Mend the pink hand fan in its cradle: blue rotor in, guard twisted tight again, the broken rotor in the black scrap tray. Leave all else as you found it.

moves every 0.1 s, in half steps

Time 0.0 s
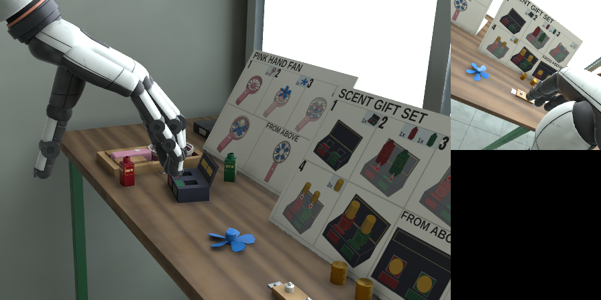C517 R463560437500600500596500529136t521485675i530648677m506649678r482650673l460647646e380481334

R501498497
hold
Ri501500500m501500500r500485502l500497502
Ri503500500m502500500r501441491l502469509
Rm503500500r502416458l509424494
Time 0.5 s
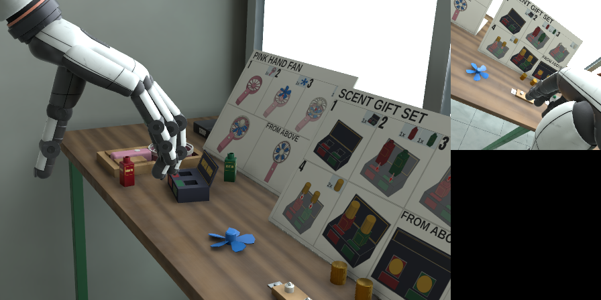C517 R463560437500600500596500529136t521485675i531648677m507649678r482627674l460639650e380481334

Ri503501500r503428424l511413455
Rr501467433l506445432
Rr501494464l502484451
R499500498l501501481
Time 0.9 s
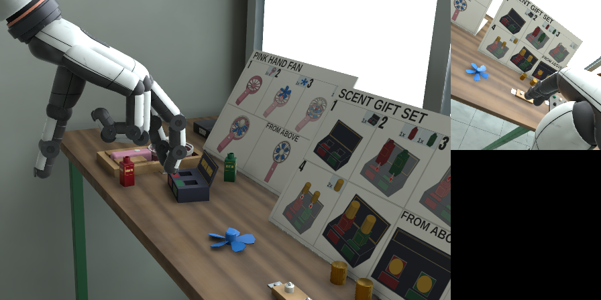C517 R463560437500600500596500529136t521484675i534648677m509649678r485557596l469554592e380481334

Rr501500498l501502495
Rl500501495 B501502500
Rl500501496 B503507500
B506514500
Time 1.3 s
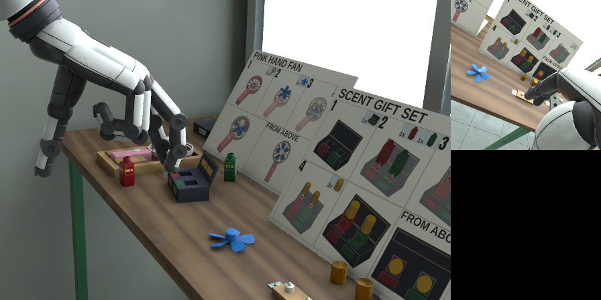C517 R463560438500600500596500529136t521484675i534648677m509649678r486557594l469556585e380481335

B509521500
B512528501
B515534501
B517541501
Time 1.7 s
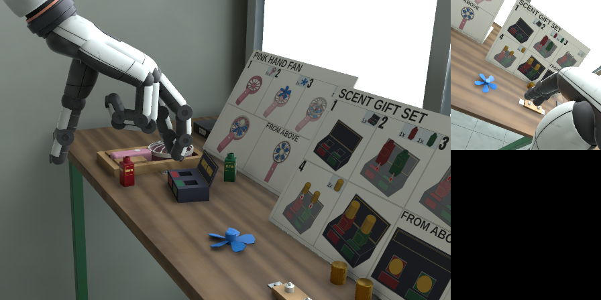C517 R465560453500600500596500529136t521484675i534648677m509649678r486557594l469556585e381481348

B519546500
B521551500
B524555501
B525559501
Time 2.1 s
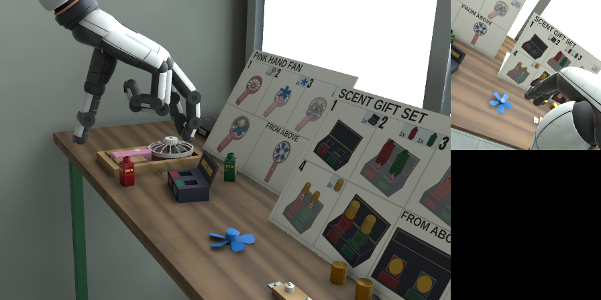C517 R467560478500600500596500529136t521484675i534648677m509649678r486557594l469556585e384481371

B526561501
B527564501
B528565501
B528567501
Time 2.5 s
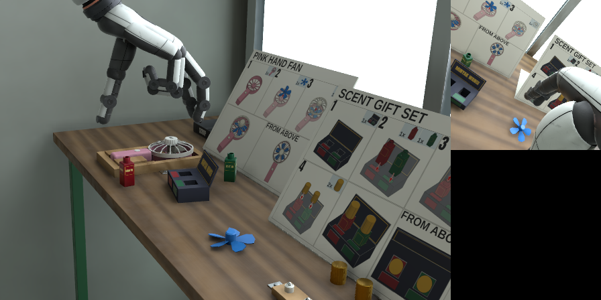C517 R470560504500600500596500530136t521484675i534648677m509649678r486557594l469556585e387481401

B528565501
B528566501
B527564501
B526562501
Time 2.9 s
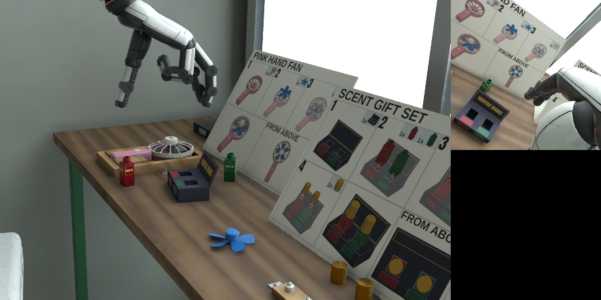C517 R473560535500600500595500530136t521484675i534648677m509649678r486557594l469556585e390481432

B525558501
B524555501
B521550501
B519545500
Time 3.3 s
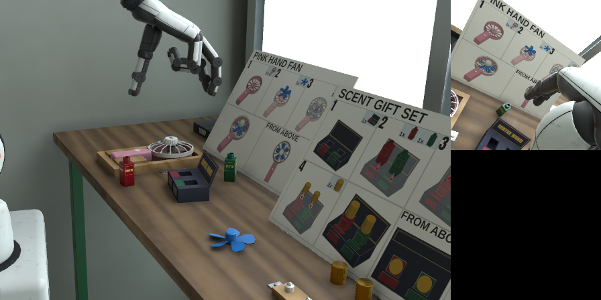C517 R475560561500600500595500530136t521484675i534648677m509649678r486557594l469556585e393481458

B517539500
B515534501
B511528501
B508520500
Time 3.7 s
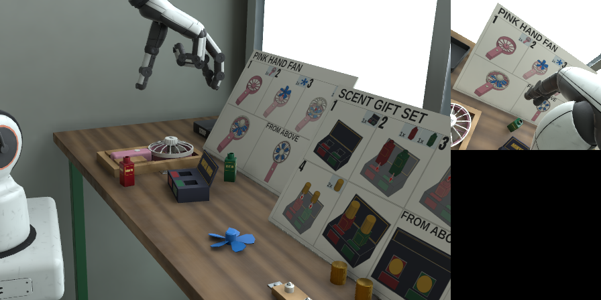C517 R476561579500600500595500530136t521484675i534648677m509649678r486557594l469556585e395481474

B506513500
hold
hold
hold
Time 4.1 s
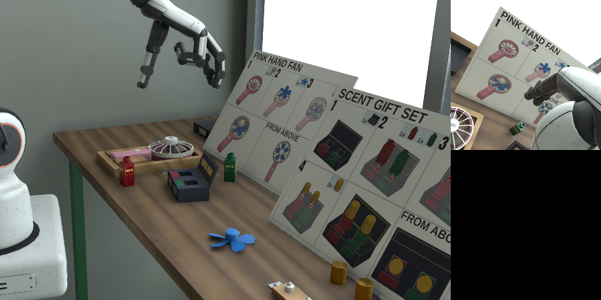C517 R477560581500600500595500530136t521484675i534648677m509649678r486557594l469556585e395481477

hold
hold
R498504508500508500500t500504501i500495501m500496500
R497508520500516500500t500510502i500490501m500490500
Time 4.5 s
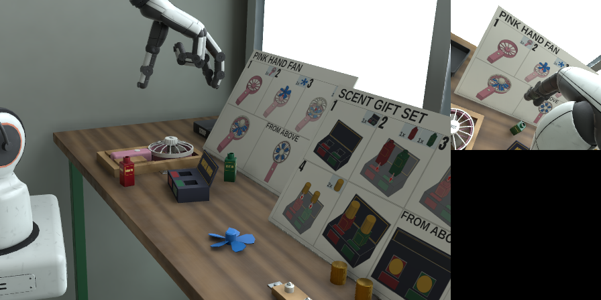C517 R476561582500600500596500526136t521487676i534643679m509647678r486557594l469556585e396481478

R493512533500522500500t500511501i500489500m500488500
R491516542500530500500t500513500m500488500
R490520551500536500500t500510500i500493499m500488500
R489524559500540500500t500511500i500489500m500488500
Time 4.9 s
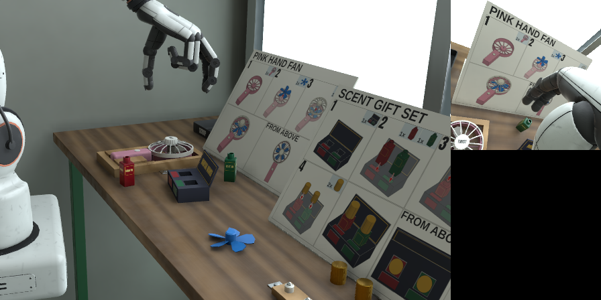C517 R475565592500600500600500502108t522502677i534632678m509631678r486557594l469556585e402481490

R488526561500542500500t500512500i500488500m500488500
R489526559500540500500t500511500i500489500m500488500
R491522549498534501500t500510500i500489500m500488500
R492516539498526501500t500510500i500488500m500488500
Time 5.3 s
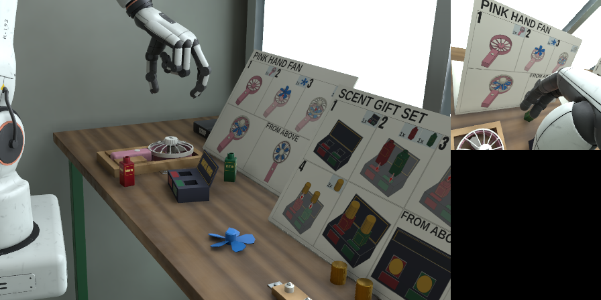C517 R473570603501600500597499476083t522514677i534619678m509617678r486557594l469556585e408484510

R495510528500520500500t500509500i500488500m500489500
R496508518500514500500t500509500i500495500m500495500
R498504508t500502500i500495500m500496500
Rt500505499i500496499m500496499r500500498l501500498
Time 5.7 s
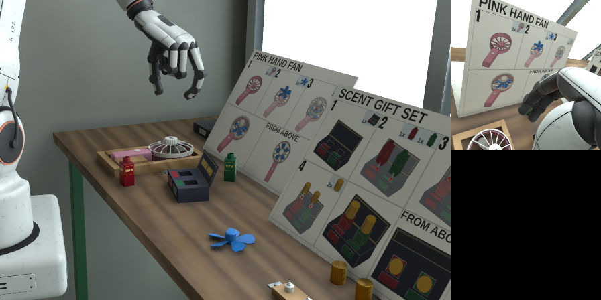C517 R472572608501600499594499466063t522524677i534608678m509608678r486557594l469556585e410487518

R499498498503500501500t499500500i500498500m500498500r500500499l501500499
Rt500502500i500499500m500499500
Rt500510499i499495500m500496499r500501498l500500498
Rt500502500i500499500m500501500r500500501l500500501
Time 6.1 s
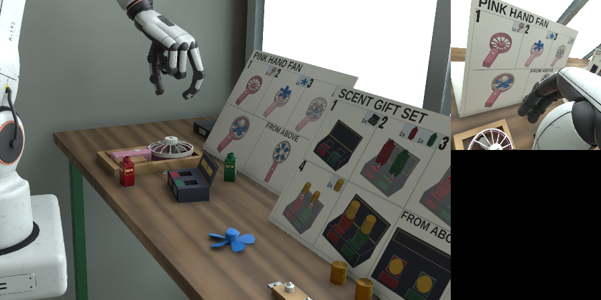C517 R472572608500600500594500465052t521530676i533603678m509603677r486557592l470556583e410487518

Ri500501500r500500501l500500501
R500496496
hold
R501496497
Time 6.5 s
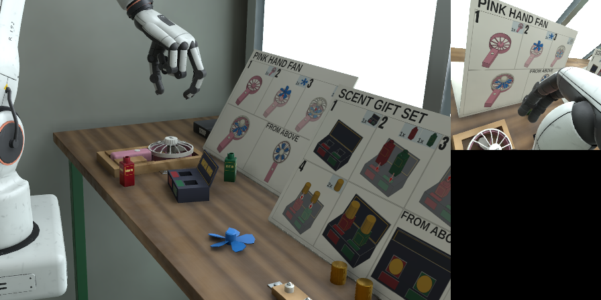C517 R472571608500600500594500466057t521527677i534606678m509606678r486557594l470556585e409487517

R501498497
hold
hold
R499502498
R499514498e501518502
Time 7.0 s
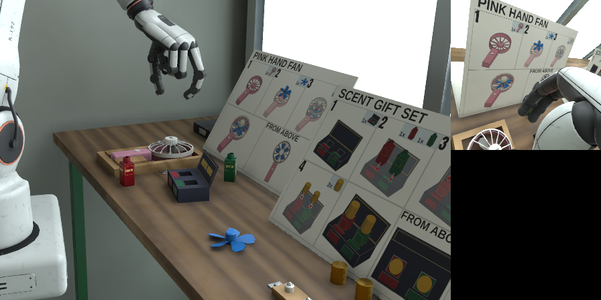C517 R472572608500600500594500466057t521527677i534606678m509606678r486557594l470556585e410487517

R499532498e501536502
R499544498e501544502
R501550497e500544504
R501548497e501542502
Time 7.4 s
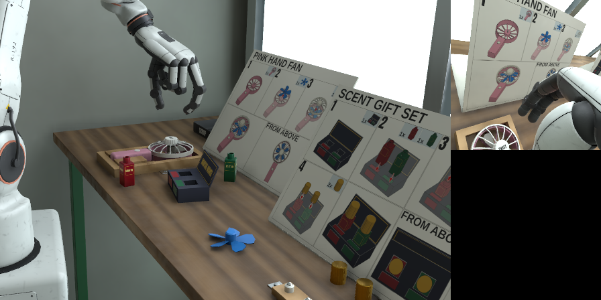C517 R472582608500600500594500466057t521527677i534606678m509606678r486557594l470556585e410496518

R501542497e501542502
R498538497e500542500
R498534497e500542500
R499524498e500538500
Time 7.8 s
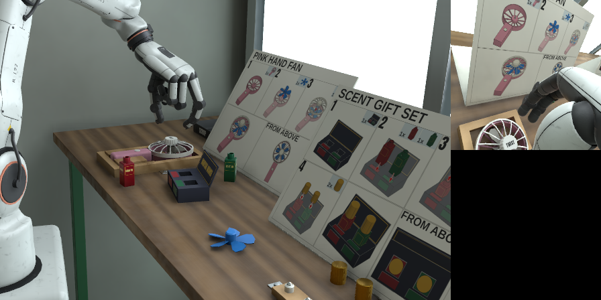C517 R472591608500600500594500466057t521527677i534606678m509606678r486557594l470556585e410505517

hold
hold
hold
hold
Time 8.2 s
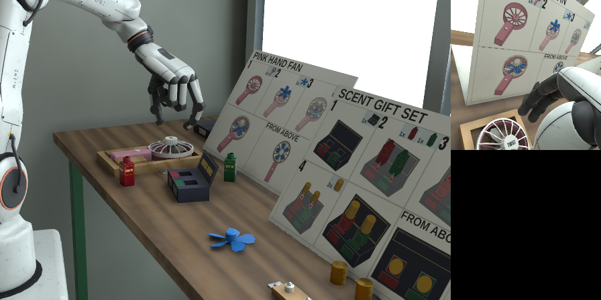C517 R472591608500600500594500465057t521527677i534606678m509606678r486557594l470556585e410507517

hold
R496512497t500504500i500496500m500497500
R493526495t500505500i500495500m500495500
R491534496t500505500
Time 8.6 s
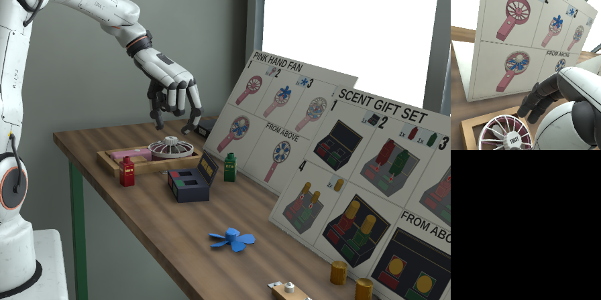C517 R471595608500600500594500466050t521531677i534602678m509603678r486557594l470556585e409507518

R494534497t500504500i500495500m500495500
R496526497t500504500i500495500m500496500
R498518497500500500500t500504500m500496500
R501510497t500504500i500495500m500496500
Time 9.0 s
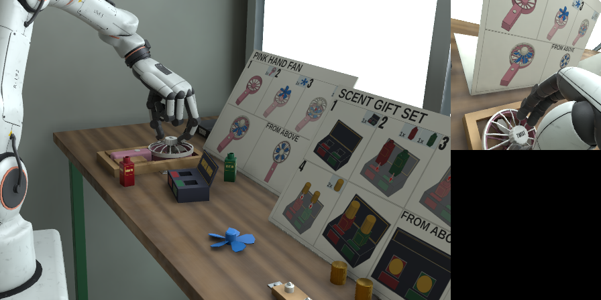C517 R471601608500600500594500466040t521535677i533596678m509598678r486557594l470556585e410508519

R501508497t500504500i500495500m500496500
Rt500504500i500495500m500496500
Rt500504500i500495500m500496500
Rt500505500i500495500m500496500
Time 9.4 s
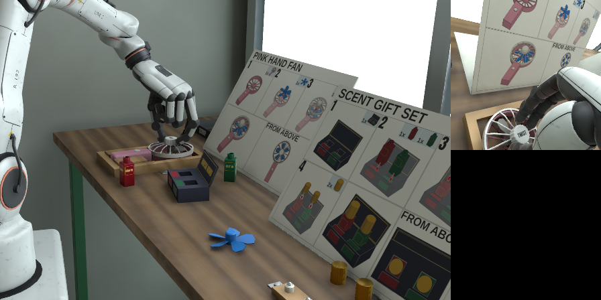C517 R471601608500600500594500466032t521538677i534590678m509593678r486557594l470556585e410508519

Rt500500499i500495500m500495500
Ri500495500m500495500
Ri500495500m500495500
Ri500495500m500495500
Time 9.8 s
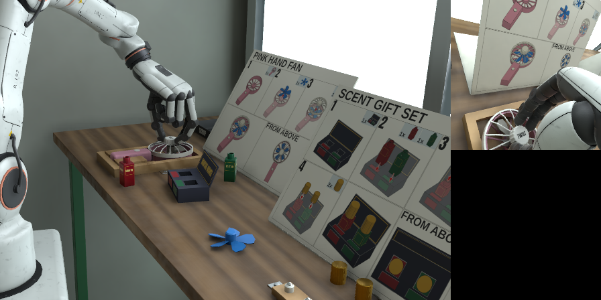C517 R471601608501600500594499466028t521537676i534584678m509588678r486557594l470556585e410508519

Rt500500501i500494500m500495500
Ri500500499m500495500
Rt500501500i500501499m500494499
R497502499500494500500m500494500
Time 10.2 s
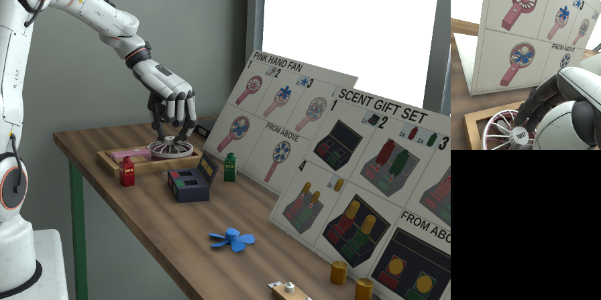C517 R471601608501600500594499466027t521536677i534584678m509585678r486557594l470556585e410508519

R497502499500486500500
R497502499501476502500t500506499m500498499
R499504498501468502500t501515497i499496499m500495497r500501497l501500497
R499504498501456502500t501522495i498492498m500492496r500500496
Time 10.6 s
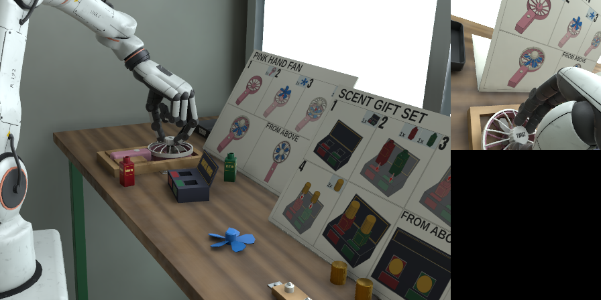C517 R471601608501600499598499481025t522538677i534584678m509583678r486557593l470556584e409506515

R500502500501446502500t501523494i498490497m500491496r500500496l501501496
R500502500503436501500t499522494m500491496r500500496l501501496
R500502500503428501500t498522494r500500496
R500502500503426501500r500501496l501501497
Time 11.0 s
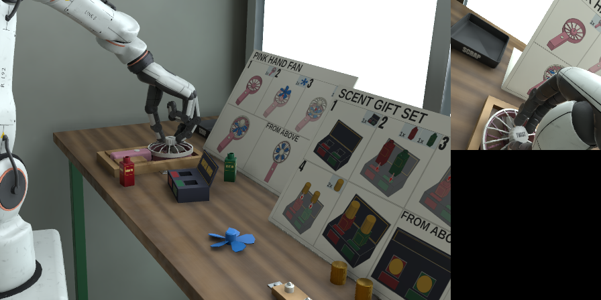C517 R471601608500600499594500534023t523539677i534583678m509583677r486557587l470557579e406503503

R500502500501432502500t498522494r500501496l500501497
R499502498501440502500
R499504498503450501500r500501496l500501497
R499504498503456501500
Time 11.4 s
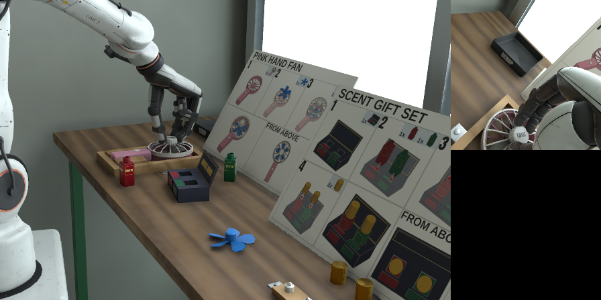C517 R471601609500600500572500570023t522539677i534583678m509583677r486558583l470558575e405501496

R499504498503460501500r499501497l500501497
R499504498501460502500
R499504498500460500500r499502498l500501498
R501504497500460500500
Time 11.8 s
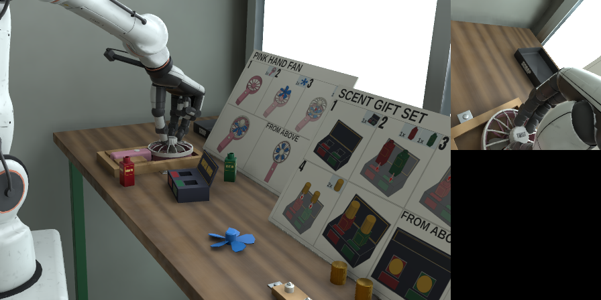C517 R470601609501600500548500588022t522539677i534583678m509583677r486559580l469559573e406501495

R501504497501460502500
R501504497501460502500
R498504497501458502500
R499502498501456502500
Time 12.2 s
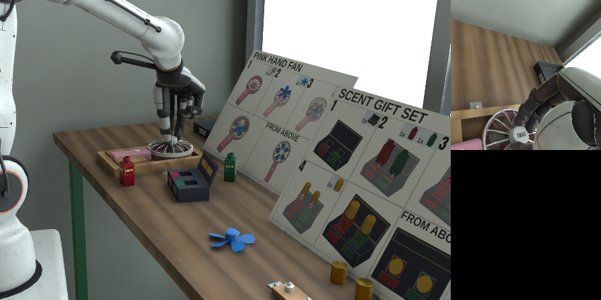C517 R470601609501600500519500598022t522539676i534583678m509583677r486560580l469560572e409502497

R499502498501450502500
R498502497501442502500
R498502497501436502500
R498502497499430503500
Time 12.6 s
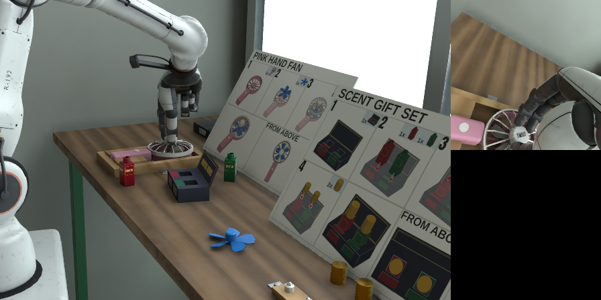C517 R470601609501600501475500597022t521539676i534583678m509583677r486560580l469560572e415504503

R500502496499428503500
R501502497499436503500
R501502497499448503500
R501502497499462503500
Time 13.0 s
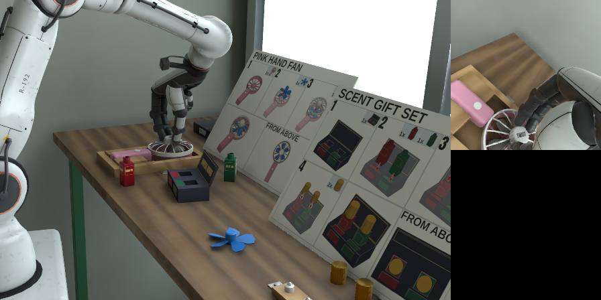C517 R469601608500600501439500579022t521539676i534583678m509583677r486560580l469560572e425509513

R501502497498474501500
R501502497498486501500
hold
hold
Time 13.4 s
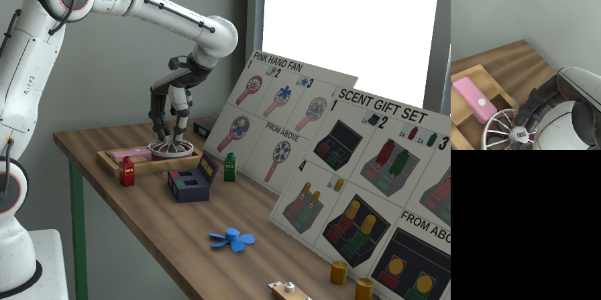C517 R469601608500600500429500571022t521539676i534583678m509584677r486560580l469560572e428511516

R501496497t499518495i499493497m499492497r500501499
R501490497t500508498i499497499m500497499
R501488497500506500500t500499500i500501500m501500500r500499500
R498488497500512500500m500501500r500499500
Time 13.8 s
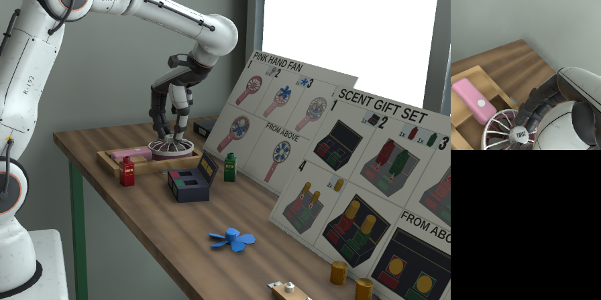C517 R470599608500600500432500573025t521538677i534584678m509585678r486560580l469560572e428510515

R498492497500524500500t500498500i500501500m500501500
R499496498502536499500t500498500i500502500m500502500
R501498497502554499500t500496500i500505500m500505500r500500501l500500501
R501498497499568498500t500496500i500511500m500510500r500500505l500499502
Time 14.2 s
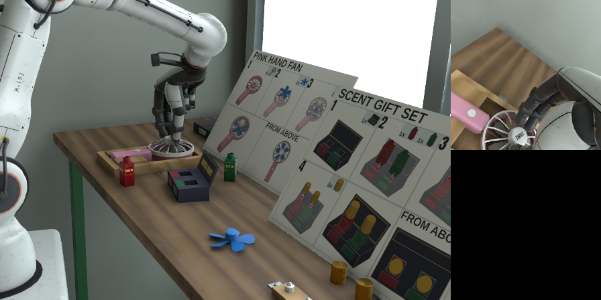C517 R470599608499600500453500588030t521536677i534586678m509587678r486559580l469560572e422507509

R498496497501570497500t500499500m500509500r500499505l501497507
R498496497503566496500t500502500i500507500m500506500r500498510l502495507
R498498497503564496500l501498507
R499498498501554497500r500499506
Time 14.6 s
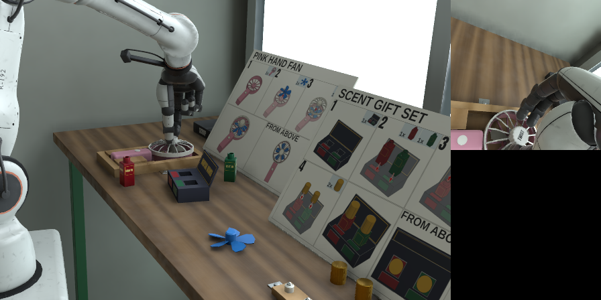C517 R470599608499600500507500600040t521535677i534596678m509596678r486557590l470555581e412503500

R499498498501546497500t500501500r500500503l500501504
R501498497501542497500r500500503
R498498497501540497500
R498498497499540498500l501499501
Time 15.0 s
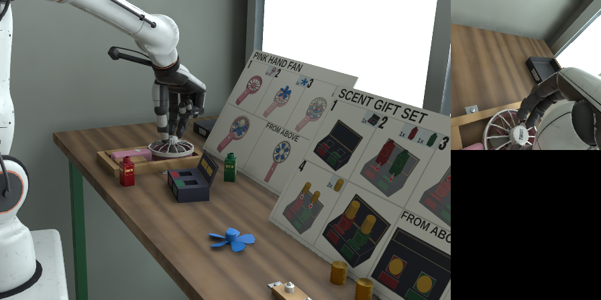C517 R470599608499600500534500594039t521536677i534597678m509596678r486557593l469556584e407501495

R499498498499540498500
R501498497498540497500
R501498497500540496500
R499496498501540497500
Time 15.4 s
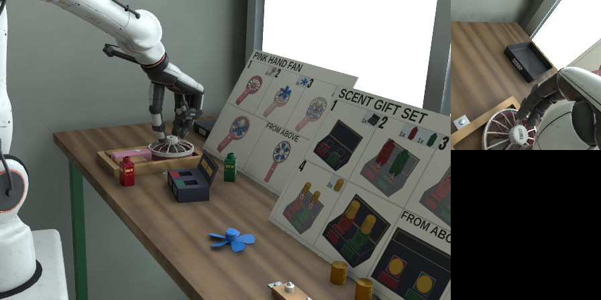C517 R470599608499600500561500579039t521536677i534597678m509596678r486557594l470555585e405501494

R499498498499540498500
R502500499497546499500
R502500499497554499500
R502496499498558497500
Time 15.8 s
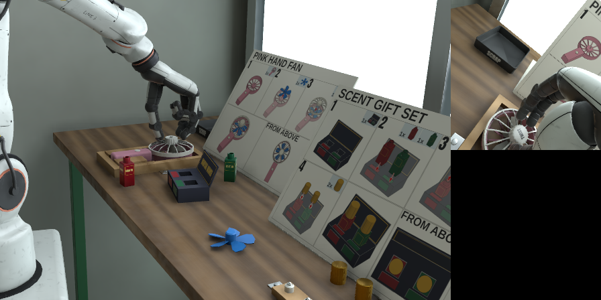C517 R470599608499600501588501548039t521536677i534597678m509596678r486557594l470555585e405501496

R501498497498564497500
R502500499496578497500
R502502499497586499500
R502504499497578499500
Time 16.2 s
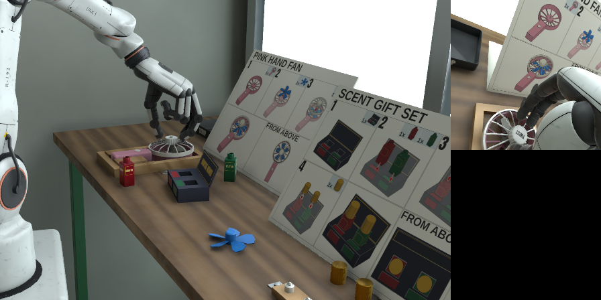C517 R471599608500600502600500491039t521536677i534597678m509596678r486557594l470555585e407504508

R501504497497558499500
R499506498496538500500
R499504498496524500500
R499502498497510499500
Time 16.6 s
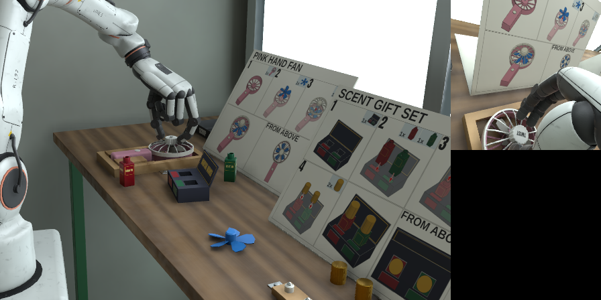C517 R471600608500600500594500466039t521536677i534597678m509596678r486557594l470555585e409507518

R499500498
hold
hold
R499500498t500505500i500496500m500495500
R500500500
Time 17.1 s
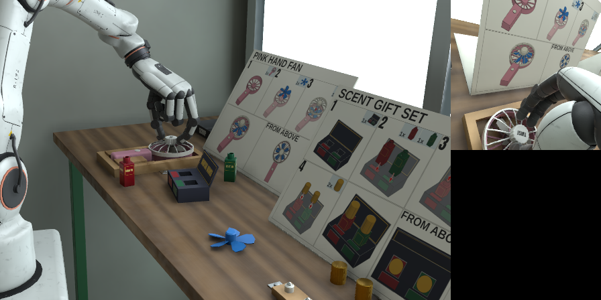C517 R471600608501600500594499466037t521537677i534596678m509596678r486557594l470555585e409508519

R500500500t500505500i500496500m500495500
Rt500501500i500496500m500495500
Rt500499500i500496500m500495500
Ri500495500m500495500
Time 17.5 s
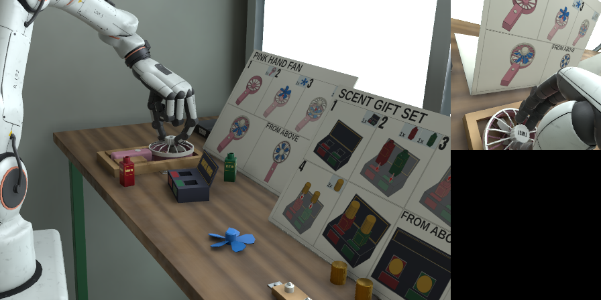C517 R471600608501600500594499466028t521540677i534590678m509589678r486557594l470555585e410508519

Ri500495500m500500499
Ri500495500
Ri500495500
R499498498500498500500t500503500i499500500m500499500
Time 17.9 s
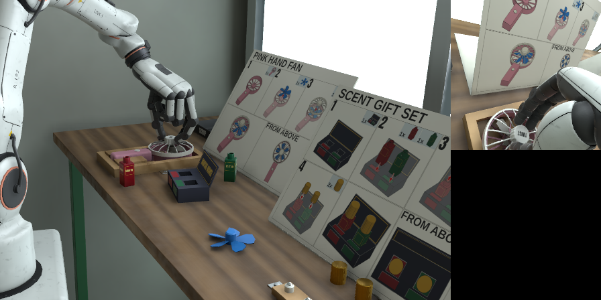C517 R471600608501600500594499466027t521539677i534585678m509589677r486557594l470555585e410508519

R499498498500488500500t501507499i499499499m500497500r500500498l500501499
R499500498500476500500r500500496l501500496
R501500497501462502500i500497499r500500496
R501498497501450502500t500507498i500496499m500498499r500500496l501501496
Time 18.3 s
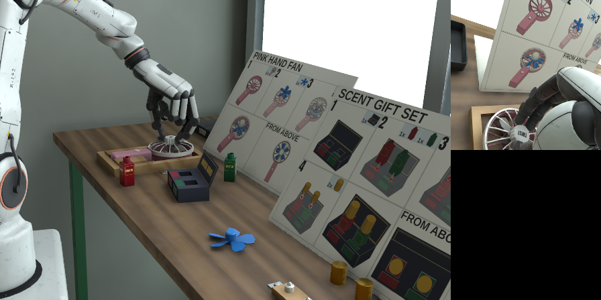C517 R471600608500600499599500488025t522540677i534586678m509588678r486557590l470555581e409506514

R501498497502438499500t499508498m500497499r500500496l501501496
R500500500502432499500t499509498i499496499r500500496
R500500500503428501500t500510498i499496499m499496499r500501496l500501497
R499500498503428501500t500511497m499496498r499501496l500501497
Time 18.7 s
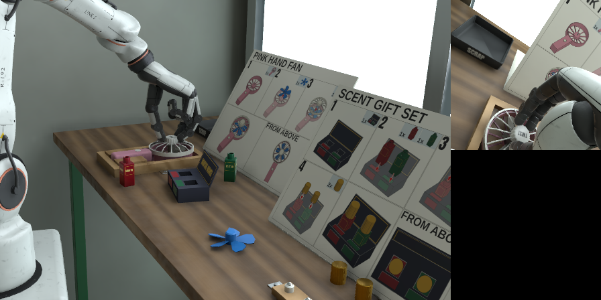C517 R471600608500600499592500538024t521540677i533585678m509587678r486557585l470557577e406502502

R499500498503436501500i499496499r499501496l500501497
R499502498503444501500r499501496l500501497
R499502498503448501500
R499502498501454502500r500502498l500501498
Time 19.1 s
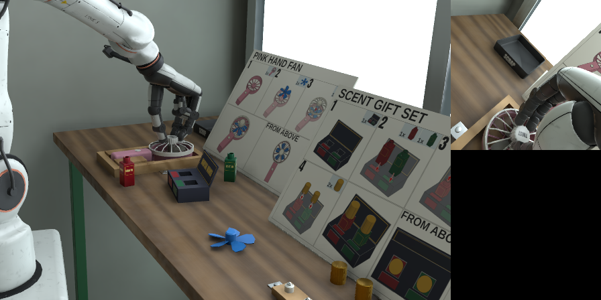C517 R470600609501600499569500573024t521541676i533585678m508587677r486558581l469558573e405501495

R499502498501460502500
R499502498501462502500
R499502498501460502500r499502499
R499502498501460502500
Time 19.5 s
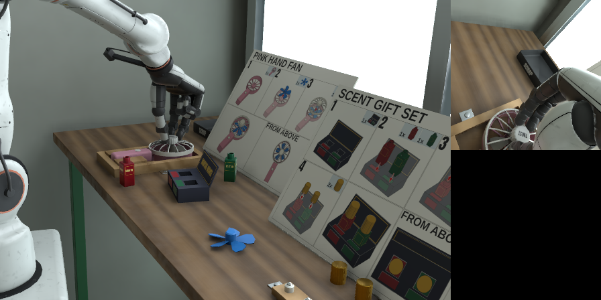C517 R470600609501600499547500588024t521541676i533585678m508587677r486560580l469559573e406501495

R499502498501460502500
R497502499501458502500
R497502499501454502500
R497502499499450503500
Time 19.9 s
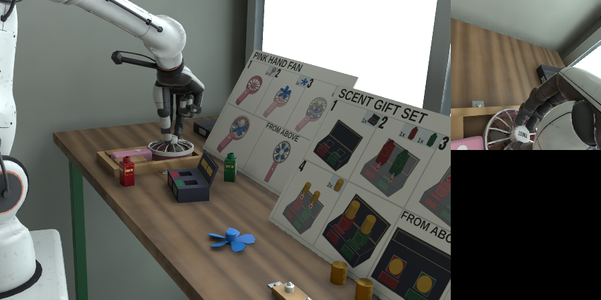C517 R470600609502600500517500598024t521541676i533585678m508587677r485561580l469559572e409502497

R497500499500446504500
R497500499500438504500
R496500497501434502500
R496500497501438502500
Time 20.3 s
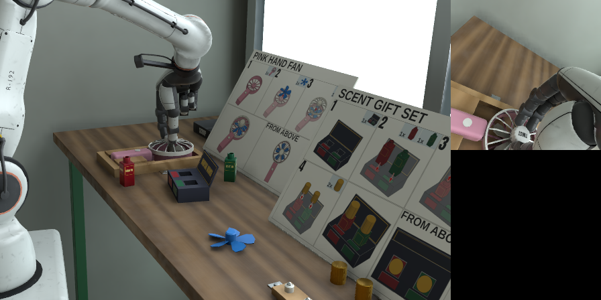C517 R469600608502600501468500595024t521541676i533584678m508587677r485561580l469559572e417504504

R496498500499448503500
R497498499497458504500
R497496499499468503500
R497494499499476503500
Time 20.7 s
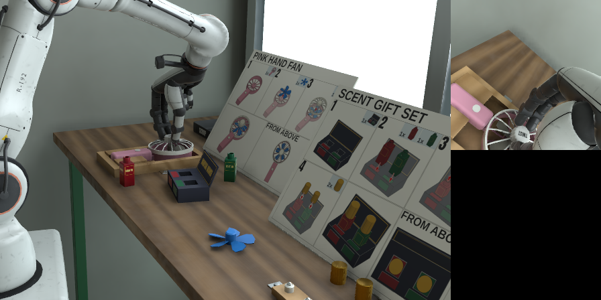C517 R469600608501600501442500581024t521541676i533585678m508587677r485561580l469559572e424508511

R497492499499484503500
R497492499499492503500
R500490500
Rt499509498i500497499m500497499r500501499
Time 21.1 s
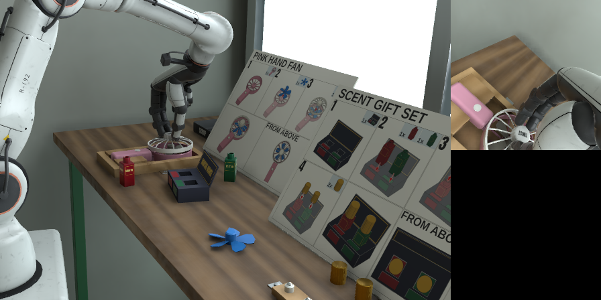C517 R469598609500600500437500578024t521541676i533585678m508587677r485561580l469559572e425509513

Rt499507499
hold
hold
R499484498
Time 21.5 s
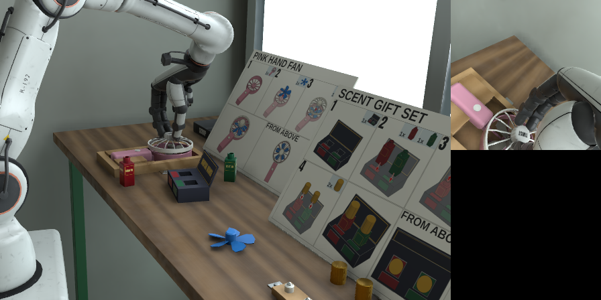C517 R469598608500600500437500578024t520541677i534585678m508588677r486561579l469559572e426509513

R497470499
R492460507
R484460520
R471468543
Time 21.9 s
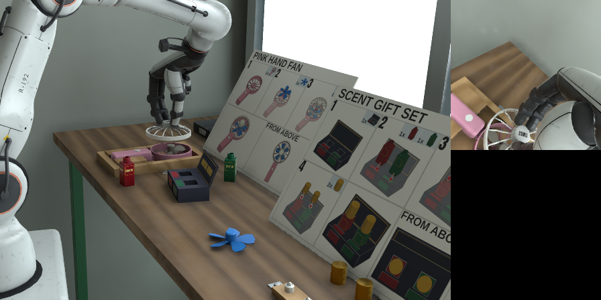C517 R468591611500600500437500578024t520541677i534585678m508588677r486561579l469559572e424508513

R458480565
R448490579
R445496583t501509498
R447504582t502510498i499496499m500496499
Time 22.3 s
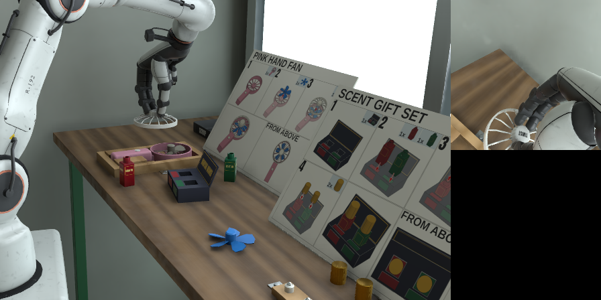C517 R458589627500600499437501578024t520541677i534585678m508588677r486561579l469559572e424512521

R452514575t502511497m500495498
R461528561t501512497i499495498m500494498
R469542547i499494498
R481554527t501511498
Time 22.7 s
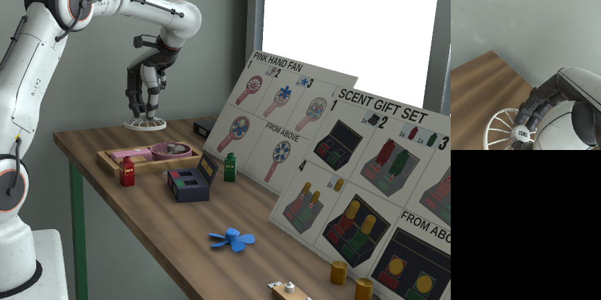C517 R449596643500600499437501578023t520542676i534585678m509588678r486561579l469559572e425517530

R493556508
R501548497
R501536497
R499522498t501510498i499495499
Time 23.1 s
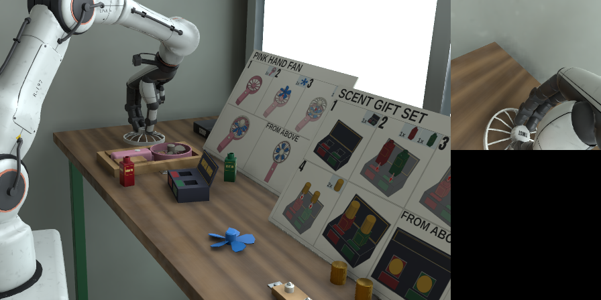C517 R448606643500600500437500578023t520541677i534585678m509588677r486561579l469559572e425518532

R500512496t501508498i499496499m500495499
hold
hold
R499498498
hold
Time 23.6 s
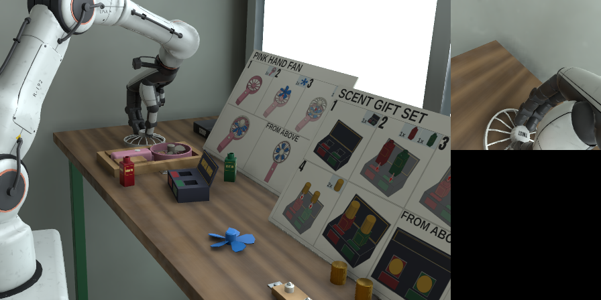C517 R449607643500600500437500578024t520541677i533585678m509587678r486561579l469559572e425518532

Rt501506499i500497500m500497499
Rt500502500i500499500m500499500
R499496498t500499500i500501500m500501500
R499494498t500499500m500502500
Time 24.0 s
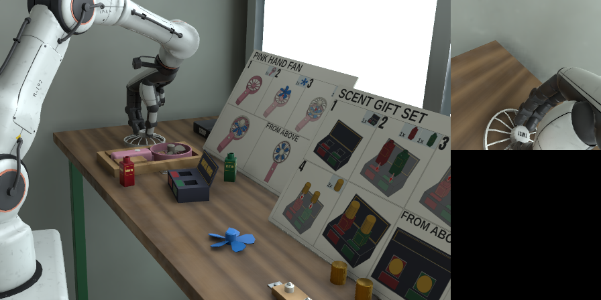C517 R449607643500600500437500578026t520539677i534586678m509588678r486561579l469559572e425518532

R499492498t500498500i500502500m500502500
R499484498t500498500i500503500m500503500
R499474498t500496500i500507500m500505500r500499502l500499502
R502462495t501499500i500507500r500500505
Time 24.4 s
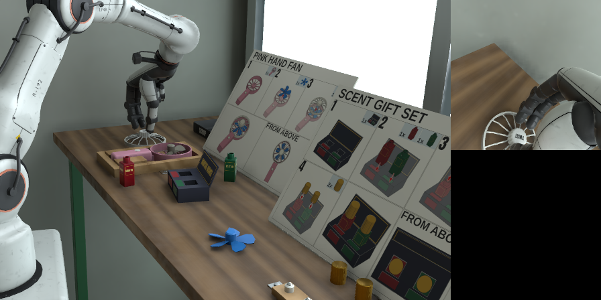C517 R448603643500600500437500578034t520536677i534591678m509593678r486561581l469558573e425518531

R504456491500502500500t501501500r500497508l501497507
R512460480500516500500r500499504l501499505
R518470467500532500500r500496506l502497505
R524480457500542500500r500498507l501498504
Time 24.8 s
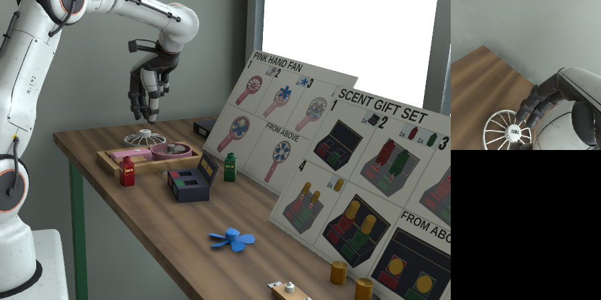C517 R451596639500600500447500585035t521538677i534594678m509594678r486558587l469556579e423513525

R525486454500548500500l501498504
R528492452499548498500r500500503
R528494452499548498500r500500501l500501502
R529498449499548498500
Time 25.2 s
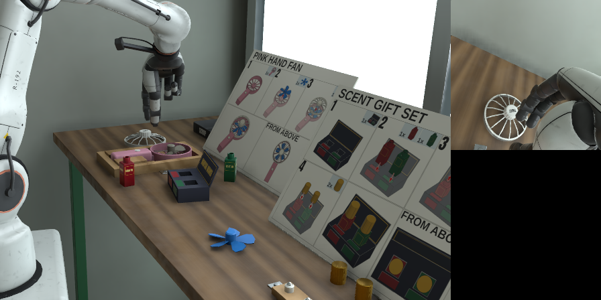C517 R458595628499600500485500599035t521538677i534594678m509594678r486557593l470555583e416506512

R529498449501550497500
R529498449501550497500l501501501
R530498451499548498500
R529502454498548497500
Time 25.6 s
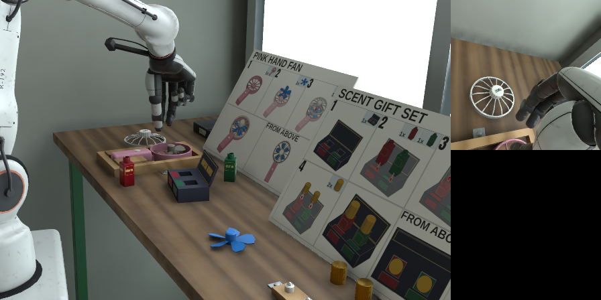C517 R464595618499600501523499597035t521538677i534594678m509594678r486557593l470556584e410502501

R528506455498548497500
R524510457498546497500
R523516460496542497500
R516526471496528497500
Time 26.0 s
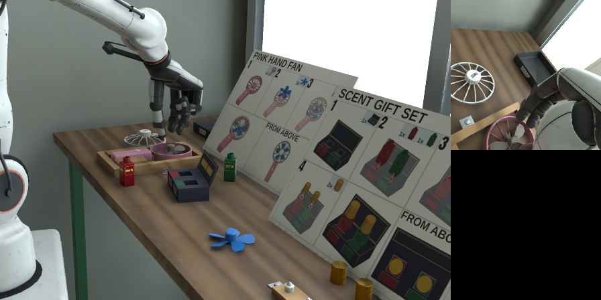C517 R469598609499600501553500585035t521538677i534594678m509594678r486557593l470556585e405501494

R509532483
R505534493
R503530496
R501522497
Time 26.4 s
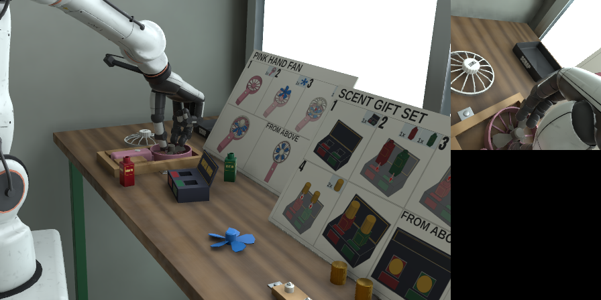C517 R470605608500600500555500584035t521538677i534594678m509594678r486557593l470556585e406501495

R498514497
hold
R499500498
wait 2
R499500503t500507500i500494500m500494500
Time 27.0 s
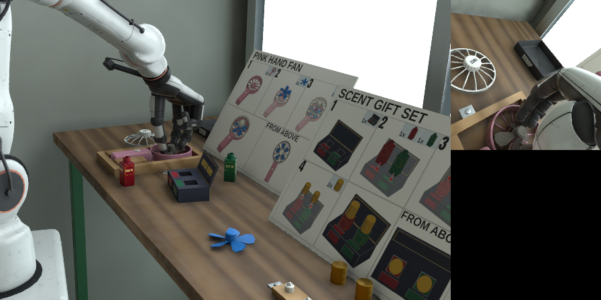C517 R470606608500600500555500584035t521538677i534594678m509594678r486557593l470556585e406501496

R498502505
Rt500507500i500494500m500494500
Rt500506500i500494500m500495500
R499500498t500506500i500494500m500495500
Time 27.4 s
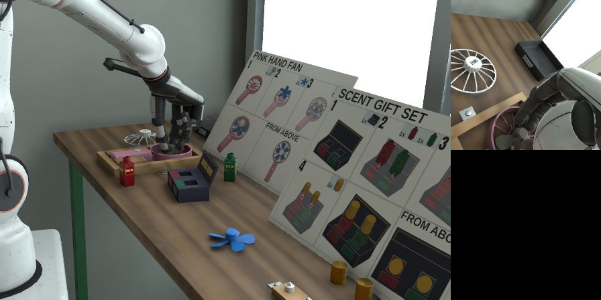C517 R470607608500600500555500584020t521545677i534587678m509587678r486557593l470556585e407502497

Rt500506500i500494500m500495500
Rt500501499i500494500m500495500
Ri500494500m500495500
Ri500493500m501500500
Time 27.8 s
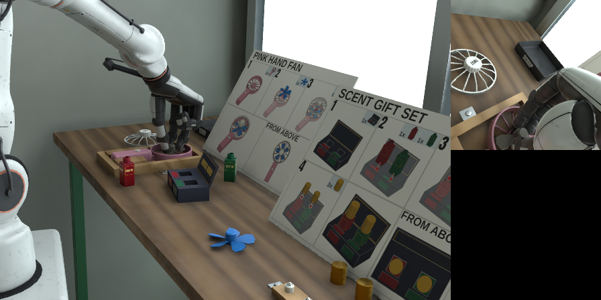C517 R470607609500600500555500584013t521546677i534579679m509581678r486557593l470556585e407502497

Rt501503499i500498499m500499499
Rt501508498i499498499m500499499r500501499l500500499
Rt502512497i499498498m500496498r500501496l500500496
Rt502513497i499496498m500495498r500500496l501500496
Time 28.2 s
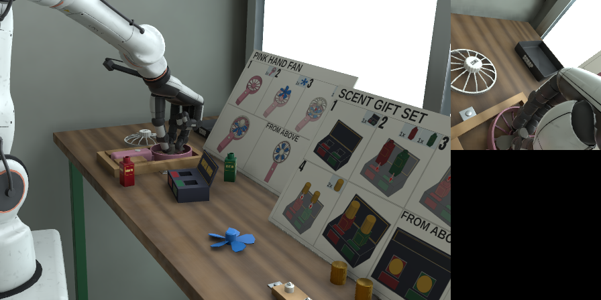C517 R470607609500600500555500584011t520548677i534578678m509581678r486557592l470556583e407502497

Ri499495498r500500496l501501496
R499498498r500500496l501501496
R499490498r500501496
R500478500t502509498i499496499r500501496l500501497
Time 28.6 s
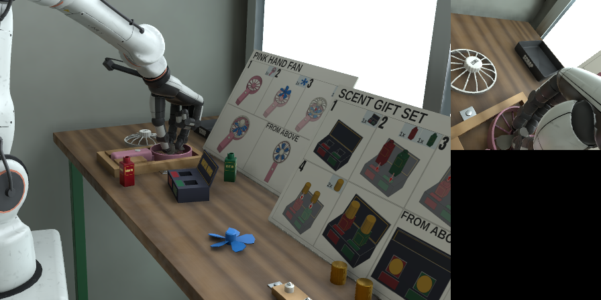C517 R470606608500600500555500584010t521549677i534578678m509581678r486557587l470557578e406502496

R501462502t501507498m500496499r500501496l500501497
R502452508r500501496l500501497
R502454533499500498500r499501496l500501497
R505464566498502497500t501508498i499497499r499501497
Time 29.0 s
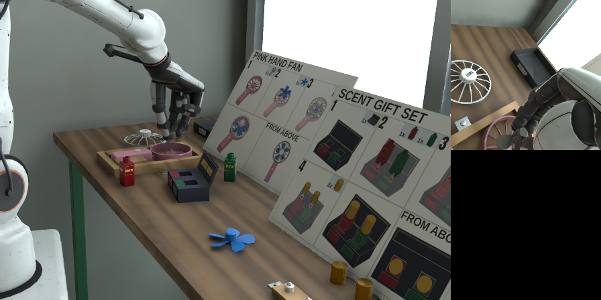C517 R470597612501600500555499584010t521548677i534578678m509581678r486558582l469558574e406502496

R507482590497502495500t501509498i499496499m499496498r499502498l500501498
R506492605496502493500
R500498610496502493500i499496498r500502499
R493498611498502492500t501510497i499495498m500495498
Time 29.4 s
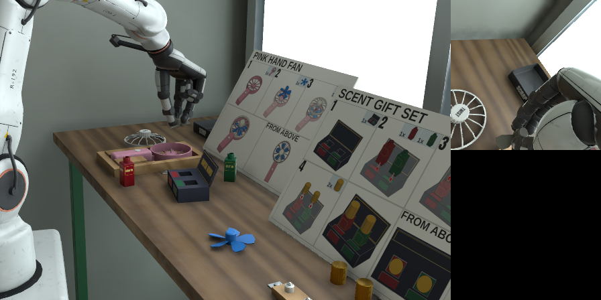C517 R472595633505600496556501583010t521548677i534578678m508581678r486560580l469559572e413506514

R491498608500500491500t501511497
R494498604500500491500
R509498591500500491500
R528498576501500493500
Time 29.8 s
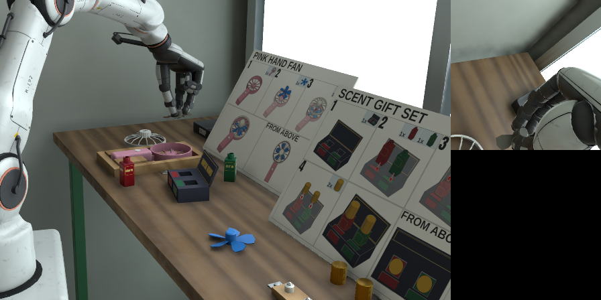C517 R472595656510599492557501582009t521549677i534578678m509581678r486561580l469559572e417516533

R555498554501502497500
R579498539502504499500
R599498525503504498500
R604498518503504498500
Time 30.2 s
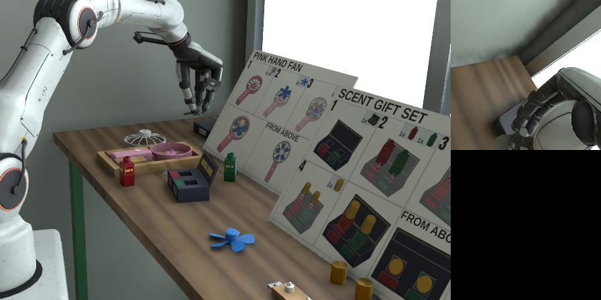C517 R487595665511599491559501581009t521549677i534578678m509581678r486561580l469559572e425528545

R591500511502504499500
R570502507502504499500
R546506504
R526508502
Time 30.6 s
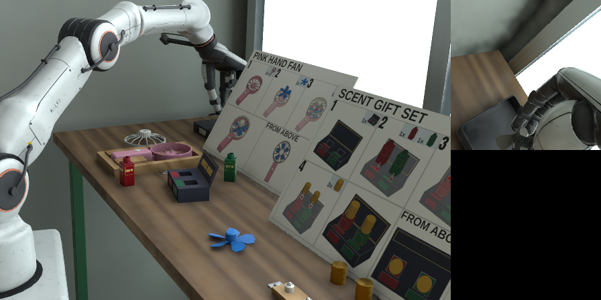C517 R503596667510599491561501580009t521549677i534578678m509581678r486561580l469559572e433539551

R512504500
Rt500507498i499497499m500496498
hold
R498498497
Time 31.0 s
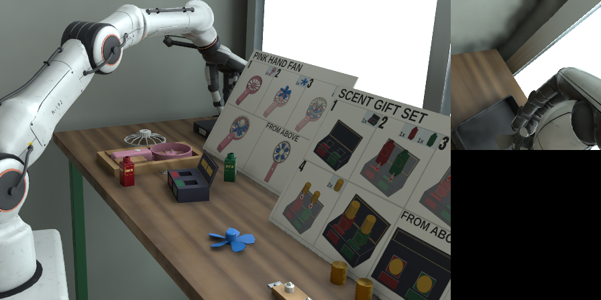C517 R505597667511599492561500580010t521548677i534578678m509581678r486561580l469559572e434540551

hold
R499500498
R495510498
R492524498
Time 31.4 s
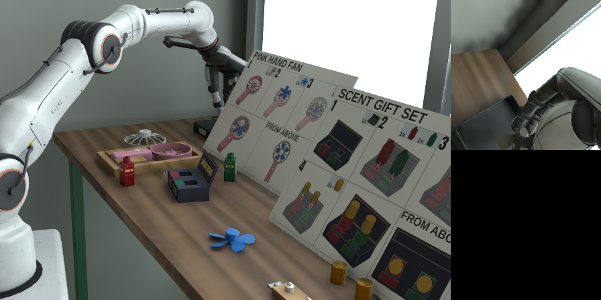C517 R505598667511599492561500580010t521548677i534578678m509581678r486561580l469559572e434539551

R493536499
R496544497
R498538497
R498526497
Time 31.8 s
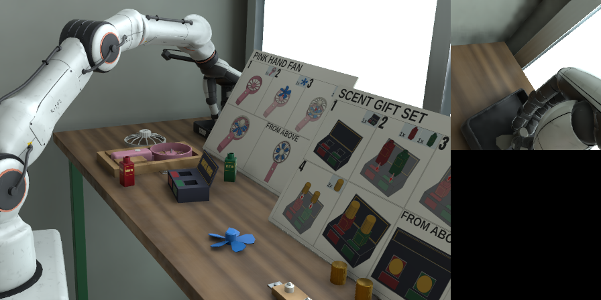C517 R504607667511599492561500580010t521548677i534578678m509581678r486561580l469559572e433539551

R499512498t501509498i499496499
R499508498t501508498i499497499
hold
hold
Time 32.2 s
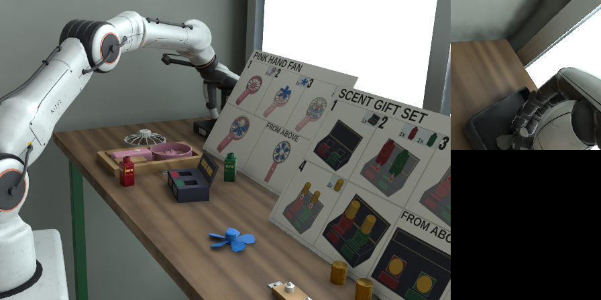C517 R504610668511599492561500580010t521548677i534578678m509582678r486561580l469559572e433539551

hold
Rt501504499i500498499m500498499
R499496498t499500500i500499500m500499500
R499494498t500499500i500501500m500501500
R498490497t500498500i500502500m500502500
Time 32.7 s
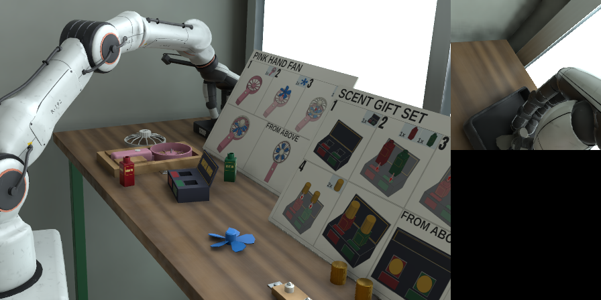C517 R504609668511599492561500580012t520547677i534579678m509583678r486561580l469559572e433539551

R498472497t500498500i500503500m500503500
R495450496t500497500i500503500m500503500
R482430485496494500500t501493500i500512500m500508500r500499502l501498504
R463428470487484501500t501488500i499515500m500512500r500497509l500498504
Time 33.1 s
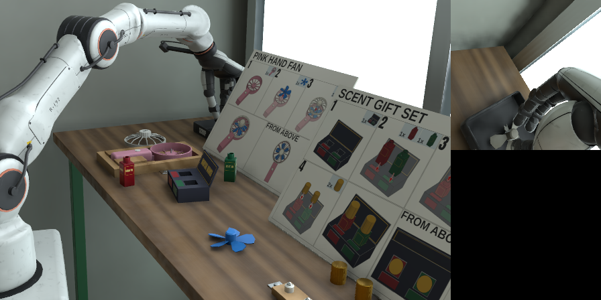C517 R502601666511599491559501580020t520544677i534584678m509587678r486560580l469559573e433537550

R431450449478472501500t501489500i499516500m500513500r500499507l501497508
R406482431469462501500t500494500r500499504l500499505
R393498422464458502500i500504500r500500503l501500505
R392500421464458502500l501500502
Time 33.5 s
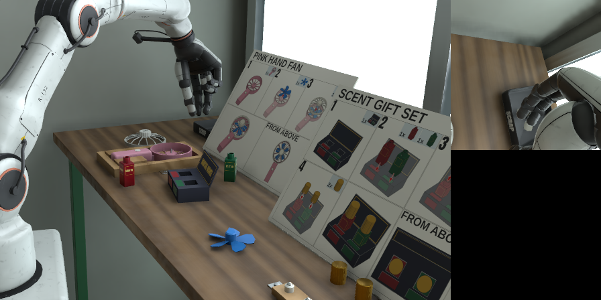C517 R485594653516595475537518591044t521534677i533599678m509599678r486558588l469556580e425525542

R392502421463458504500r500500503l501500502
R392502421463456504500r500500503l500500502
R392500421463458503500r500500503l500500502
R391500419463458503500
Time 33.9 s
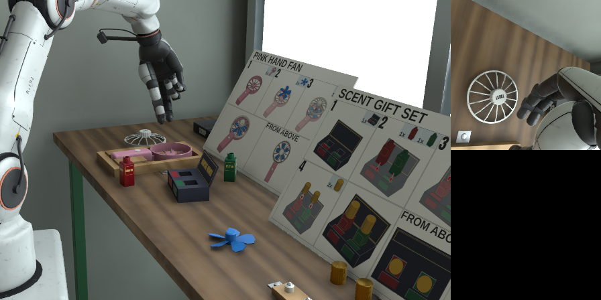C517 R459594634528586457504544590044t521534677i533599678m509600678r486558592l469556584e416516534

R390502417462458505500r500499502l501499501
R392502418463458503500
R390502417463458503500
R404500418465462503500
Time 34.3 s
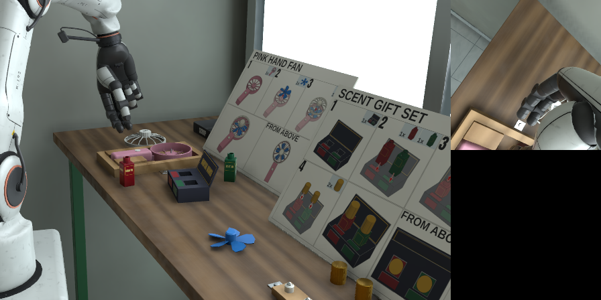C517 R437594616543574448477565573044t521534677i533599678m509600678r486557593l470555584e407511527

R454492418478478505500
R508482415491494509500
R562470418504508511500
R590466420513516511500
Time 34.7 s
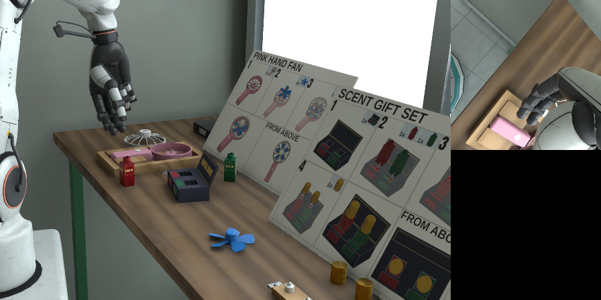C517 R441590599542575448470565570044t521534677i533599678m509600678r486557593l470555584e406505514

R604464419517520511500
R604464419517520511500
R602464420517518511500
R603464418517518509500
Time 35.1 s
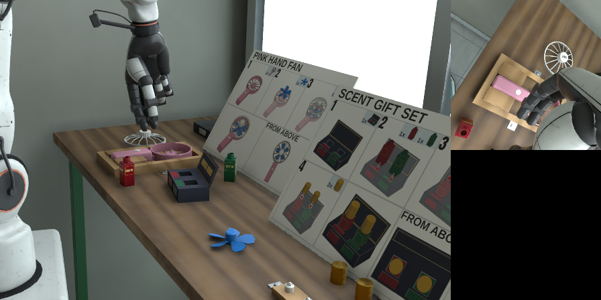C517 R463583581528585455476551582044t521534677i533599678m509600678r486557593l470555584e406502497

R603464418518518508500
R604464419518518508500
R607464417517518509500
R603466418516518507500
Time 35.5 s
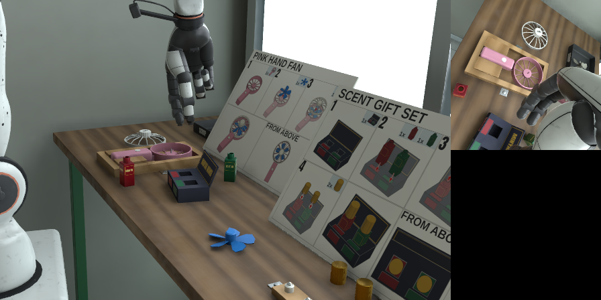C517 R484576564516593465484537592044t521534677i533599678m509600678r486557593l470555584e405501491

R597470416516518507500
R592474410516518507500
R566500401516512507500
R539526389515506506500
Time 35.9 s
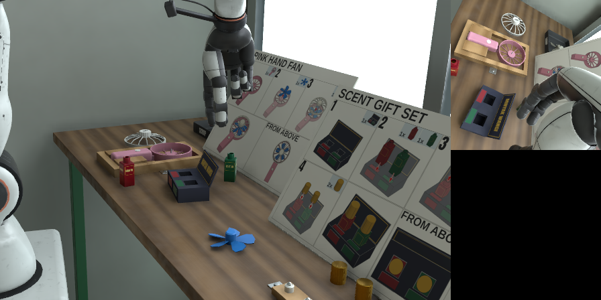C517 R501574544507597478493523597044t521534677i533599678m509600678r486557593l470555584e408501489

R522542380514504504500
R515548375514504504500
R513550376514502504500
R513550376512502505500
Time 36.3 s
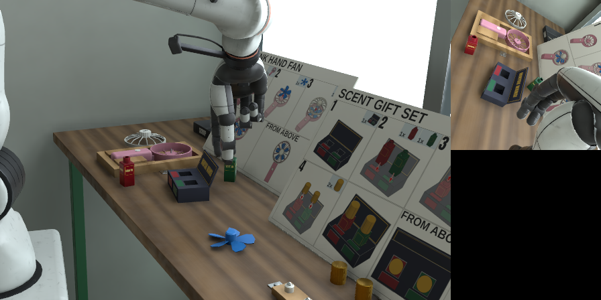C517 R504583521504599489494511599044t521534677i533599678m509600678r486557593l470555584e406501486

R512550377513502507500
R510550382513502507500
R509550406507500505500
R506546437503500505500
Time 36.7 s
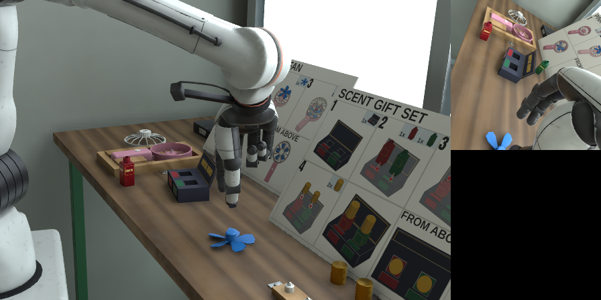C517 R506594496501600501495499600044t521534677i533599678m509600678r486557593l470555584e414502483

R503544469
R500538491
R498522501
hold
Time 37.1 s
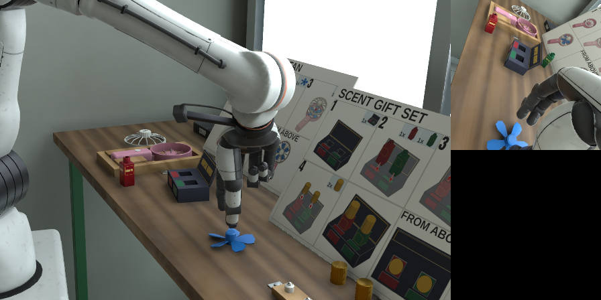C517 R506601493499600500495500600044t521534677i533599678m509600678r486557593l470555584e418503482

hold
hold
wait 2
R498500501
R497500502502500499500
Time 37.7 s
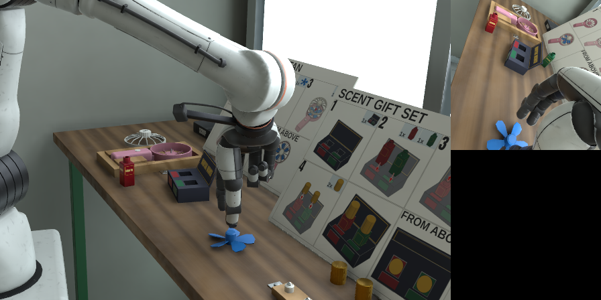C517 R506601493500600500495500600044t521534677i533599678m509600678r486557593l470555584e418503482

hold
R500500500
R500500500
hold
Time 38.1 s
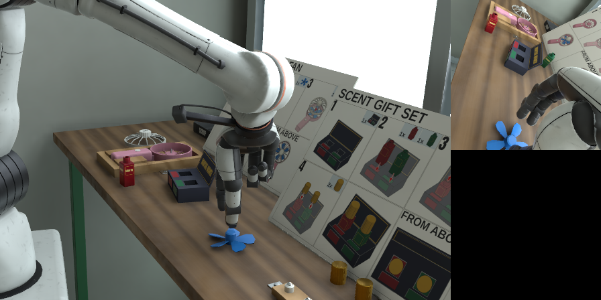C517 R506601494500600501495499600044t521534677i533599678m509600678r486557593l470555584e418503482

R499506498t500506500i500494500m500494500
R501518497
R501530497t500506500i500494500m500494500
R501536497t500505500i500494500m500494500
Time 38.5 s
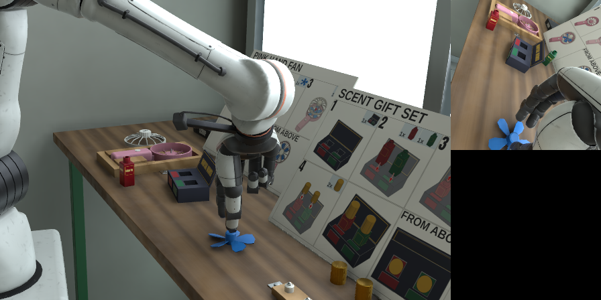C517 R506605493500600500495500600033t521539677i533593678m509594678r486557593l470555584e420503481

R499532498t500505500i500494500m500494500
R499524498t500505500i500494500m500494500
R500516500t500505500i500494500m500494500
R500508500t500505500i500494500m500494500
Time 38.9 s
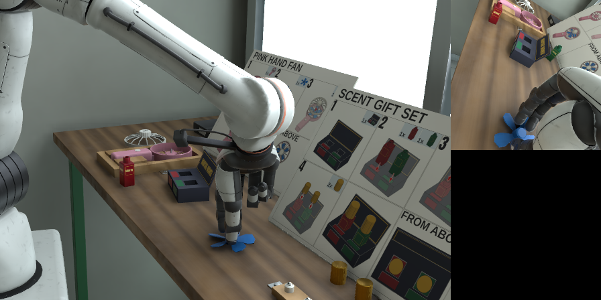C517 R507611493500600500495500600020t521545677i534586678m509587678r486557593l470555584e422504481

R498504501t500505500i500494500m500494500
Rt500506500i500493500m500494500
Rt500501499i500493499m500499499
Rt500505498i500498498m500498498
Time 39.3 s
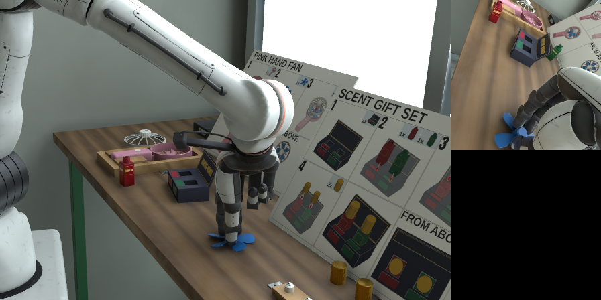C517 R507611493500600500495500600012t521548678i534581679m509582679r486557593l470555584e422504481

Rt501509497i499498498m499496498r500500497l500501497
Rt502513496i499497498m499495498r500500496l501500496
Rr500500496l501501496
Ri499495499m500495498r500500496l501501496
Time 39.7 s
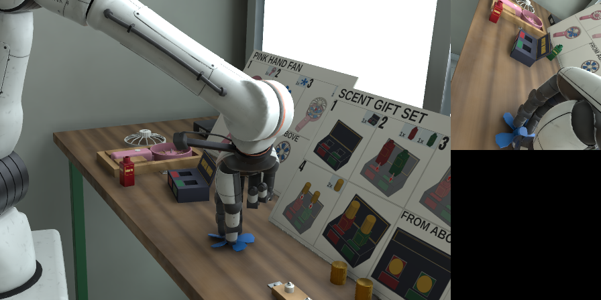C517 R507611493500600500495500600010t521550676i534581678m509582678r486557590l470556581e422504481

Rt501510498r500500496
Rr500501496l500501497
Rr500501496l500501497
R499490498
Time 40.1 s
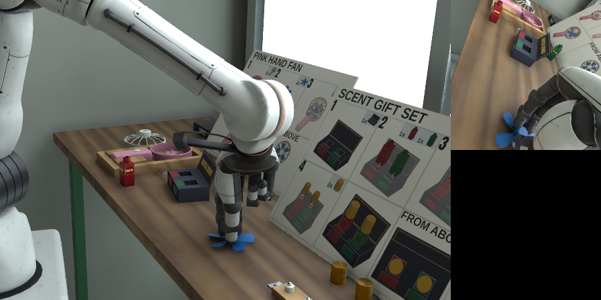C517 R507611493500600500495500600010t521550677i534580678m509582678r486558585l470557577e422504481

R499476498t501510497r499501496l500501497
R498454501
R498432501r499501497l500501497
R499410503
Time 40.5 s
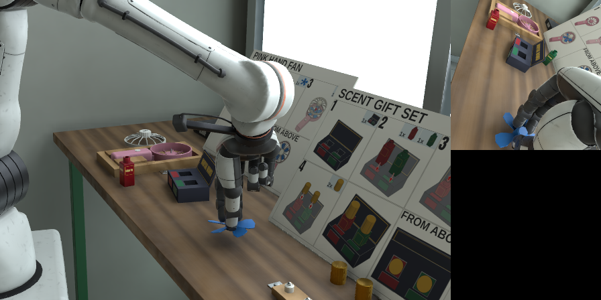C517 R507602493501600501495499600010t521550677i534581678m509582678r486559581l469559574e418503482

R500392504r500502498
R497392515
R493408533499498503500
R490434556499494503500
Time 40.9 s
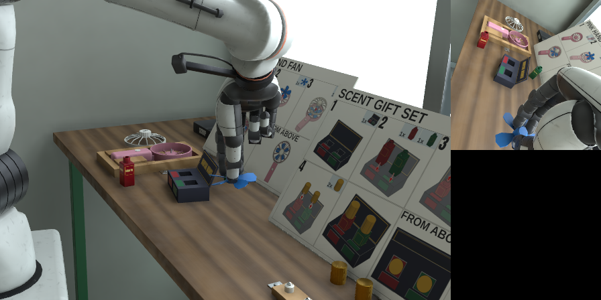C517 R506582495501600500495500600010t521550677i534581678m509582678r486560580l469559572e412502483

R486458578499488503500
R481482598500484500500
R477498616502484499500
R473504620503486501500
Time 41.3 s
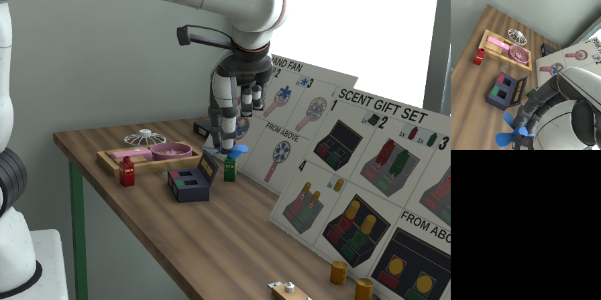C517 R503575514500600499486501599010t521550677i534581678m509582678r486560579l469559572e410501486

R466502624503486501500
R460496621503488501500
R455492617503490498500
R452488616503492498500
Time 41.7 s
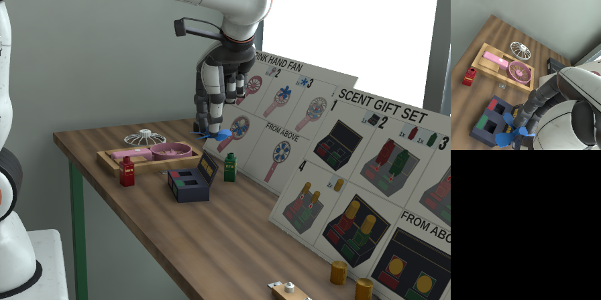C517 R495575543500600498475502597010t521550677i534581678m509582678r486560579l469559572e409501488

R448486616504494500500
R447490614504494500500
R449496611504494500500i498494498r499501500
R450506612506494499500
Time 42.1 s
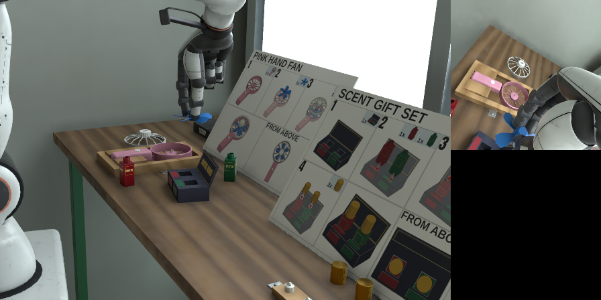C517 R485573569500600498470502596010t521550677i534581678m509582678r486560579l469559572e409501491

R453514613506492499500
R454524615504492500500
R457532611504492500500
R461546599504492500500
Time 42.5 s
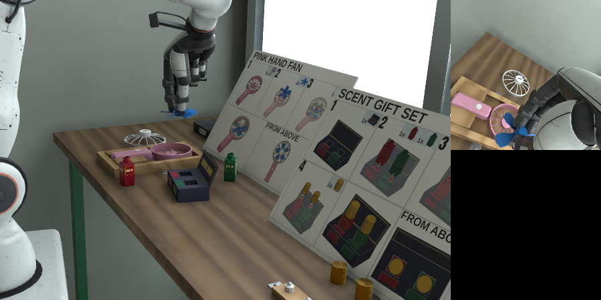C517 R475578594500600498465502593010t521550677i533581678m509582678r485561580l469559572e415503499

R469558584504494500500
R477566561
R488568532
R496562509506500499500
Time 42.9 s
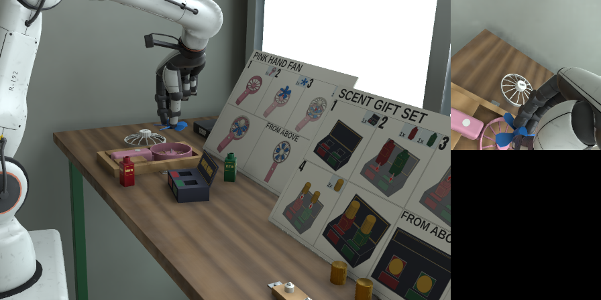C517 R470592608500600498462502592010t521550677i533581678m509582678r485561580l469559572e419505506

R499550498
R500536496
R501524497
R501512497
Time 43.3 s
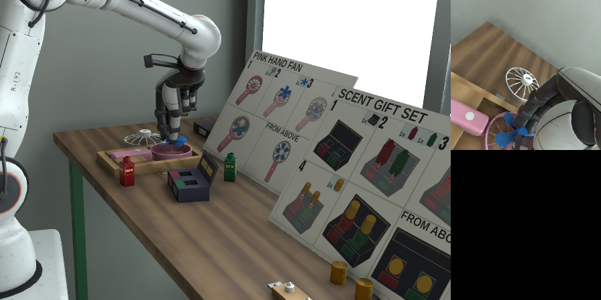C517 R470601608500600500462500592010t521550677i533581678m509582678r485561580l469559572e420506508

hold
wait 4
R501498497
hold
R500498496
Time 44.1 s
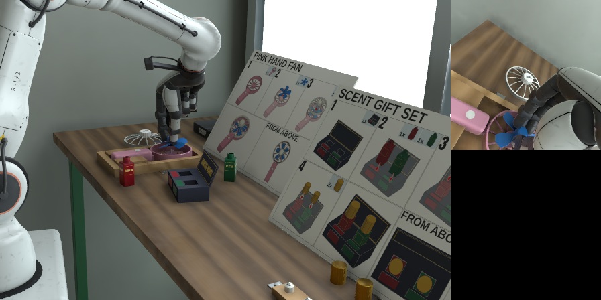C517 R470601608500600500462500592010t521550677i533581678m509582678r485561580l469559572e420506508

hold
hold
hold
R501502497
R500506496
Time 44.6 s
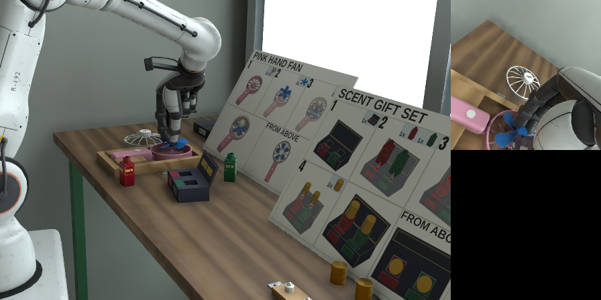C517 R470602608500600500462500592010t521550677i533581678m509582678r485561580l469559572e420506507

R500510496
R500508496
R500508496
R499510498
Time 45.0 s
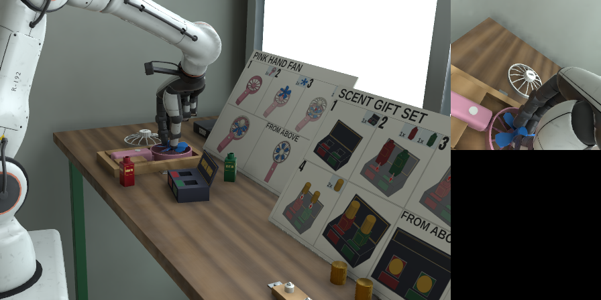C517 R471604607500600500462500592010t521550677i533581678m509582678r485561580l469559572e421506508

R499510498
R499510498
R499508498
R499510498
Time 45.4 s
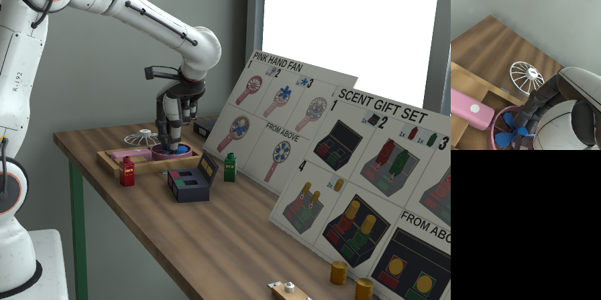C517 R470607608500600500462500592010t521550677i533580678m509581678r485561580l469559572e421506508

R499506498
R499498498
hold
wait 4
R500496496t501506499i499497499m500497499
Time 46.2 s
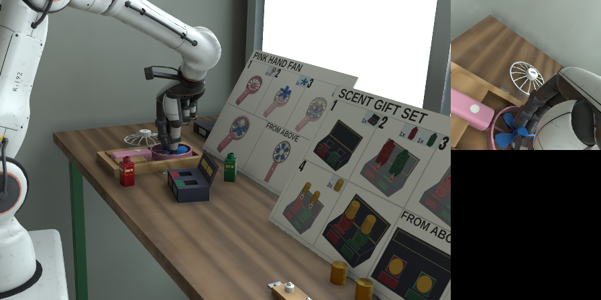C517 R470607608500600500462500592010t521549677i533580678m509581678r485561580l469559572e421506508

R500494496t500501500i500499500m500499500
R499490498t500499500i500501500m500501500
R500486500t500499500i500502500m500502500
R499474498t500498500i500502500m500502500
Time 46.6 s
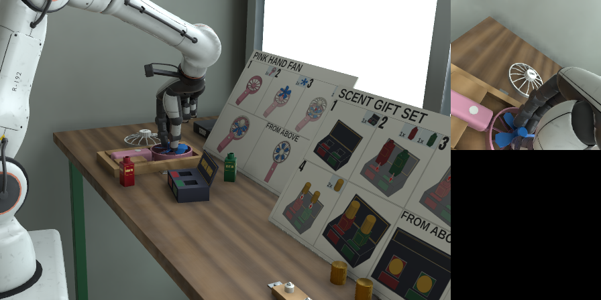C517 R471604608500600500462500592014t521547677i533582679m509583678r485561580l469559572e421506508

R498464501t500498500i500503500m500503500
R486458517500498500500t500493500i500508500m500507500r500499502l500499502
R476460534500496500500t500489499i500513499m500512499r501495505l500499505
R463470553500494500500t500485500i500516500m500516500r500497509l501496506
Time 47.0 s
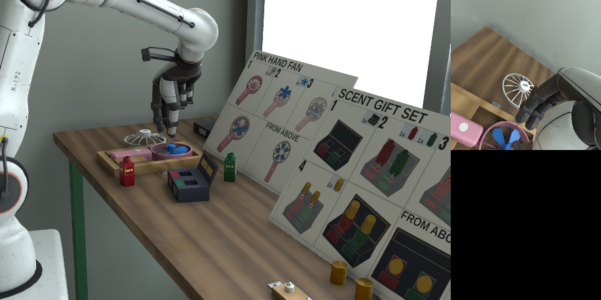C517 R468597612500600500461500592027t521541677i533590678m509590678r486559582l468558574e420506508

R456482566500492500500t500485500i500516500m500516500r500499505l501498507
R451492573500490500500t500490500r500500504l500500505
R451496576501490502500r500500503l501501504
R449498577503492501500
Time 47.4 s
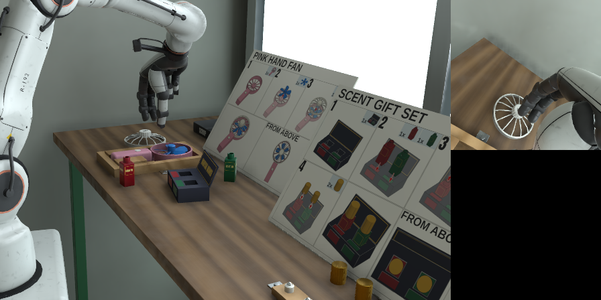C517 R457595630500600499454501589057t521527677i533606678m509606678r486557590l469557582e421509517

R451500573503492501500r500500503l501500502
R459502562503492501500r500500503l500499502
R469504547503494501500r500500503
R481508527l501499501
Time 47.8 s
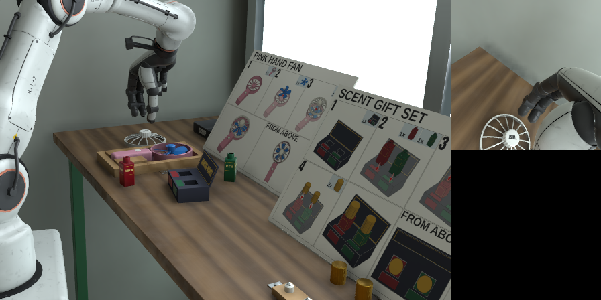C517 R449596642500600499449501586058t521526677i533606678m509606678r486557593l469556584e422514527

R491512509
R497510502
hold
hold
hold
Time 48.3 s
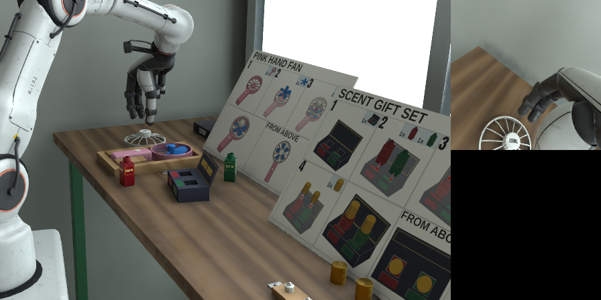C517 R448598643500600500449500586058t521526677i533606678m509606678r486557593l470555585e422514528

R503510496t501506500i500494500m500495500
R503522498
R503532498i500494500m500495500
R503532496t500504500i500494500m500495500
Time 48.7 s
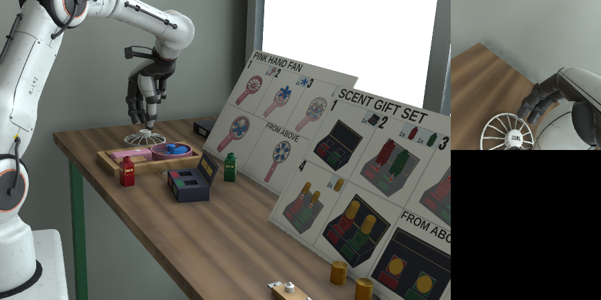C517 R449602643500600500449500586047t522532677i533600678m509601678r486557593l470555585e423515529

R502524495t500504500i500494500m500495500
R501516497t500504500i500494500m500495500
R499510498t500504500i500494500m500495500
R499506498t500505500i500494500m500495500
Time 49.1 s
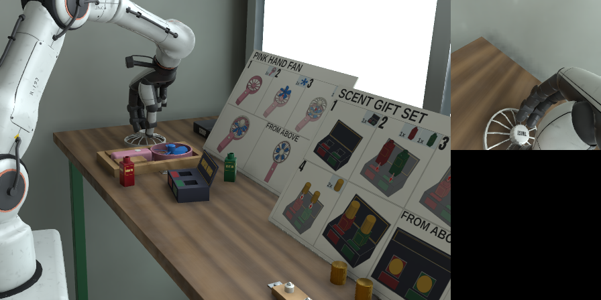C517 R449607643500600500449500586036t522536677i534593678m509595678r486557593l470555585e424516529

Rt500505500i500494500m500495500
Rt500505500i500494500m500495500
Rt499505500i500494500m500495500
Rt499500500i500497500m500494500
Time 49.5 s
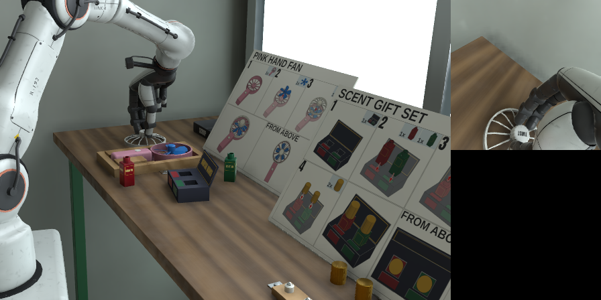C517 R449607643500600500449500586026t522540677i534586679m509589678r486557593l470555585e423516529

Ri500499499m500494499
Rt500505499i500496499m500499499
Rt501512498i499495499m500499499r500500498l500500498
Rt501514497i499494499m500498499r500500496l501500496
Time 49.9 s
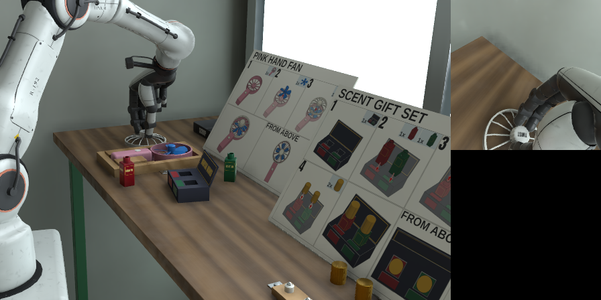C517 R449607643500600500449500586024t521540677i534584679m509587678r486557593l470555584e423516529

Ri499494498m500496498r500500496
Rt501513497i499493498m500495498r500500496l501501496
R499498498r500500496l501501496
R499486498t502514496r500501496
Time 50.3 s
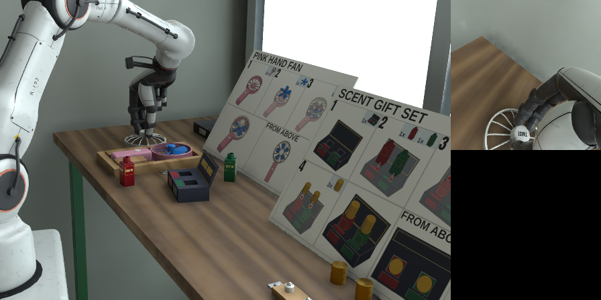C517 R449607643500600500449500586023t521541677i534584679m509587678r486557588l470556579e424516529

R499470498i498492497r500501496l500501497
R499450498r500501496l500501497
R502438495m499494498r500501496l500501497
R512438480500498500500t502514497r499501497l500501497
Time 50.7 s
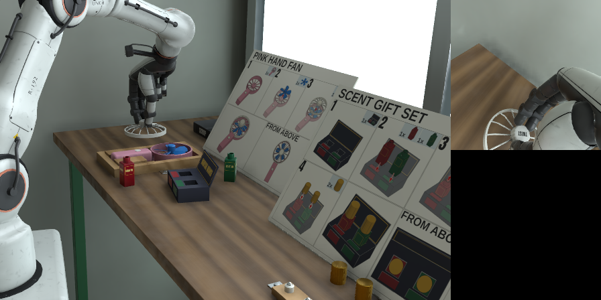C517 R449600643500600500449500586023t521542677i534584678m509588678r486557583l470557576e423514527

R522446462500496500500r499501497
R533458445500492500500r499502498l500501498
R542474431500490500500m500495498
R548488423498488501500r500502499l500501499
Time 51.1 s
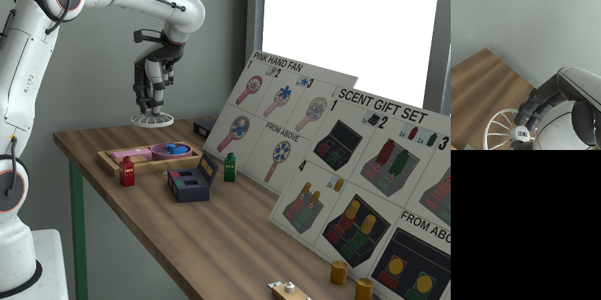C517 R455589634500600501446499584023t521541677i534584678m508587678r486559580l469559573e423511521

R552496416498488501500
R552502416498488501500
R548506418497488502500
R539512435496490500500
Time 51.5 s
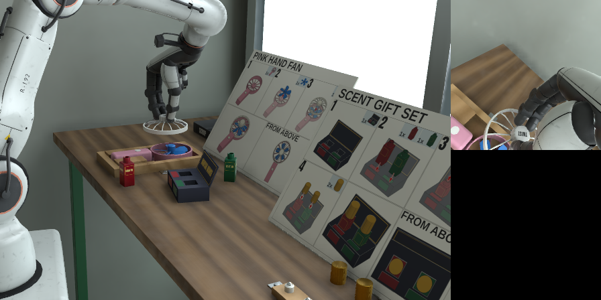C517 R465589617500600502439498579023t521541677i534584678m509587678r486560580l469559572e425509514

R528516455497494499500
R513522474
R505524488
R500522496
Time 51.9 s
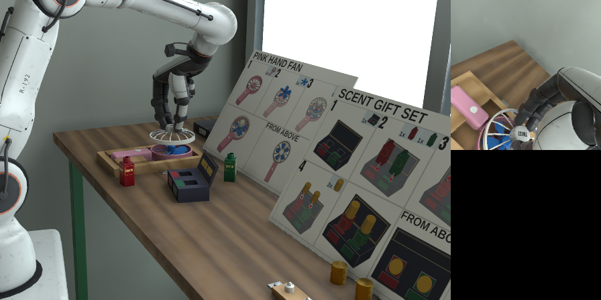C517 R471594608500600501436499577023t521541677i534584678m509587678r486560580l469559572e426509513

R499514498
hold
hold
hold
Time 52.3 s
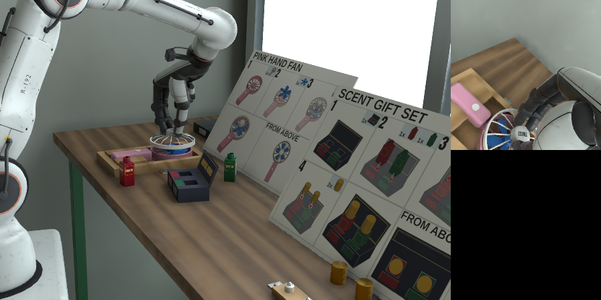C517 R471596608500600500436500577023t521541677i534584678m509587678r486560580l469559572e426509513

R498504497
R499510494
R500512496
R498510497
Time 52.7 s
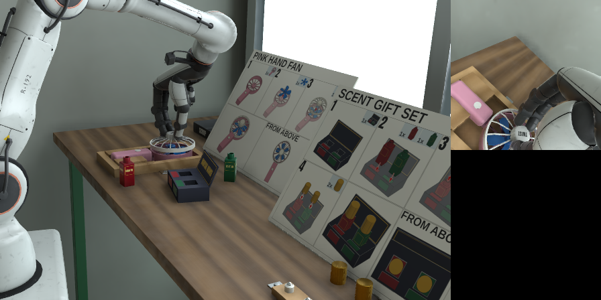C517 R471598608500600500436500577023t521541677i534584678m509587678r486560580l469559572e426509513

R495508496
R495506496
R496506497
R498508497
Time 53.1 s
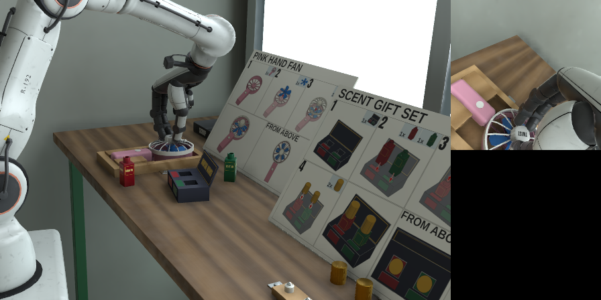C517 R470600608500600500436500577023t521541677i534584678m509587678r486560580l469559572e426509513

hold
hold
R499502498500510500500t503516496i498490497m500494498r499501500
R499502498500524500500t503517496
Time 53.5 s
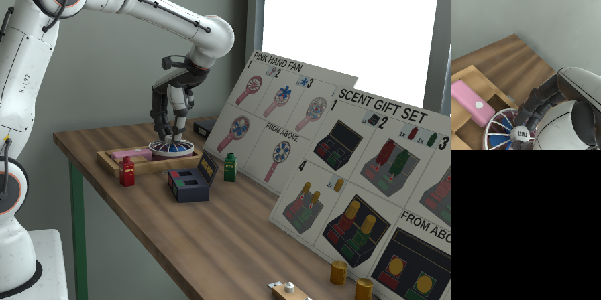C517 R470600608500600501438500578023t521541677i534584678m509587678r486560580l469559572e426509513

R501502497500538500500
R501502497500548500500
R498504497499556498500
R498504497499562498500
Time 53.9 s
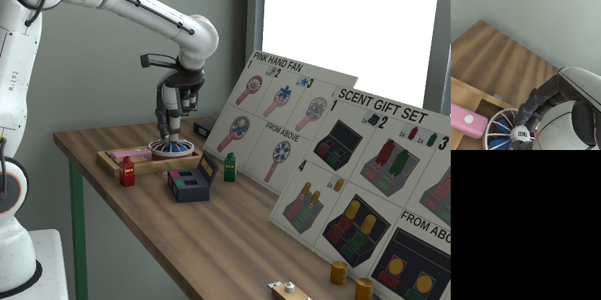C517 R470600608499600500474500596023t521541677i533584678m509587678r485561580l469559572e419505506

R500504496499566498500
R500504496501564497500
R500504496501556497500
R500504496499548498500
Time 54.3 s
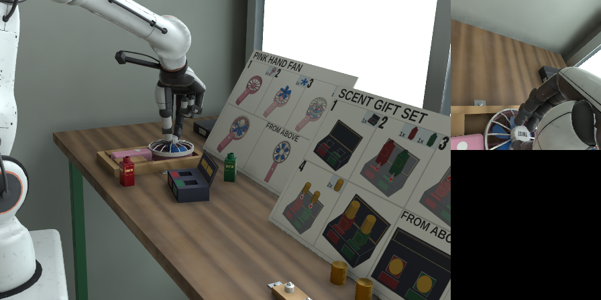C517 R470600608499600500518500598023t521542677i534584678m509587678r485561580l469559572e410502498

R500504496499544498500
R500504496499542498500
R498504497499540498500
R498504497499540498500
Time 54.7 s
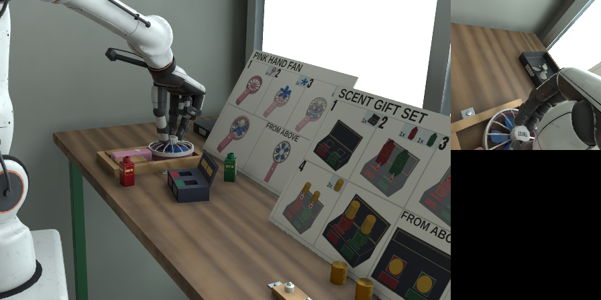C517 R470600608499600501547499588023t521542677i534584678m509587678r485561580l469559572e406501495

R500504496499540498500
R501504497497540499500
R501504497497540499500
R500504496497542499500
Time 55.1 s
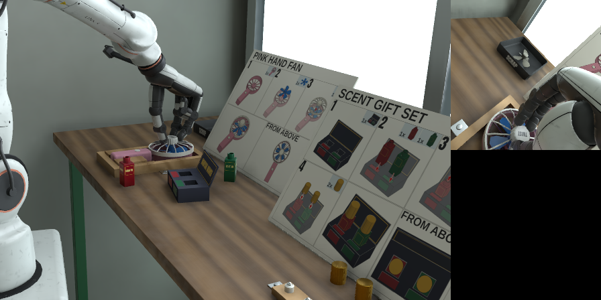C517 R470600608500600501569500573023t521542677i534584678m509587678r485561580l469559572e405501494

R500504496497548499500
R501504497497556499500
R501504497499562498500
R501504497499564498500
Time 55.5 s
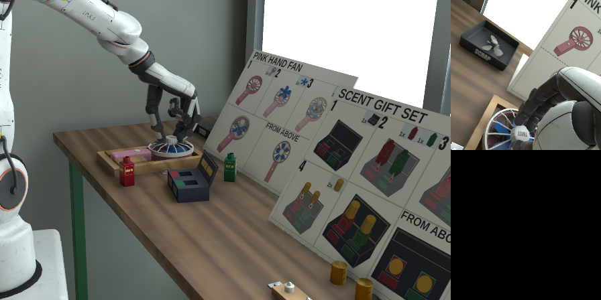C517 R470600608500600502594499534023t522542677i534584678m509587678r485561580l469559572e405502499

R502502499497568499500
R502502499496568500500
R502502499497564499500
R502502499497556499500
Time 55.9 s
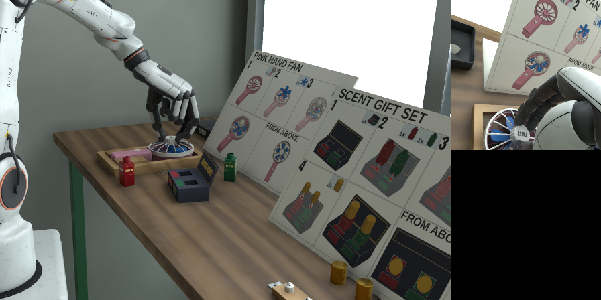C517 R471600608501600501599499486023t521542677i534584678m509587678r485561580l469559572e408505511

R500502500498544501500
R499502498498532501500
R501502497498520501500
hold
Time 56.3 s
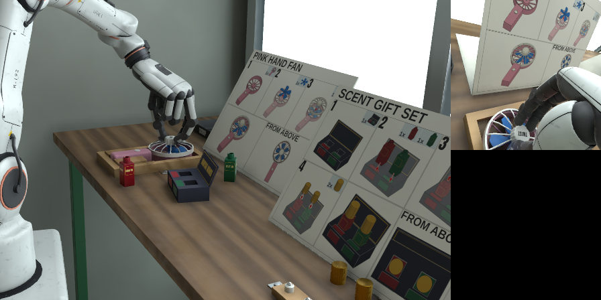C517 R471601608501600500594500466023t521542677i533584678m509587678r485561580l469559572e409507518

hold
R499498498t501512497i499492498m500497499
R499494498t500503499i500498499m500499499
R501492497500496500500t500499500i500501500m500501500
R501490497500488500500t500499500m500501500
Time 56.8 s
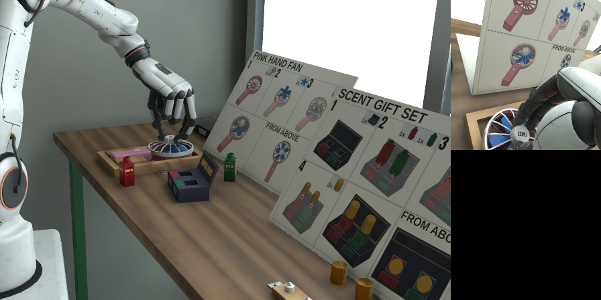C517 R471600608500600500594500467024t521541677i534585678m509588678r485561580l469559572e409507518

R501492497500476500500t500498500i499502500m500502500
R499496498500464500500t500498500i500502500m500503500
R498498497501448502500t500495500i500508500m500506500r500499502l500499502
R498498497503432501500i500510500m500507500l501497504
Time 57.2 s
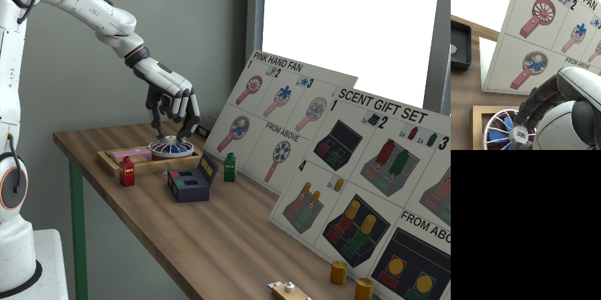C517 R471599608500600499600500494031t521537677i534588679m509591678r485561580l468559573e408505511

R500496496503420501500t500498500r500497509l501497508
R498496497503416501500r500498506l501499505
R498496497503428501500t500501500l501500503
R500496496504442500500r500500503l501500502
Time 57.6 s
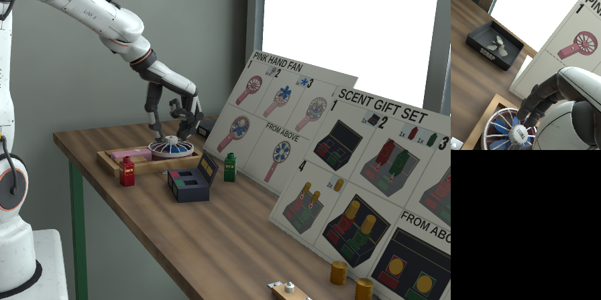C517 R470599608500600498586501550040t521535677i533597678m509597678r485558587l469557579e405502498

R500498496504454500500
R499498498503456501500r500500503l500500502
R499498498503456501500r500500503l500500502
R501496497503458501500r500500503l500500502
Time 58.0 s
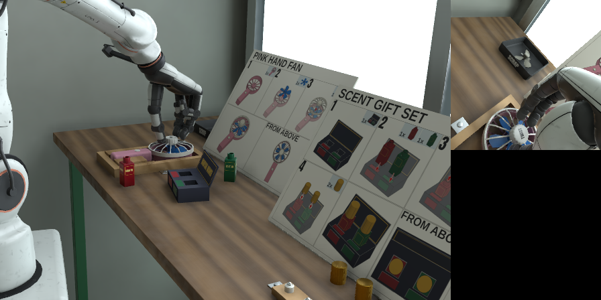C517 R470599608500600499564500577039t521536677i533597678m509597678r486558591l469556582e405501494

R503496496503460501500l501500502
R501498497501462502500r500499502
R499498498502462503500l501499501
R499498498502458503500
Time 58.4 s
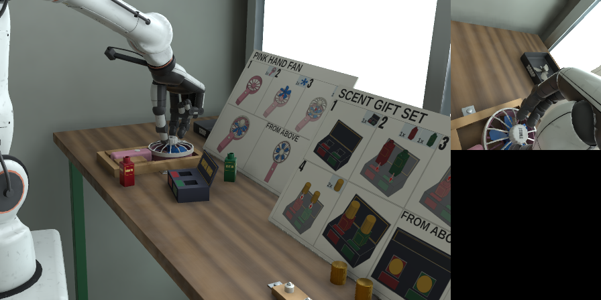C517 R470599608501600499539501592039t521536677i533597678m509597678r486557594l470556584e406501495

R501498497503456501500
R499498498503454501500
R499496498502454503500
R499498498500448504500
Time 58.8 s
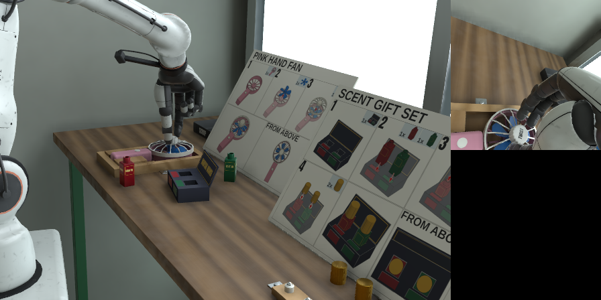C517 R470599607501600500510500600039t521536677i533597678m509597678r486557594l470555584e410502498

R501500497501438502500
R499500498501430502500
R499500498500432504500
R499502498500438504500
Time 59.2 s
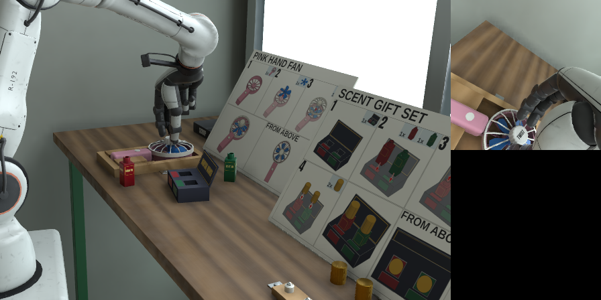C517 R470599608501600501458500591039t521536677i533597678m509597678r486557594l470555584e420506507

R501504497499452503500
R499504498499468503500
R499504498497484504500
R499502498
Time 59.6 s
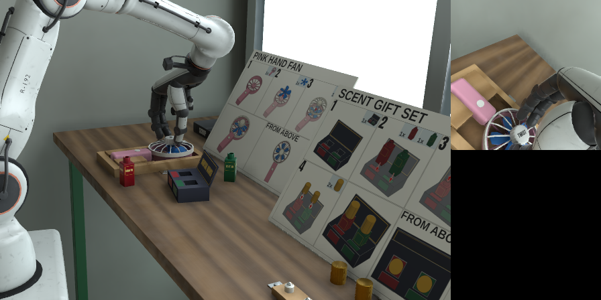C517 R470600607500600501436500577039t521536677i533597678m509597678r486557594l470555584e426509513

hold
R499498498500500500500
Rt500503500i500497500m500499500
R497498499t500507500i500493500m500495500
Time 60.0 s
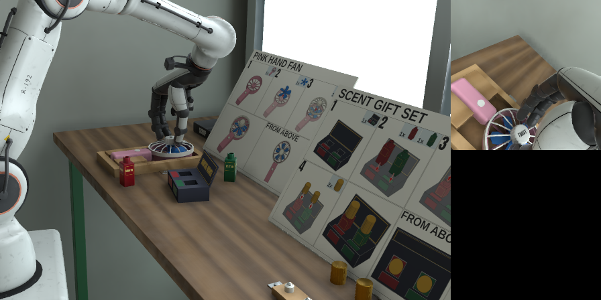C517 R470601607500600500435500576037t521537677i533595679m509596678r486557594l470555584e427509514

R496498500
Rt500506500i500493500m500495500
Rt500500499i500493499m500495500
Ri500493499m500495500
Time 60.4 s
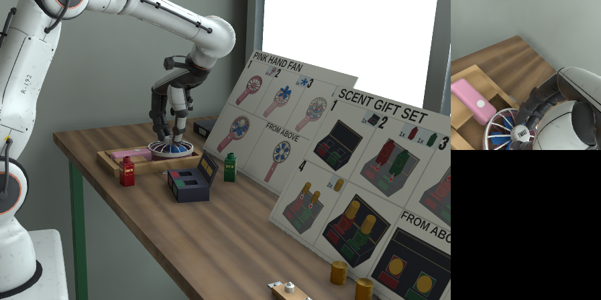C517 R470601608500600500435500576027t521540677i534587678m509589678r486557594l470555584e427509514

Ri500498500m500495500
R499498498m500495500
Rm500495500
R499498498500508500500t500507499i500497499m500498499
R499500498500520500500t501515497i499493498m500495497r500501496l500501497
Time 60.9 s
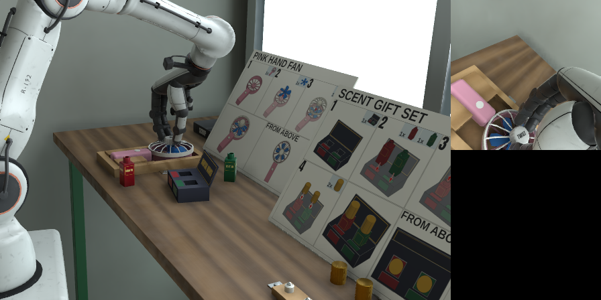C517 R470600608500600500436500577026t521538677i534585678m509586679r486557594l470555584e426509513

R499500498500534500500t502521495i499491497m500493496r500500496l501501496
R499498498500544500500i498491497m500492496r500500496
R499498498501556497500t502521494m499491496r500500496l501501496
R499500498501566497500i498491497r500500496
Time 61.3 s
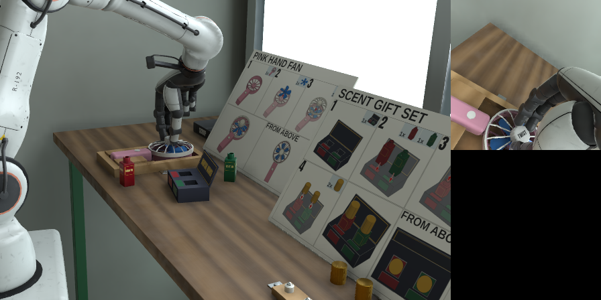C517 R470601608499600500460500591023t521541677i534584678m509586677r486557590l470556580e420505507

R499498498501568497500r500501496l501501497
R500500500501566497500r500501496l500501497
R502500499501558497500
R501500497501550497500r500501496l500501497
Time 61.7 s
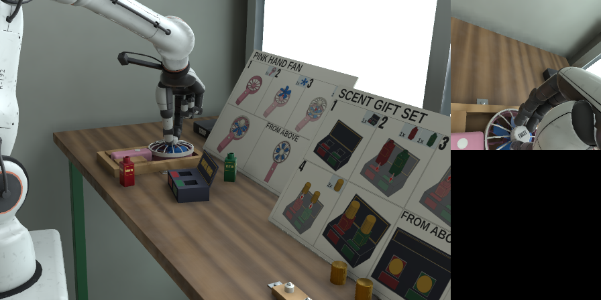C517 R470601608499600500513500599023t521541676i533584678m508586677r486558584l470558576e411502499

R501500497501544497500
R499500498499542498500r500501497l500501497
R499500498499542498500
R501500497499540498500r499502498
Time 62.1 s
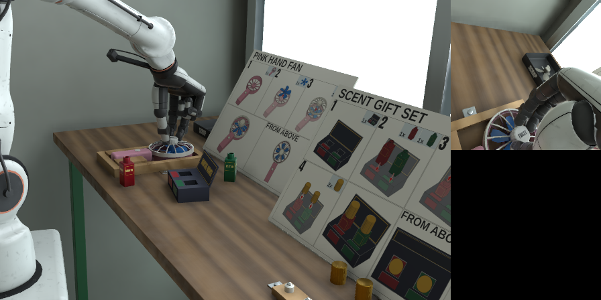C517 R470601608499600500544500590022t521541676i533584678m508586677r486559581l469559573e406501495

R501500497499538498500
R501500497499538498500
R501500497499542498500
R501500497497544499500
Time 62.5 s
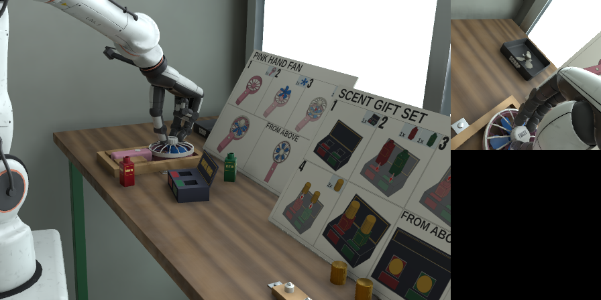C517 R470601608499600501566500575022t521541676i533584678m508586677r485560580l469559572e405501495

R501500497497544499500
R502500499496548497500
R502500499498550497500
R501500497499542498500
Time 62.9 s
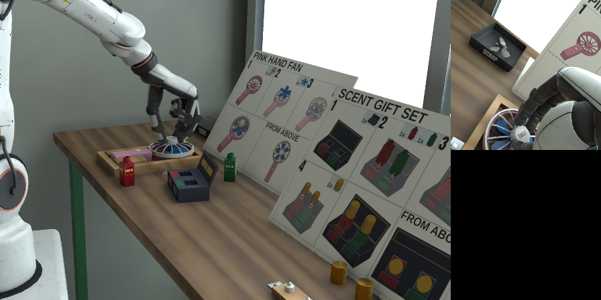C517 R471601608500600501590500544022t520541676i533584678m508586677r485560580l469559572e405502499

R501500497497534499500
R501500497497526499500
R501500497498522501500
R501500497498522501500t504516496i499493498m500492498r500502499
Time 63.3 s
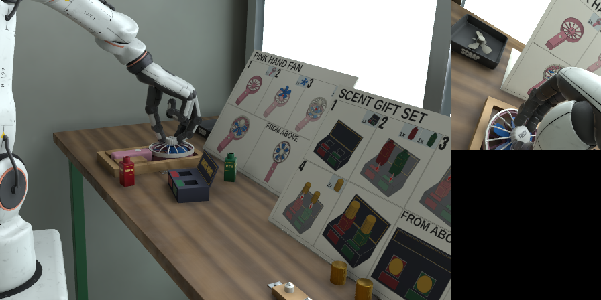C517 R471601608500600501597500524022t519541676i533584678m508587678r485560580l469559572e406503503

R501500497498522501500t504514497i499494498m500493498
R501500497498520501500t505515496i499493498
R501500497500520500500t505518495i498492497m500491496
R500500496500518500500t506520494i498491497
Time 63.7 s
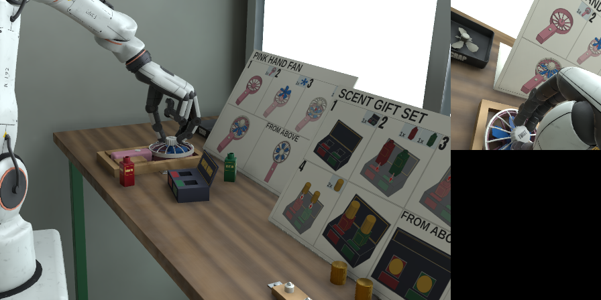C517 R471601608500600501600500508023t519541676i534583678m509587678r486561579l469559572e407503507

R500500496498512501500
R501500497498508501500m499490496
R501500497500508500500
R501500497500508500500
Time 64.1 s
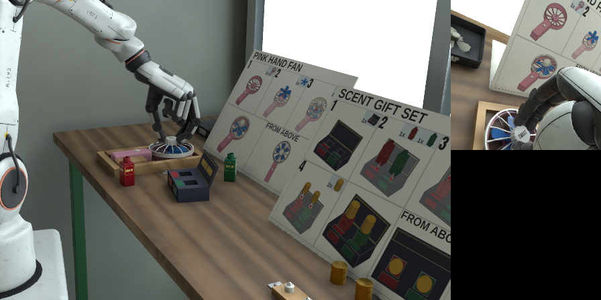C517 R471601608500600500600500502023t520541676i534583678m509586677r486561579l469559572e407504509

R499500498500508500500
R501500497500508500500
R500500496500508500500
R499498498500498500500t508521494
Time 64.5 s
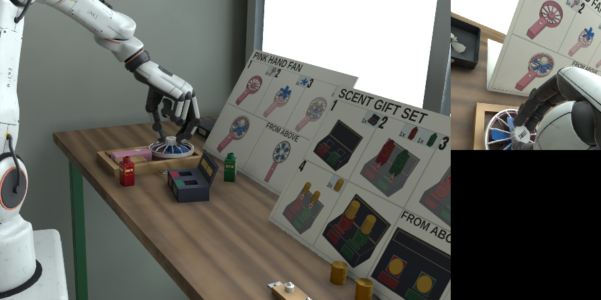C517 R471601608501600500600499496022t518541676i534583678m509587678r486561579l469559572e408504510

hold
hold
hold
hold
R501498497501498502500t506514497i499494498m499494498
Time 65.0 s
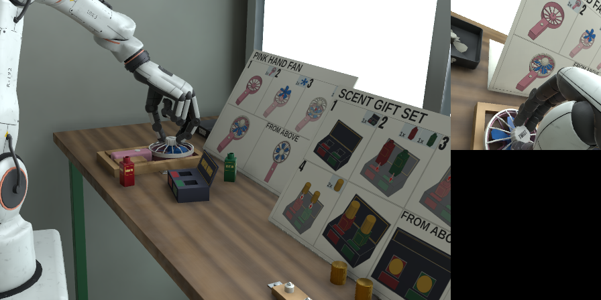C517 R471601608501600500600499499022t519541676i534583678m509587677r486561579l469559572e407504510

R501496497501494502500t501503500i500499500m500498500
R501496497501492502500t500499500i500501500m500501500
R499494498500492500500t500499500i500501500m500502500
R499492498t500499499i500502499m500502499
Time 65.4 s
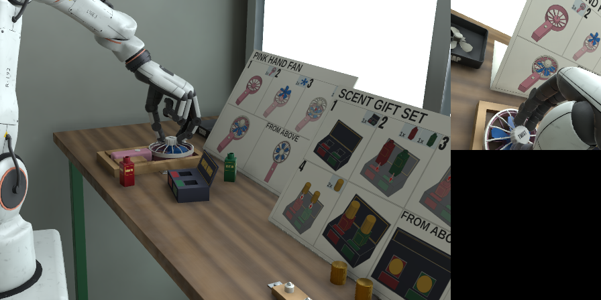C517 R471601608500600500600500505027t519539677i534585678m509588678r486561579l469559572e407504508

R499488498500498500500t500498500i500502500m500503500
R499476498t500494500i500510500m500508500r500499502l500499502
R495462496t501489500i500516500m500513500r501495505l501496504
R483440489500496500500t502485500i500519500m500516500r500499507l500499506
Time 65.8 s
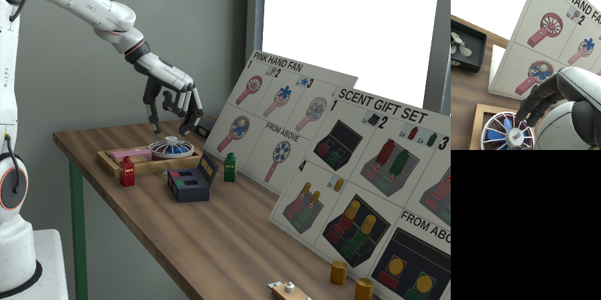C517 R470595608500600500600500505046t520531676i534597678m509599678r486558583l469557575e407503506

R470422483500492500500t502483500i500519500m500517500r500499505l501499504
R460412477500490500500t501486500i500516500m500515500r499502506l500501506
R457416476498490501500t500493500m500510500l501498506
R464430481498492501500t500498500r500500503
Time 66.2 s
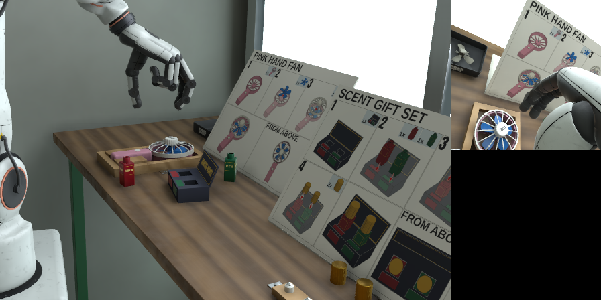C517 R463579604501600501599499512078t521516676i534615678m509615678r486560589l469557581e403501496

R472444483499494503500r500499502l501499503
R482460487499496503500r500499502
R486470492r500499502
R493486495498498501500r500499502
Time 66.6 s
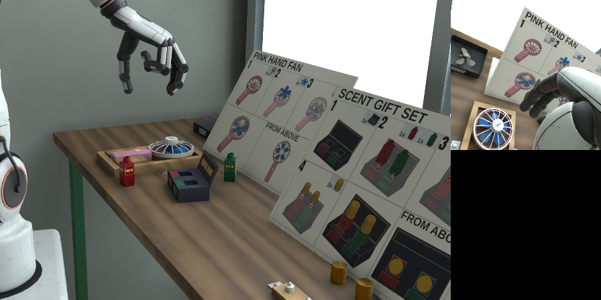C517 R458569602500600501599500515079t521516676i534616678m509617678r486558592l470555584e401501491

hold
Rr500499502
Rr500499501
hold
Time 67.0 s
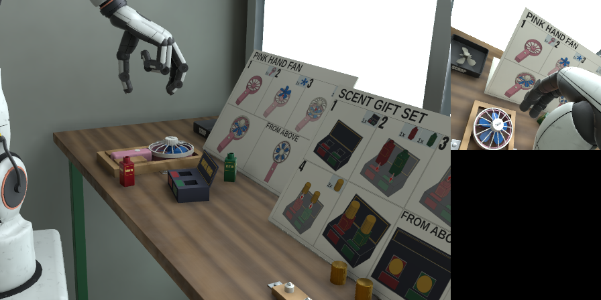C517 R458569601500600500599500515079t521516676i534616678m509617678r486557594l470555584e401501491

hold
hold
hold
hold
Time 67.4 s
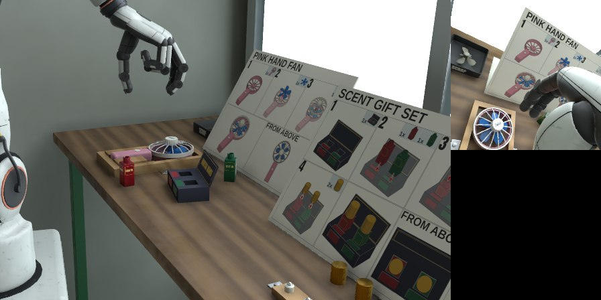C517 R458569601500600500599500515079t521516676i534616678m509617678r486557594l470555584e401501491

hold
hold
hold
hold
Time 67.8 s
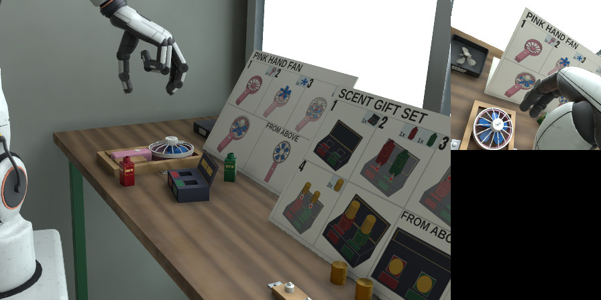C517 R458569601500600500599500515079t521516676i534616678m509617678r486557594l470555584e401501491

done
